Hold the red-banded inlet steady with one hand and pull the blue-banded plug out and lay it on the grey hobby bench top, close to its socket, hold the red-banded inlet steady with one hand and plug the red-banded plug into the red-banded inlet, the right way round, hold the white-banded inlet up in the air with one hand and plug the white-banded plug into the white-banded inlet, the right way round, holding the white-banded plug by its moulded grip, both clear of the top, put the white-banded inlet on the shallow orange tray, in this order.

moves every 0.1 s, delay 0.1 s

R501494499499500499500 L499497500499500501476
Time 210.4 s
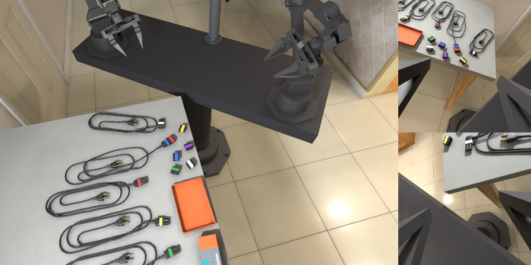C554 R439658457544572446411525462066 L553631402414547479475497597066

R503493497501502496500 L499495496497503498500
R506491496504506492500 L498493489493507495500
R511492495511514485500 L495493477486517487500
R516494495520522477500 L490496463479528480500
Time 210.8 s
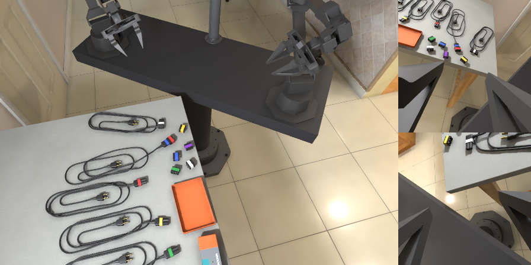C554 R440658457545572447411530465066 L553630401415549482480501598042

R522498496528528471500 L481504453473538475500
R525500496534531468500 L471513446470544473500
R527500495537533467500 L460521446468547474500
R527499494539534467500 L450527450468548475500
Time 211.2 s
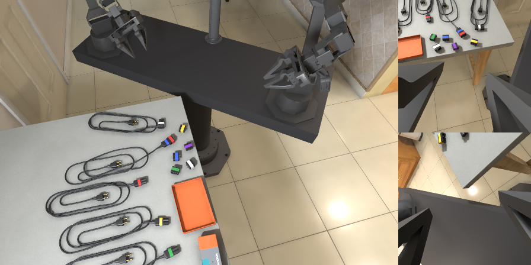C554 R446660456551573455421560509066 L547633387427568499526529592042

R527497493540535467500 L442531456469547478500
R527496492541535468500 L437533462471547481500
R527494492542534469500 L434534469473546484500
R527492491542533470500 L433535476474545486500
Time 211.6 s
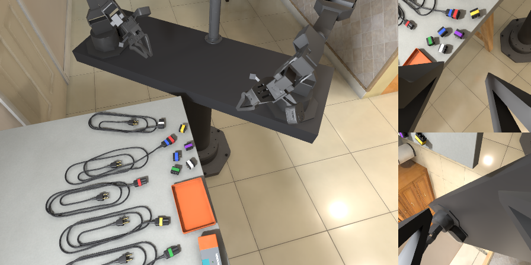C554 R454662455561572467460564565066 L529645373449586508576541551042

R527491490543533470500 L432536484475544487500
R527490488543533471500 L431536490476543488500
R526489486544532471500 L431537497478542490500
R526487484545530472500 L432537503479541491500
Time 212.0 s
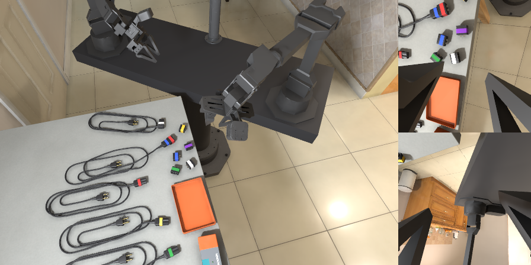C554 R462662452572565476508527596066 L508659369467594506594533497042

R525485483544529472500 L433538509480541492500
R523484482543527474500 L434539515480540492500
R519484483536522477500 L436539520481539493500
R515486485528517482500 L440538524482538494500
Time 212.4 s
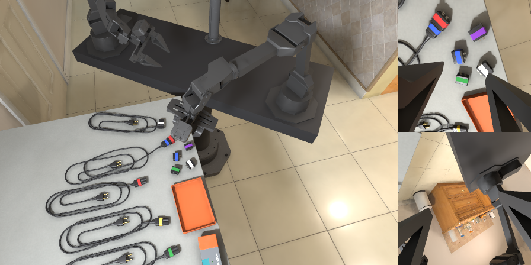C554 R469660448582553480539471587066 L487674372479598499584517449042

R509488489517510488500 L449532524485532495500
R506489492 L461522519488524497500
R503490495502502496500 L474511511492515499500
L484501502
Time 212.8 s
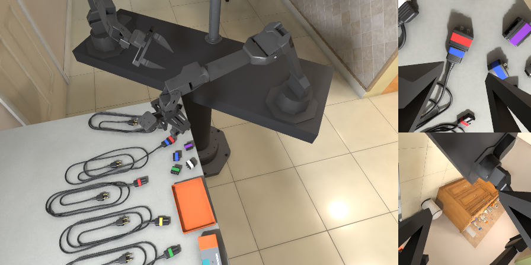C554 R472659446586548481544449574066 L473687381485598491561502421042

hold
hold
L496492497
L496497498499501502500
L496504499499502502500
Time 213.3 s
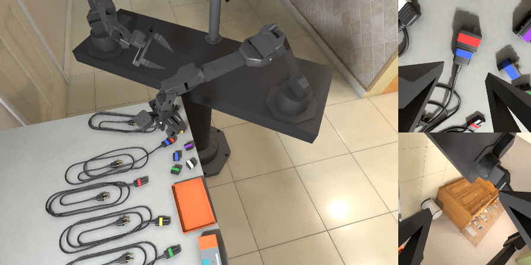C554 R472659445586547481544449573066 L471688381485598489558500419042

L495515498499504502500
L494524497499505501500
L494527496
L495524495
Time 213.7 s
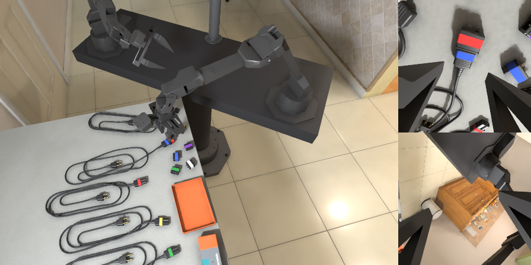C554 R472659445586547481544449573066 L470693381484598489555500417042

L496517495
L497510495
L498504496
hold
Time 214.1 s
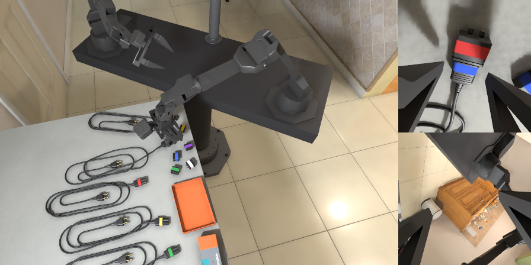C554 R472659445586547481544449573066 L469701380485598489554499416042

hold
hold
L499496498500501501460
L499496498500501501460
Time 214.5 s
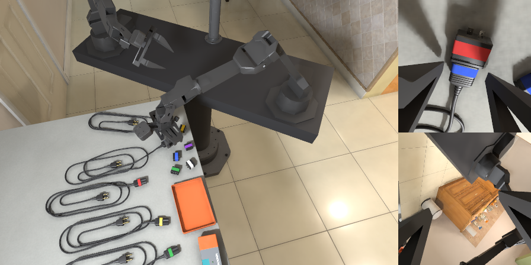C554 R472659445586547481544449573066 L468701380485598489554499416042

L499496498500501501470
hold
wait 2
R502490493503503495469
R503487488510505490500
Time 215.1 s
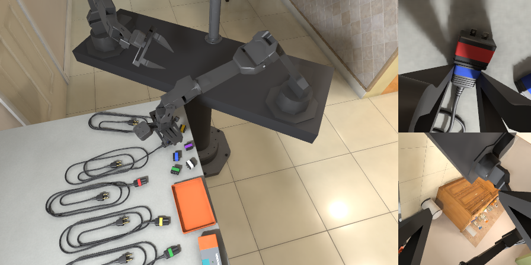C554 R472659445586547481544449573066 L468702380485598490553500415022

R505483478521510481500
R505478468531514474500
R503474457538517467500
R500471450542518462500
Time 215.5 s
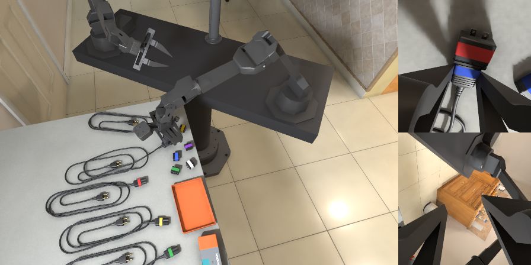C554 R473657441591538482541429557035 L468702380485598490553500415022

R495469445543517458500
R492467443543515456500 L498493497499499502500
R488468441542512454500 L496484497499499503500
R485471441541510453500 L495472495498499505500
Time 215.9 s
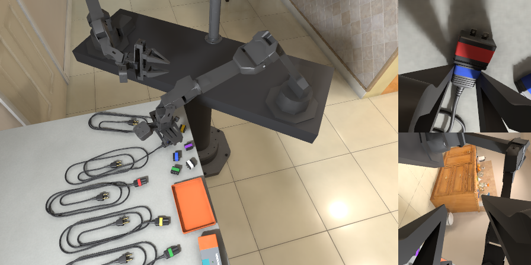C554 R473651425596509475510401506035 L468702380485598490553500415022

R485475443540507452500 L497461490496498505500
R485480447538504451500 L500451482493495505500
R487486451537501449500 L508444466487488505500
R489492456536498449500 L517443450482480506500
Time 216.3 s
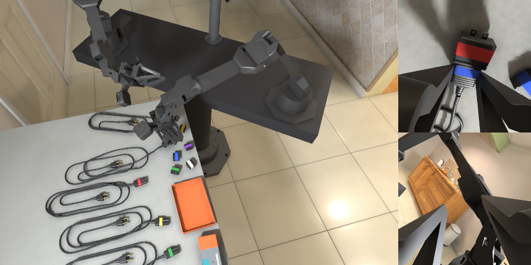C554 R468646407589476462460418459035 L469699379485598488554498416022

R493499462534496450500 L526442437476474507500
R496503469530494453500 L533441429472471508500
R498504478522494461500 L537438429469471510500
R498502486514496471500 L538434433467472512500
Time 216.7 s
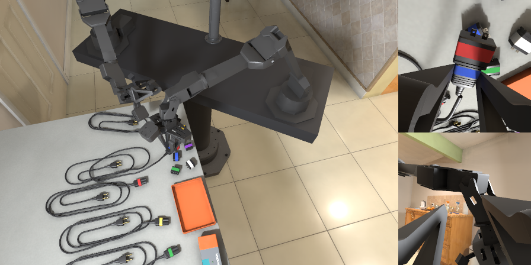C554 R465649394570451447431474433035 L476688363489593465574484435022

R498496492506498482500 L537428440464474515500
L534422447461476517500
R498489498499500495500 L527417460458481520500
L519415476457487523500
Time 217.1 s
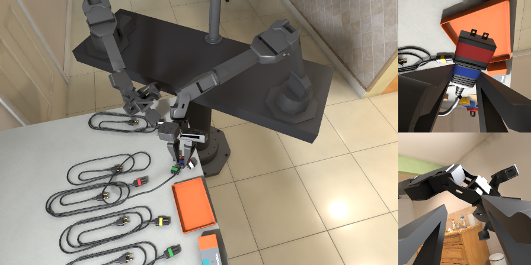C554 R465653390559444442430501428035 L488673343496573432593477470022

L505417498457496525500
L490422521459505526500
L476432543464514526500
L469443559469521525500
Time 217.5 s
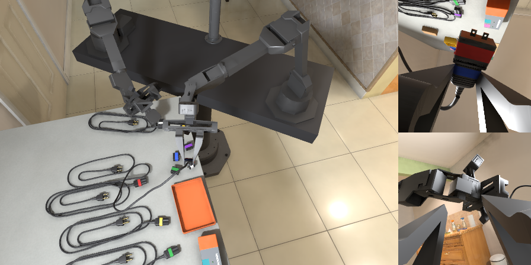C554 R465652390558444442430502428035 L492653338493536407599494490022

L467453569474526523500
L469462573479528520500
L473470575484529518500
L478476573488528516500
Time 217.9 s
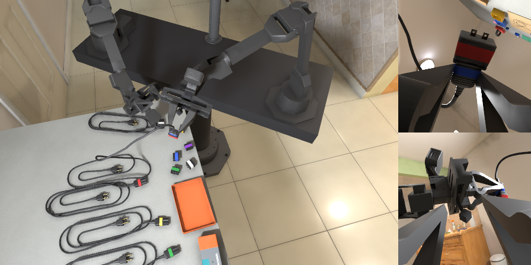C554 R465652390558444442430502428035 L481643357465504407593514465022

L485479562491523513500
L490481548494517510500
L496481529495510507500
L500481514497505506500
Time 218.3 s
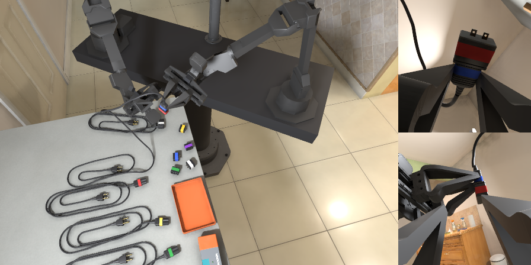C554 R465652390558444442430502428035 L474641378441490420578521441022

L503482505
hold
hold
hold
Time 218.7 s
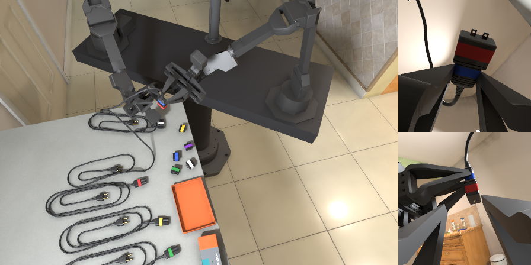C554 R465652390558444442430502428035 L473641381438488422575521437022

L504482501
hold
hold
hold
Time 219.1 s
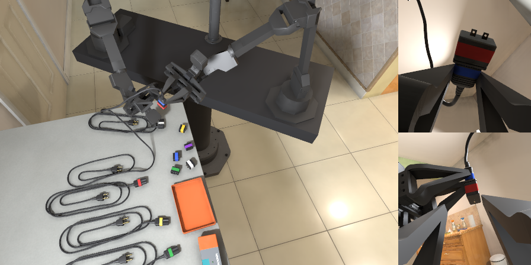C554 R465652390558444442430502428035 L473641381438488422575521437022

R500488500
R502488496
R504487492498501499500
R508485486498502499500
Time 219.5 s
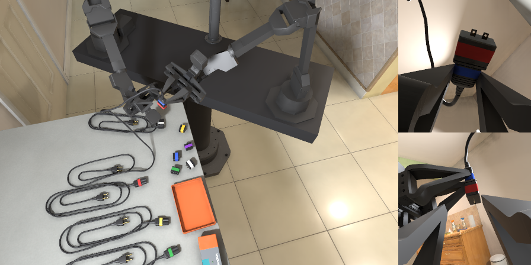C554 R465652390558443442430502428035 L473641381438488422575521437022

R512482482
R514479482498502498500
R513479484
R510479489
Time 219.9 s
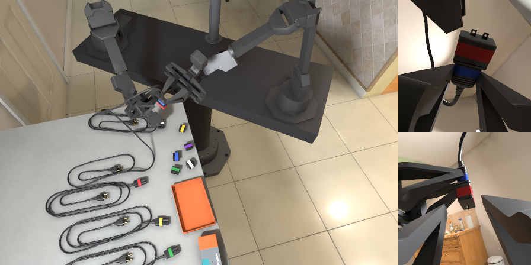C554 R468651384557443441429502430035 L473641381438488422575521437022

R507482493
R504484496
hold
hold
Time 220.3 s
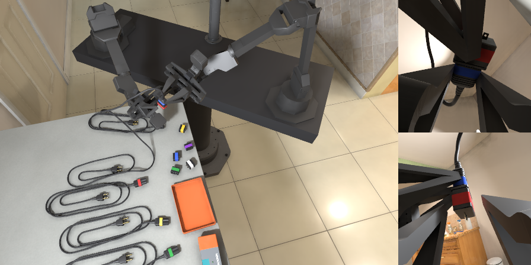C554 R470648381557443440429502430035 L473641381438488422575521437022

R501488500498500499465
hold
hold
hold
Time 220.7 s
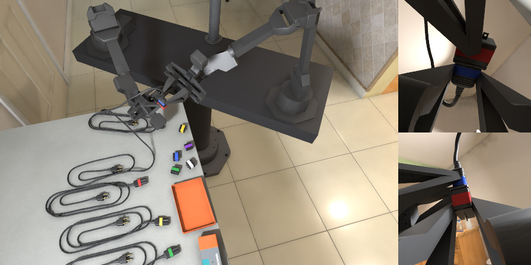C554 R471648381557443440428502430015 L473641381438488422575521437022

R500488501
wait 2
R501494500499500500500 L506470495497499506500
R501500499500500501500 L508459490495498508500
R501505499501500501500 L511451486494497509500
R502510499502500502500 L513444483492496511500
R502513499 L516439481
R503515499503499503500 L517435481492495513500
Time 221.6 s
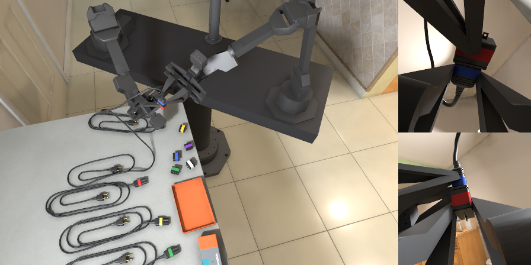C554 R470648381557443440428502430016 L473641381438488423575520436022

R503513500502499503500 L518434481493495512500
R504510501502499502500 L518435483495496511500
R504503502501499501500 L516441488497497509500
R504492504499499499500 L511456496501499507500
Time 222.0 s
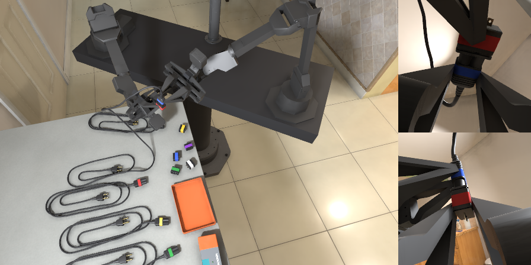C554 R470649380557444440428502431016 L473637380438485423575518437022

R502479504496500497500 L500483507504502502500
R500475503496500496500 L497489511504503501500
L499485508
R499475503
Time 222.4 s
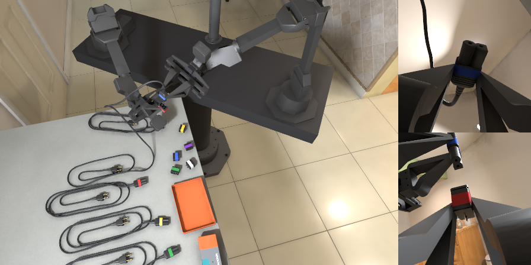C554 R471651381557446439428502430016 L475632379439487422575521438022

hold
hold
hold
hold
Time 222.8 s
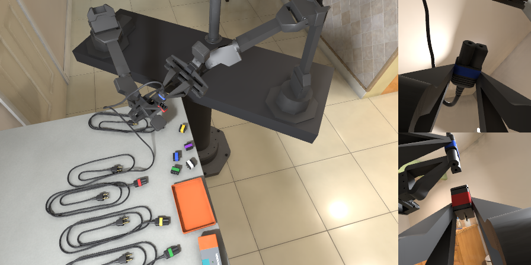C554 R471651380557445439428503430016 L475632379439488422575521438022

R490470504496501498500
R478464505496502498500
R458456506496505499500
R438449508496508500500
R422449511497510501500
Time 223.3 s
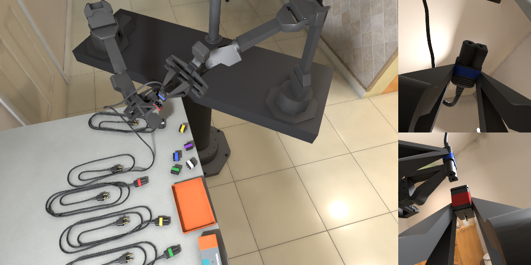C554 R465649381556447437427503432016 L475632379439488422575521438022

R415452514497511501500 L502479502
R414455513495511501500 L501485500499500503500
R416459509493511501500 L501489498499498502500
R420469494490511501500 L502489489499492499500
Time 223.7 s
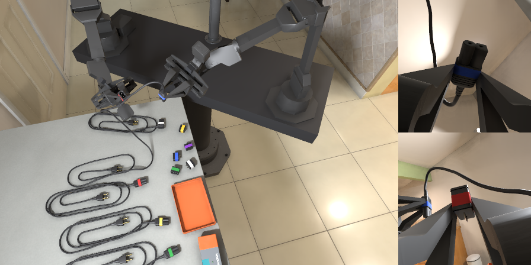C554 R439640383550448430419501442016 L475632379439488422575521438022

R425478480487511501500 L503488478501485496500
R431484467483510502500 L504492466505477489500
R439491460482508502500 L505498459511471483500
R452494465483506502500 L504511460518471477500
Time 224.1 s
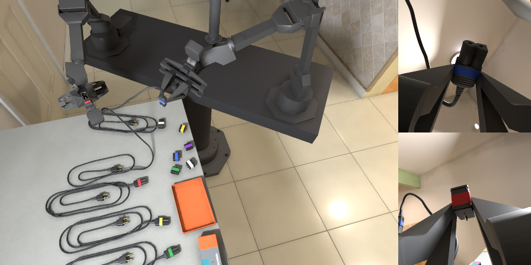C554 R415637376542441431412493452016 L475632373451495413586513451022

R466493475486504502500 L501525468525475474500
R481492487490502501500 L493539481531484471500
L486550492536492471500
L478558504539501471500
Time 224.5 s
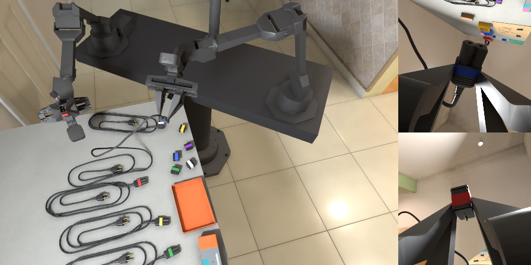C554 R403639367540435436410486458016 L475642363480531407596488475022

L474563513540509473500
L469565520541517476500
L466566526541524479500
L463565531540530484500
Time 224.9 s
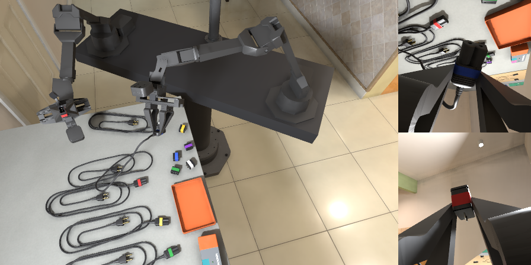C554 R403639367540434436410486458016 L467665367489573432583469454022

L462561536539533488500
L463556535535533494500
L467550532529530499500
L477543522520521502500
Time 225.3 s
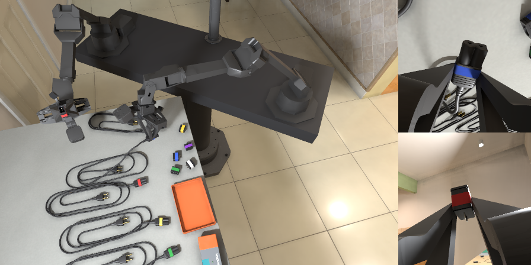C554 R403639367540434436410486458016 L456688378486595473554484417022

R501488502 L486534513512512503500
L492522505
L495511501502502502516
L497504499
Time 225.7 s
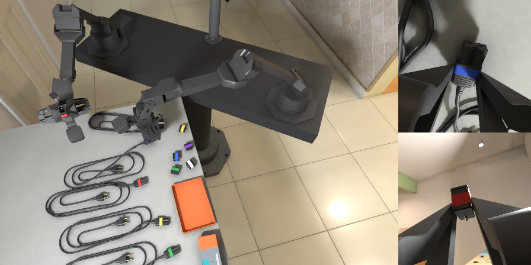C554 R403639367540434436410486458016 L452701382483598489542497409028

L498499499500500501500
hold
hold
hold
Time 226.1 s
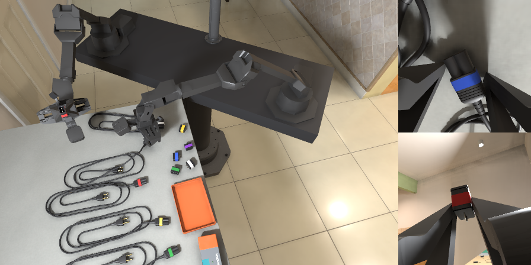C554 R403639367540434436410486458016 L452703383483598490541498409038

L496477500499500504500
L496462500499500506504
L497449495498501507500
L498438487497503510500
L497432469496506516500
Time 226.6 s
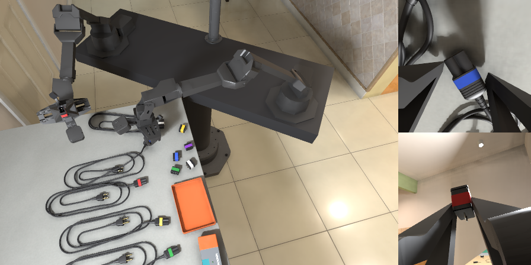C554 R403639367540434436410486458016 L452700383483598490540498409042

L495433450494508521500
L496443432492508524500
L499457421491507524500
L503480421491506521500
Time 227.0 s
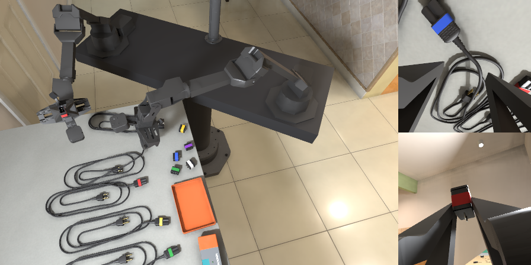C554 R403639367540434436410486458016 L451688369465593488530499405042

L506498428491504517500
L505505444492503513500
L503507461
L500504480497501505500
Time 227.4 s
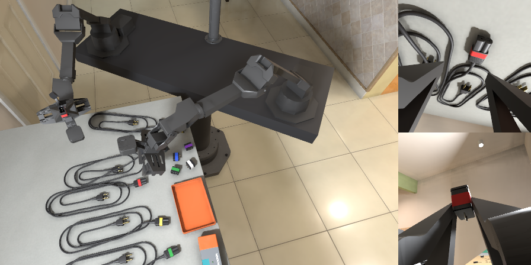C554 R403639367540434436410486458016 L453689346450585483526495403042

hold
hold
hold
L495489502494500498496
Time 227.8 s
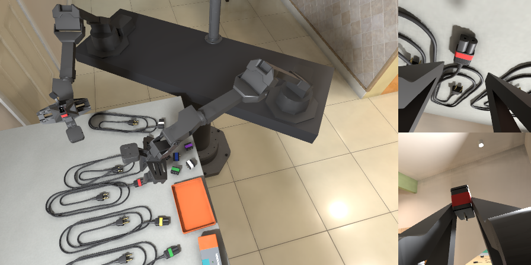C554 R403639367540434436410486458016 L454691343448584482525495403042

L492487505489500494500
L489485508485500492500
L487484511483501492500
L489485508487501495500
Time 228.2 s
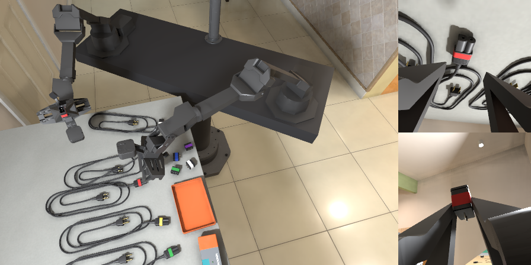C554 R403639367540434436410486458016 L453691344455585473526484405038

hold
hold
L499488494497499501500
L499488495
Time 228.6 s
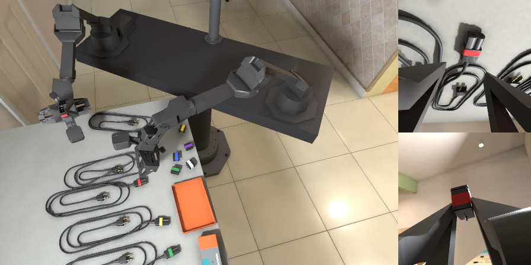C554 R403639367540434436410486458016 L451691346459585467523475406038

hold
hold
L496491495498500503500
L494495493498500504500
L491502490497500504500
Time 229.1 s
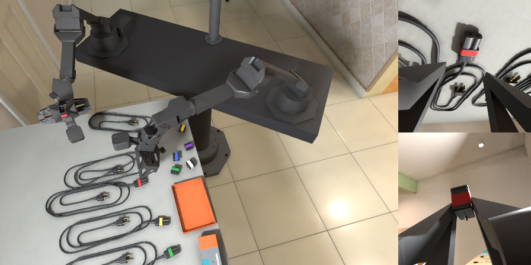C554 R403639367540434436410486458016 L451691346460585466523474406038

L489507487497500505500
L488509486
L489508487
L490504489
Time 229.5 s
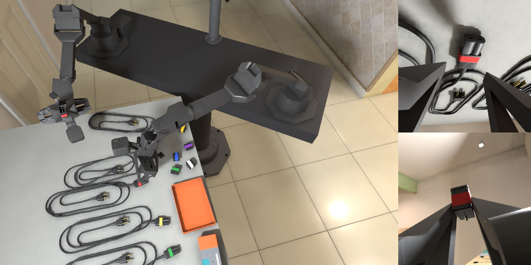C554 R403639367540434436410486458016 L449696343458584466524473407038

L492499492
hold
hold
hold
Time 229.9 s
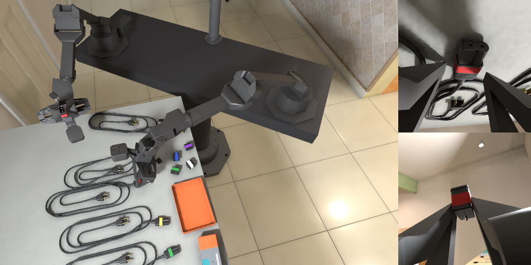C554 R403639367540434436410486458016 L447701341458584465524473407038

hold
L498488497499500502462
hold
hold
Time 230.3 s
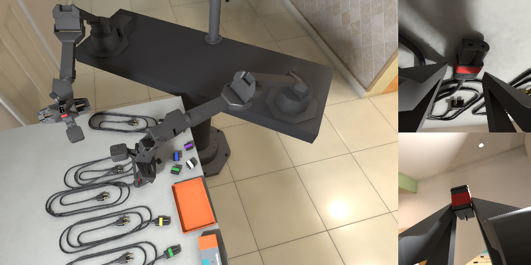C554 R403639367540434436410486458016 L447701341457584465524473407023

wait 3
R510475506494498502500
R521463512492495505500
R540453519490490510500
R558446528488486515500
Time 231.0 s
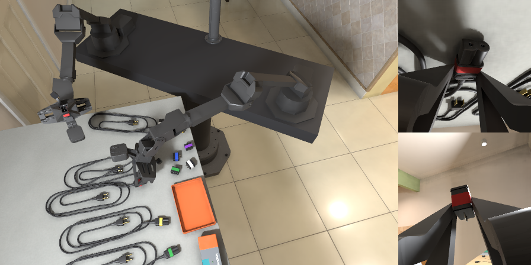C554 R406639368543435438412483456016 L447701341458584465524473407023

R571441537486483519500
R577445543485482522500
R577450547484481524500
R576454550484481526500
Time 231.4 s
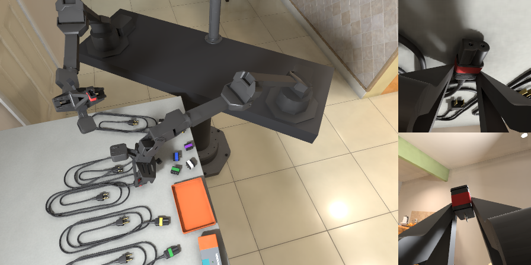C554 R427630376566442453427462444016 L447701341458584465524473407023

R574459554483481528500
R572465558483482530500
R570473562481482533500 L497486496
R567481564480483535500 L497480497
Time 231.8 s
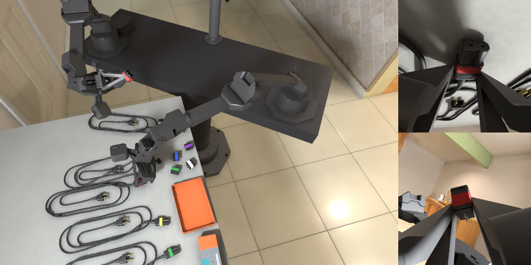C554 R451626391589462476456436437016 L447701341458584465524473407023

R560492562479484538500 L495462498499499506500
R552503557479485540500 L491442500501497511500
R540513549479487541500 L481423504507493522500
R529521541479490542500 L470404508513489533500
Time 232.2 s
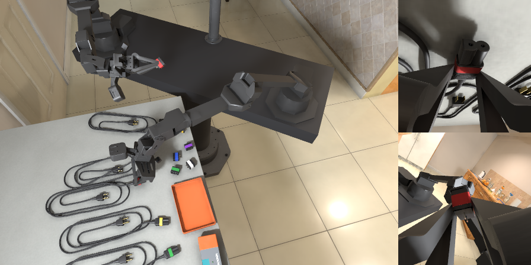C554 R471631409600502498501417444016 L446698342456584467526476406023

R516526530478493542500 L463393512522485542500
R506529520477496543500 L460389515529483548500
R496536507478498543500 L465392519538482548500
R489541496478500543500 L473400521544481545500
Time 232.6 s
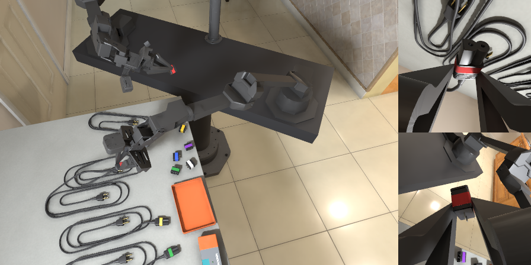C554 R477648418587549503546421461016 L435677347431569479544517412023

R482537486477501542500 L482406522549482540500
R476532478476503541500 L491417523553482534500
R472526470475504541500 L501440524557484526500
R469522464474505540500 L510461525560485518500
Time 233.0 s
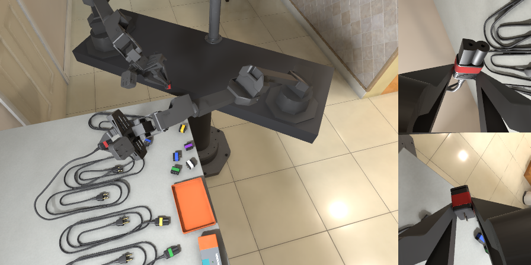C554 R471663415554583488579445475016 L428660354412547495543576451023

R468512460472505539500 L520483527562485510500
R468503457470505537500 L529500530562486503500
R471492455467504536500 L537512534561486498500
R475484454466502535500 L543519537558486495500
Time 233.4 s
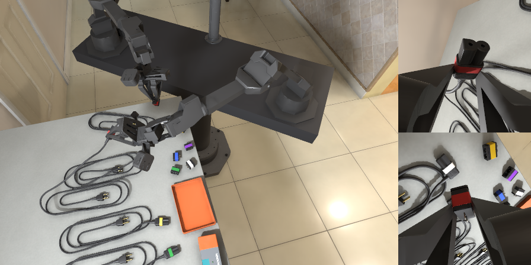C554 R461671404513592462595478480016 L434664363409540510541589521023

R483476456465501533500 L547520539554487493500
R491470460465499530500 L548517539548487493500
R499468469470498524500 L539505535538489494500
R504470478477497517500 L527493529527490497500
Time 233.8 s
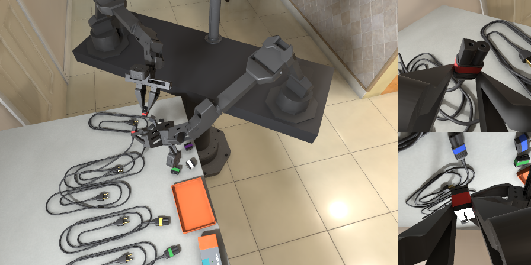C554 R454668391481572433598508480016 L449679376412542521543554573023

R504475486485498510500 L512479521515494500500
L501471515
L496469509
R501487497
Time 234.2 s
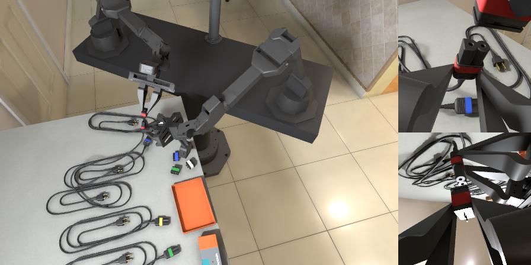C554 R455664387474559423597517481016 L453680382412541523540536584023

hold
L498476499497500504500
L499476500
R502488498497499499500 L500475501
L502474502498500503500
L503473503
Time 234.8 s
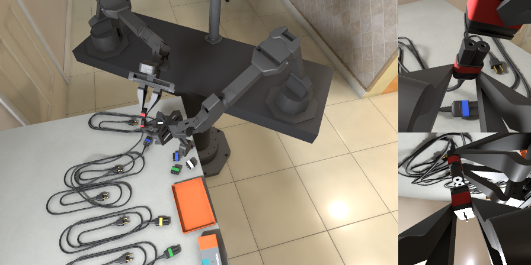C554 R455664387474558423597518481016 L453679383412542524540536584023

R501489498498499500500 L503473503
L501474503
hold
hold
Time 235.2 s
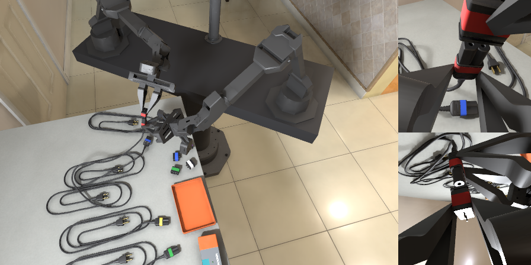C554 R455664387474558423597518482016 L454677384412542524540536584023

hold
hold
L500476502
L501473503498499504500
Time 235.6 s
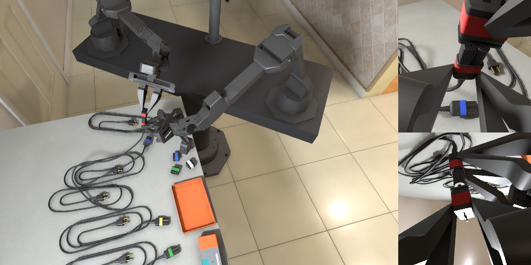C554 R455664387474558423597518482016 L454677384412542524540536585023

L502470504
L502468506498500504500
L501467506
L501466506
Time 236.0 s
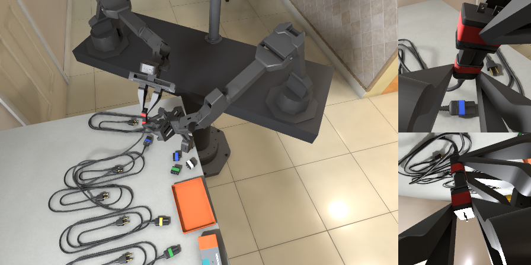C554 R456663387474558423597518482016 L455676384412542523539535585023

hold
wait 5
R503492501499500498500 L498466503499500506500
R508494504499499498500 L498465501500499506500
R511494506499498498500 L498465499
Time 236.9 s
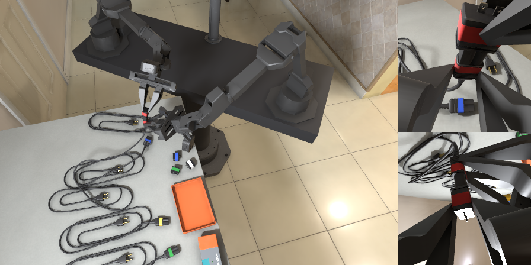C554 R456663387475558422597518482016 L456675384413543523540535585023

R513495507500498497500
R514495507 L498464498
R515496508 L498464497499498507500
hold
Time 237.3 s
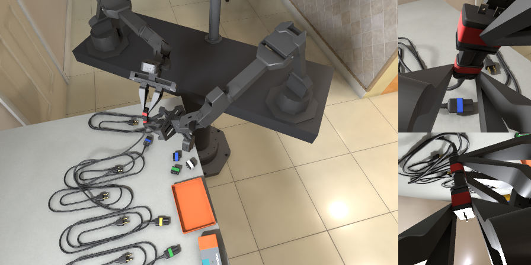C554 R457663387475558423597517482016 L456675384413543523540534585023

R511494506
R504493502499499499500 L497467500498499506500
R496491497498500499500 L497469503498501505500
R495491496498501500500 L497469504
R494490496
hold
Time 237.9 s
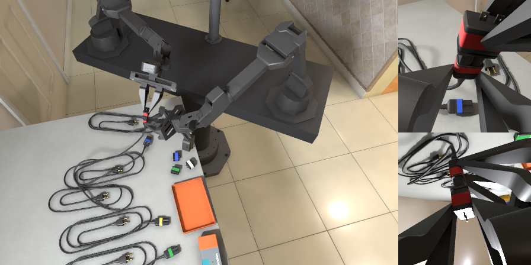C554 R457663387475558422597518483016 L456675385413543523540534585023

hold
L496470503497501506500
hold
R493493496499501499500 L495467505
R487506495502503498500 L492456512499502509500
R481520494506505497500 L488443519500502512500
R475530493508507497500 L486433525501503515500
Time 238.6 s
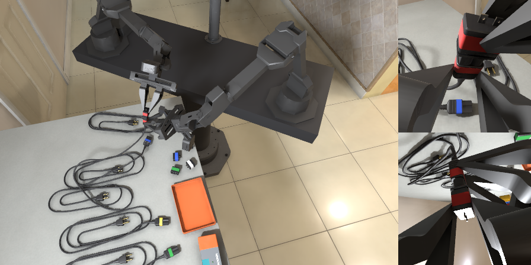C554 R457664387476559423597517482016 L456674385413543523539534585023

R473538493510508497500 L485427529501504516500
R472540493510508498500 L485424531501504516500
R473542494 L485424532500505516500
R475540494509507500500 L486425532
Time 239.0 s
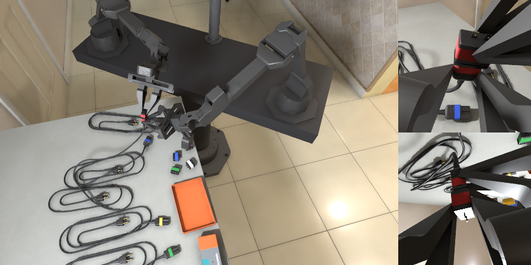C554 R455665386476561425597514481016 L455673385412540523537531587023

R477536494508506501500 L487428530
R484524495505503502500 L491440523496505512500
R492509496501501503500 L495455515495504508500
R500492498497498504500 L499475506494504504500
R506478500493497505500 L503491500493503500500
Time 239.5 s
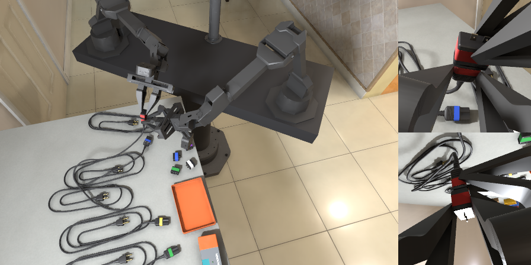C554 R455665386476562425597514480016 L455673385411540523537531587022

R506474500493496504500 L502493498494502500500
L502495498
hold
hold
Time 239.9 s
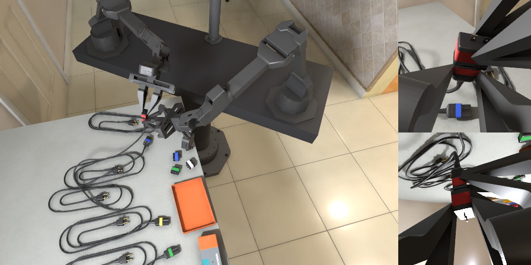C554 R455665386474559424597516480016 L455672385412542524539534586022

R503481499496498501516 L500495500498501501500
R502485499497499499500 L500494502499501501500
R501480501497500498500
R501473505496501496500 L501494503498502501500
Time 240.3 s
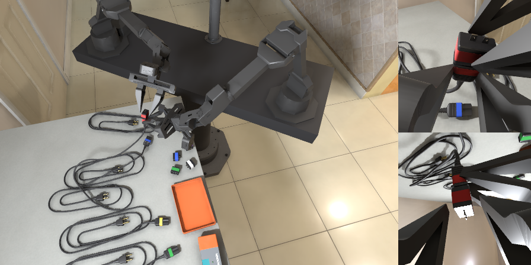C554 R455665386474559423597517481032 L456673385412542524539534585022

R502466512 L502493509490507500500
R501461520497501497500 L504493515479513497500
R490460524498504498500 L508502522466523493500
R474466523500507498500 L512507525456531490500
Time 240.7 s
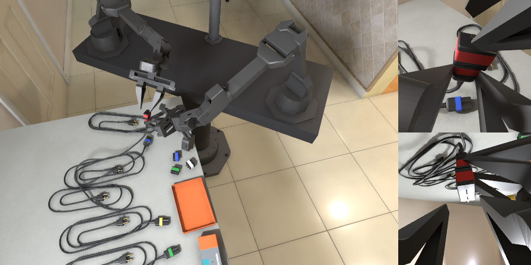C554 R456662390474559424596517480032 L457676387416549526548541578022

R449476516503512499500 L515509520448537489500
R429485508505516500500 L518510512445540488500
R417489504506518501500 L518508501444541487500
R416491504506518501500 L517506492444541487500
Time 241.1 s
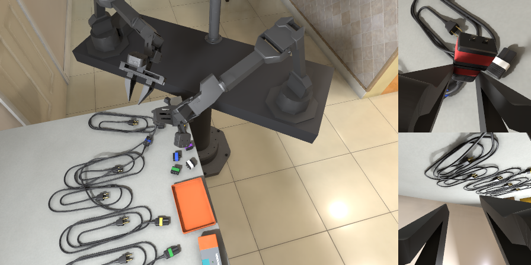C554 R442661395464563431593520470032 L463687394438575523578558523022

R432489507504515500500 L514504484445541486500
R453486508502510499500 L510503478446542485500
R475484507500506499500 L504495473446542485500
R489482505 L499490472447542485500
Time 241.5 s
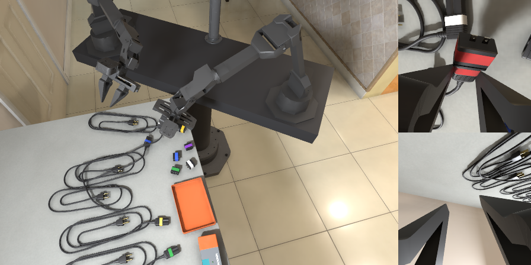C554 R421664396452567444587525457032 L469694390459591497582535454022

L495492474452537486500
L491496479460531488500
R498481502 L490505485472522493500
L492513490483513497500
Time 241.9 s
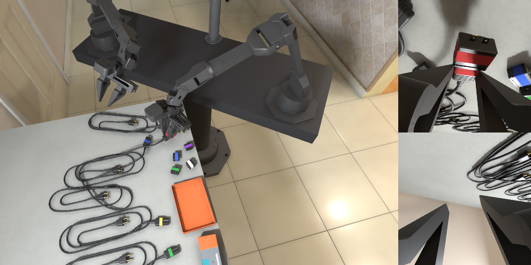C554 R420664396451568445586526456032 L469695383468588466557490419022

L495515494
L497511497497502500516
L497504499
L498499500499501501500
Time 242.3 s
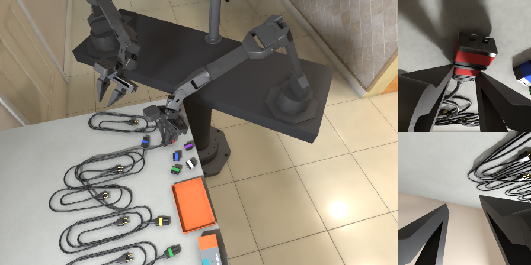C554 R420665396451568445586526456032 L468700381467586460551481416035

hold
hold
hold
hold
R508493500500497497510 L499483502499500503500
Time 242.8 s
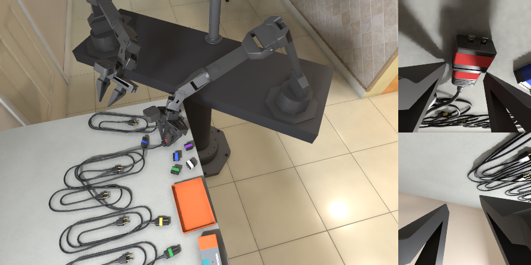C554 R420665396451568445586526456032 L468701381467586460550480416038

R519507499503492496500 L502471503499500503509
R538521501507485493500 L510457501500500504500
R555534504511478490500 L519446495502501506500
R570540510513473487500 L532447479504501507500
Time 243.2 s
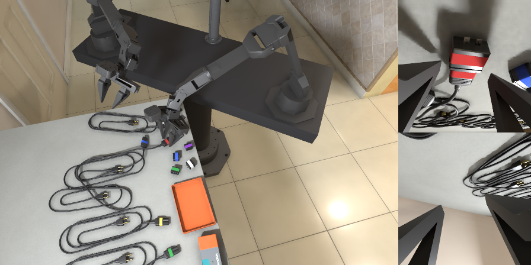C554 R423668396457572445589525463042 L470699381468586460550480416047

R577540515513471484500 L545456459506500508500
R578536519511472483500 L554470446507499508500
R574532522509474483500 L556482445507498508500
R561523519507480485500 L547490457506497508500
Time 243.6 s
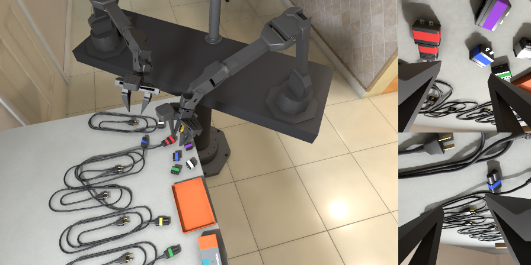C554 R446682400485584448599515496042 L482689373464587467547487413047

R545515514504486489500 L533492472
R526506507502492493500 L517490486
hold
R505496500
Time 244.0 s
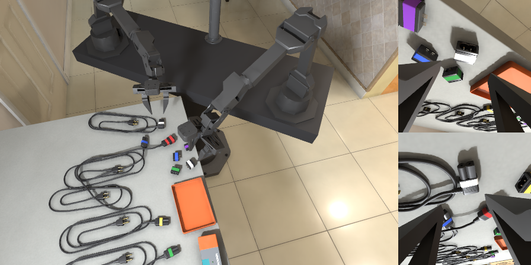C554 R462690406505589454599503516042 L496690361461588472550494414047

R502495499499500498500 L498485499
hold
R502495498498500499491 L498486498
R501498496497501499500 L495492497499500503500
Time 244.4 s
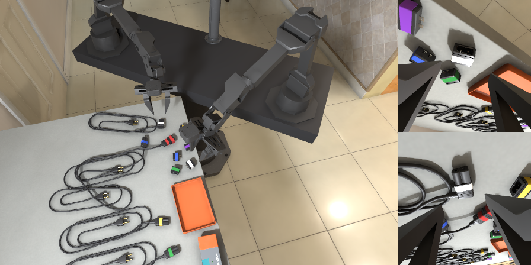C554 R463690406507589454599501517042 L496691361461588472550495414047

R502503493496503500500 L492499495
R503509489494504500500 L488508493499499503500
R505512486493505500500 L485516491
R505509486493503499500 L483517491
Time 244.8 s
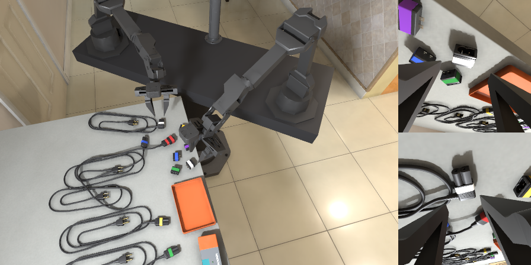C554 R463693405505588452599502513033 L496693361460588473550496414047

R504504487494502499500 L483515491
L485509493
L488504494
hold
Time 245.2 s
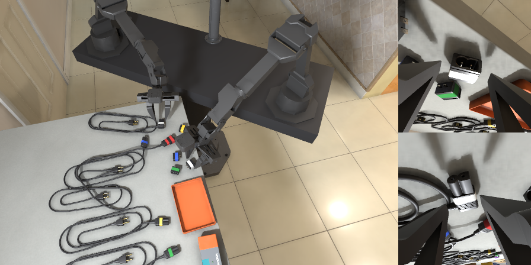C554 R463698402502586449599503510033 L492700359460588473551496414047

hold
hold
L494492497499500502460
L494492497499500502460
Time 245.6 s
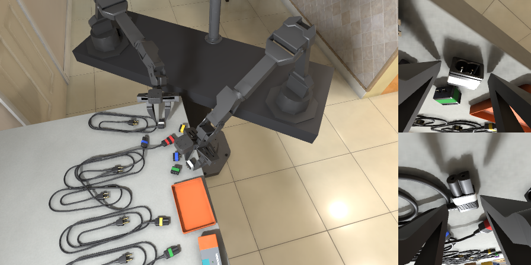C554 R463698402502586449599503510033 L492702358460588472551496414047

L494492498499500502460
L495493498499500502490
L495493498499500502490
L495493498499500502490
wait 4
R503492494
R503494493
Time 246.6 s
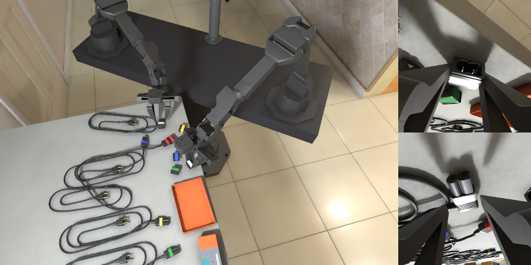C554 R463698402502586448599503510033 L491702358460588473551496414027

R504495492498500498500
R504495492
hold
hold
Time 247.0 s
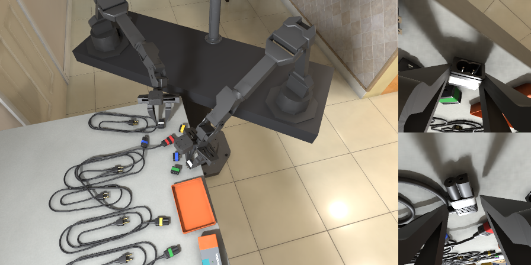C554 R463700401502586449599503510033 L491702358460588473551496414027

hold
hold
R503490495497500498467
hold
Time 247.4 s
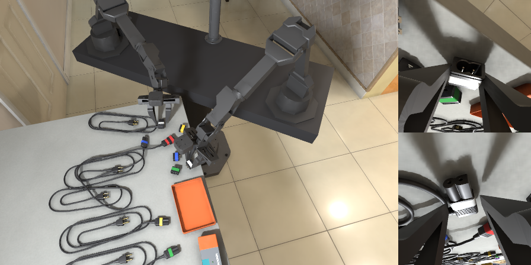C554 R463700401502586449599503510032 L491702358460588473551496414027

hold
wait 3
R502476495497500498500 L495482497498500503500
R500463495495501498500 L494472498498500504500
R492455494493504501500 L493462502503495505500
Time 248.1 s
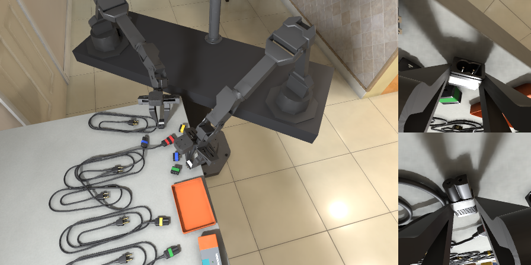C554 R463700401503585448599503510022 L491702358460588473551496414027

R481449493489508505500 L490454507510490507500
R465448490482513512500 L486457518522480508500
R452451488475516517500 L483465530534474508500
R448450486468516519500 L477468542544469507500
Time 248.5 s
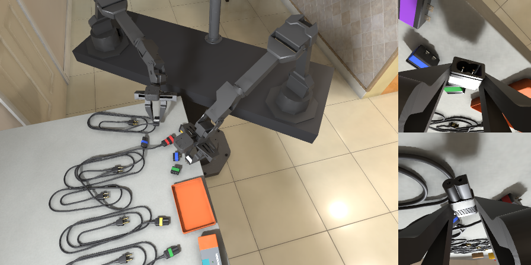C554 R458693400493582443600510501022 L490696361461590479560507420027

R452442484461513519500 L472468551549469505500
R464432484456508516500 L470470557554472502500
R480426487454501513500 L469471559555476500500
R498423493453493509500 L470470557555480497500
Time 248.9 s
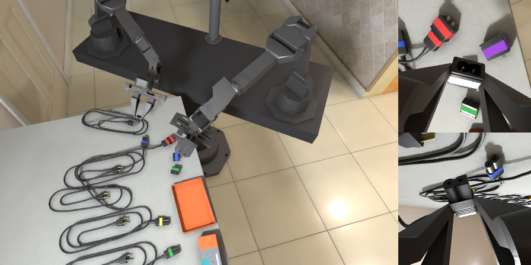C554 R442684396466554423594525476022 L484689376459590513582542461027

R513423499454486505500 L471470551555484495500
R529426506456478501500 L474470546554489492500
R540430513459472499500 L478471540553492491500
R550438523464466496500 L482472532550496490500
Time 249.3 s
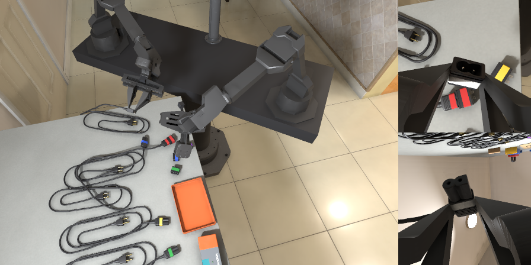C554 R443667394472510404595519474022 L476682393458572556589545509027

R556447530469463495500 L486473525545499491500
R558466532477463495500 L490476516536501493500
R553483528484467497500 L493480509525501496500
R540494513489476498500 L496484503515501499500
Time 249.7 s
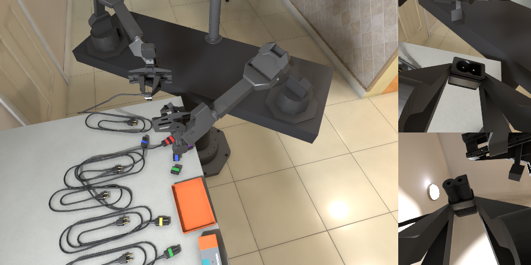C554 R459656401509478403599509507022 L472677403464540584593520530027

R526502497493486499500
R514507488
R506501485 L498491498
R503495489497499499500
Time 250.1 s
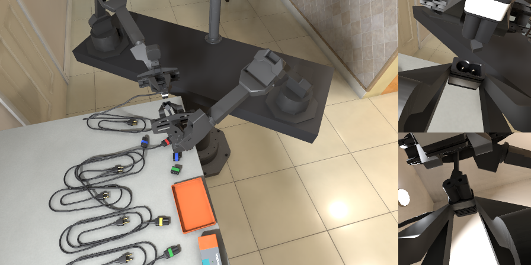C554 R470658403528471409596509527022 L471675405466530589594514532027

hold
hold
R502490499
hold
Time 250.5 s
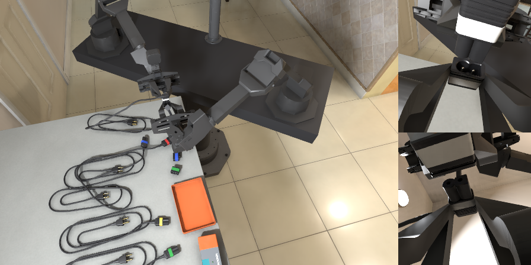C554 R470660401529471409596509527022 L471675405466530589594514532027

hold
hold
hold
hold
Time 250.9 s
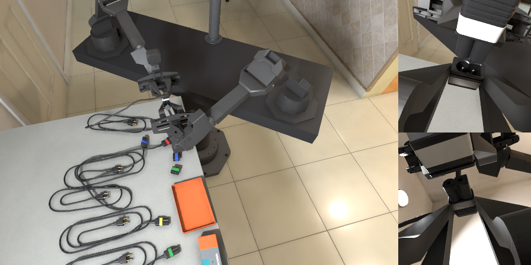C554 R470660401529471409596509528022 L471675405466530589594514532027

R502497501499499500500 L497495497498499502500
R502503503 L497498495497499501500
R502503503
R502501503499499500500 L497497496
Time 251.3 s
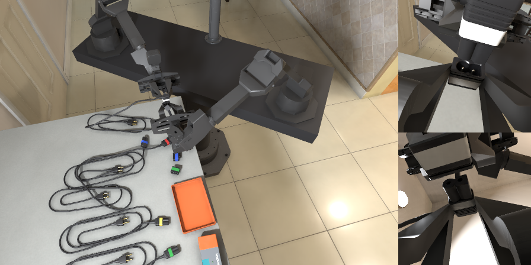C554 R470661401529471409596509528022 L471676404466531589594514532027

L497495497498499502500
hold
L498493497
R502495502
R502498502
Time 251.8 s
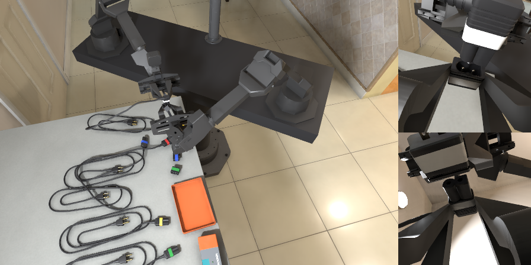C554 R470662401530472409595510528022 L471677404465532588594514532027

R502502503499499500500 L498492498499499502500
R501505504
R501506504
R501506504
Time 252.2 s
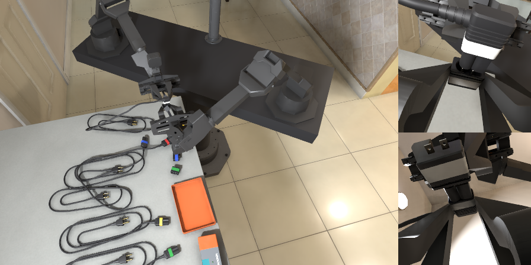C554 R470665401530472409595510529022 L470677404465532588594514532027

R501505504
R501505503
R502504503
hold
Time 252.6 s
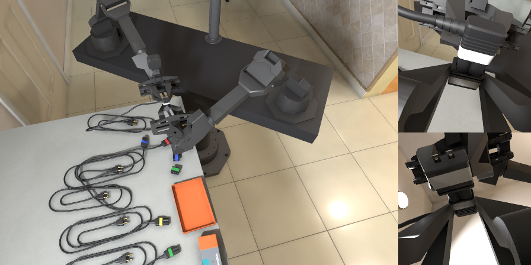C554 R470666402530471409595510528022 L470677404465532588594514532027

hold
R501515503503500501500 L497476492502497506500
R500527503506501502500 L495463487505495509500
R498537503509501503500 L494453483507493512500
R498542504510501504500 L494447481507492514500
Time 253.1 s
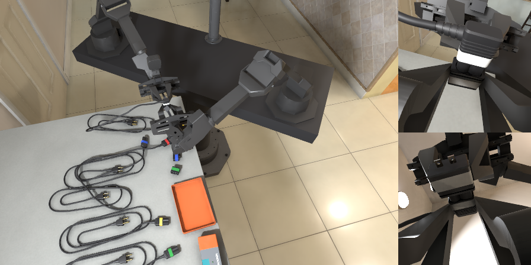C554 R469667402529471409596509528022 L470676404465531588594514532027

R498546504511501505500 L494445479507492514500
R499548505 L495446479506492514500
R501549505511500506500 L496448480
R501548505 L497451481
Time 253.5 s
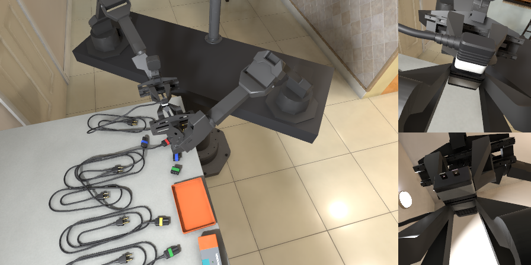C554 R468667401528471409596508527022 L469675403462527588593515535027

R503539504509499505500 L498461485502495509500
R506525504506498504500 L500474490499498506500
R509502503501498502500 L502489496496500502500
R511480503496497500500 L504502502494503498500
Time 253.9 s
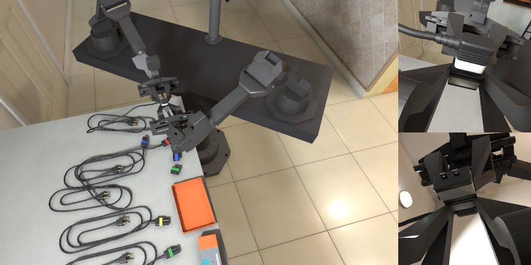C554 R468667401528471408596508527022 L469675403462527588593515535027

R510473503495497499500 L503503503494503498500
hold
R508469503
R507468503493498497500
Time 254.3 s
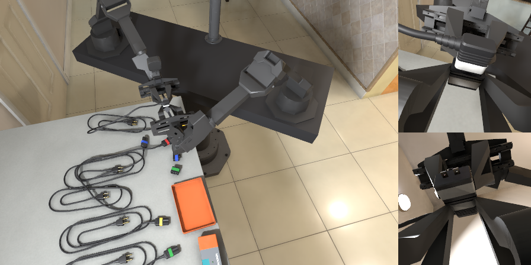C554 R469669401529473408596510528022 L470676403464531588593514533027

R507469503493498496510 L500497503
R505475501495499497506 L499492502498501501500
R502482499497500497500 L498487501499500503500
R500486499 L497483501
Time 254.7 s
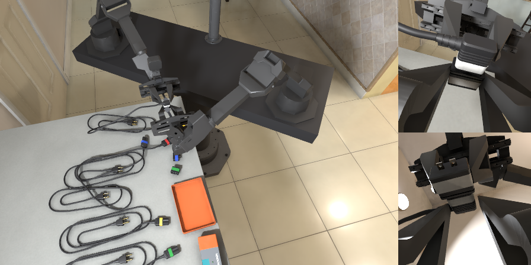C554 R470668401530472409595510528028 L471677403465532588594513532027

R500485499
R500479499496500497500
R500473499495500497500
R499472499 L498485501499500504500
hold
R499472499
hold
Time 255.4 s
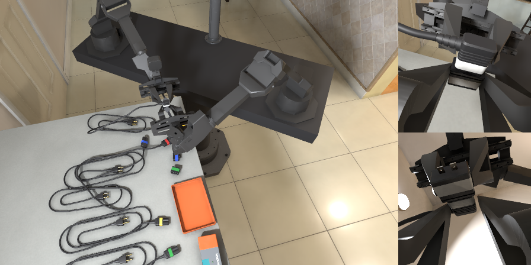C554 R470668401530472409595510528028 L471676403465531588593513533027

R499472499495500496472
hold
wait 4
R497495499500501499500 L497472496502497507500
R494517500505502501500 L495459490504495511500
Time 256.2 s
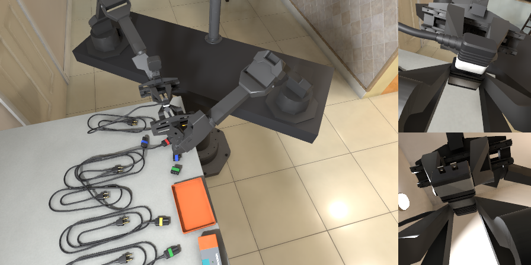C554 R469668401530472409595510528022 L470676403464531588593514533027

R493530500508502502500 L494448486506493514500
R492542501510503504500 L493440482507492516500
R493548502512502505500 L494438480506492516500
R494552502 L495438479506492516500
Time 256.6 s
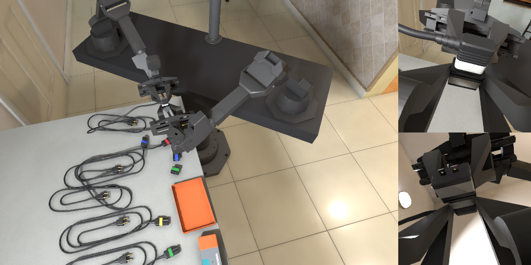C554 R468666401528471408596509526023 L469674403462527588592514536028

R495553502513501505500
R496551502512501505500 L497443481504494515500
R499540502509500504500 L498457486501496511500
R502524502505499503500 L499471492498499507500
R504500502500498501500 L502487498495502503500
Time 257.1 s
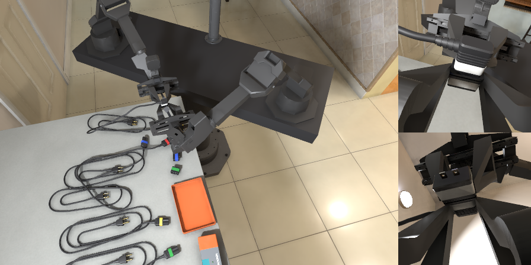C554 R468666401527471408596508526022 L469673403461525588592514537027

R506478502496498499500 L504500503492504499500
R506471502495498498500 L504501504493504499500
L502500504
hold
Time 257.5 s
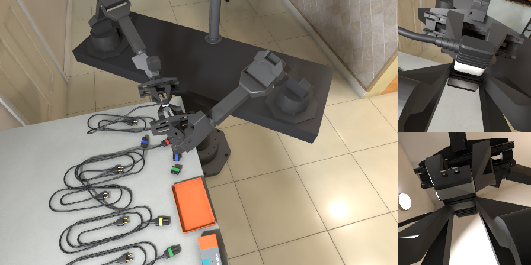C554 R469668401529473408596509527022 L470675403463529588593514534027

hold
R501470501494500497516 L499489498491501504500
R500473500495500497500 L499481490484500508500
R499476502 L500475476473500512500
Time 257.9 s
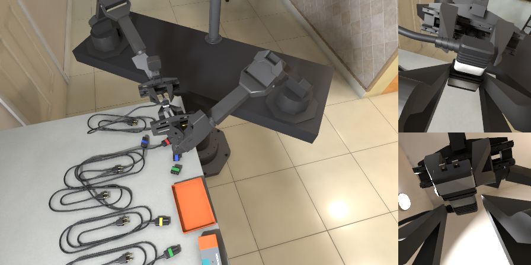C554 R469668401529473408596510528038 L470676403464533587593515533027

R498479507496501496500 L503469461461501515500
R495484517 L508468445452501516500
R492488526497500497500 L511469432447502515500
R492488529 L513469424445502513500
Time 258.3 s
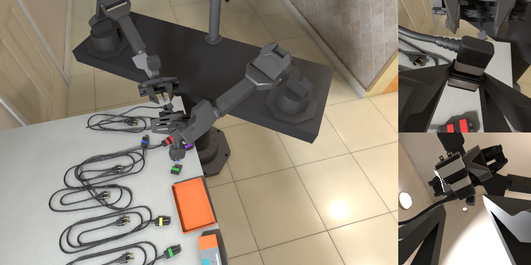C554 R468669403528472408596509527038 L472675392461559570591536521027

R493486526 L514469420444504510500
R494484518 L516469416445505507500
L518470413447506504500
L521478410450507500500
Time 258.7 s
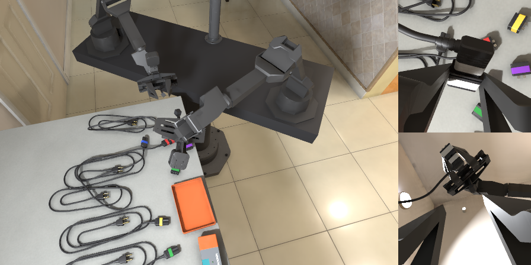C554 R466671410529473408596510527038 L477673367459586531589546491027

L524484408452507496500
L526486409454508492500
L526488412456509489500
L524498422461510487500
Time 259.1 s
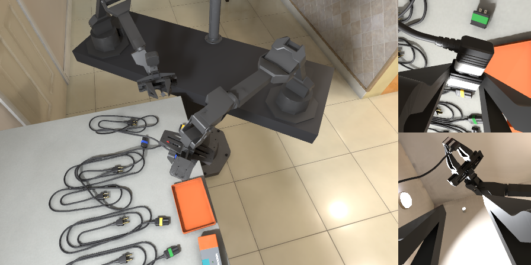C554 R466671411529473408596510527038 L484672339466593488588527462027

L520508434468509488500
L513523453477506491500
L508538471486503495500
L504549486
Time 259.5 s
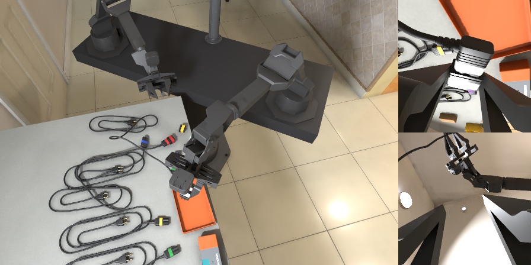C554 R466671411529473408596510527038 L491677320476589461586501449027

L502552494
L502547497
L502538498
L501524497
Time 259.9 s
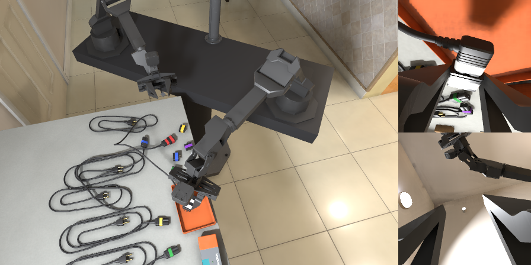C554 R466671411529473408596510527038 L491695318477588458586498448027

L500513497498500501516
L500503496
hold
hold
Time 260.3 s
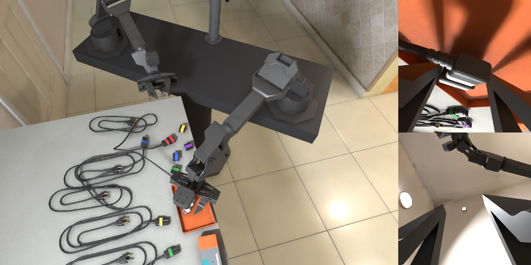C554 R466671411529473408596510527038 L491701318477588458586498448043

hold
hold
hold
hold
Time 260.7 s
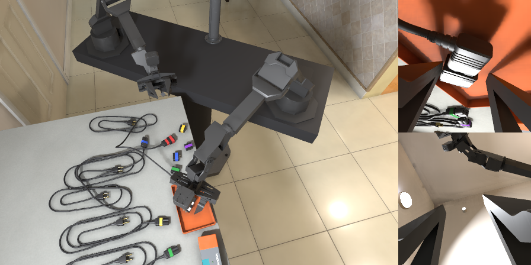C554 R466671411529473408596510527038 L491701318477588458585498448043

L499479496498500502500
L498462495497500504500
L498444499496500504500
L498424502496500505523
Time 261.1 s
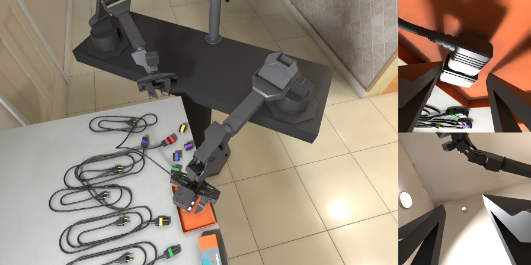C554 R466671411529473408596510527038 L492701319477588459585497448043

L500409506495500505500
L502406511
L503418513
L503432512
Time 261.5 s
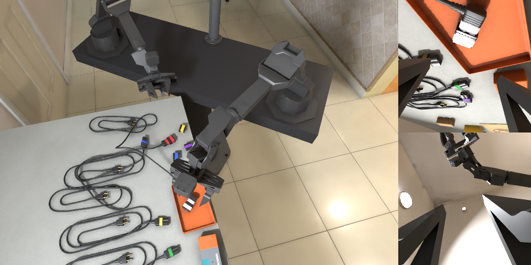C554 R466671411529473408596510527038 L493683321477588458586498448066

L501449508
hold
hold
hold
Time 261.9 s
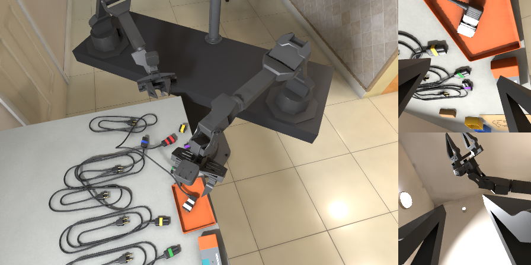C554 R466671411529473408596510527038 L494674324477588458586498448066

hold
hold
hold
hold
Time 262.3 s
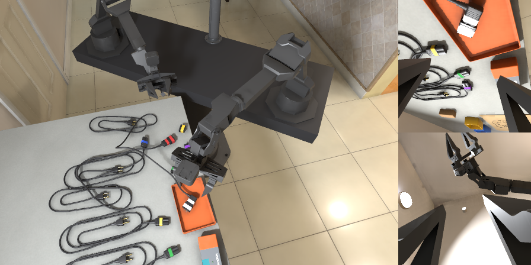C554 R466671411529473408596510527038 L494674324477588458586498448066

hold
hold
hold
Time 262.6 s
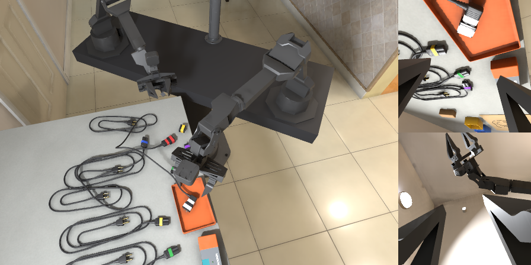C554 R466671411529473408596510527038 L494674324477588458586498448066

hold
hold
hold
hold
hold
hold
hold
hold
R500480501
done
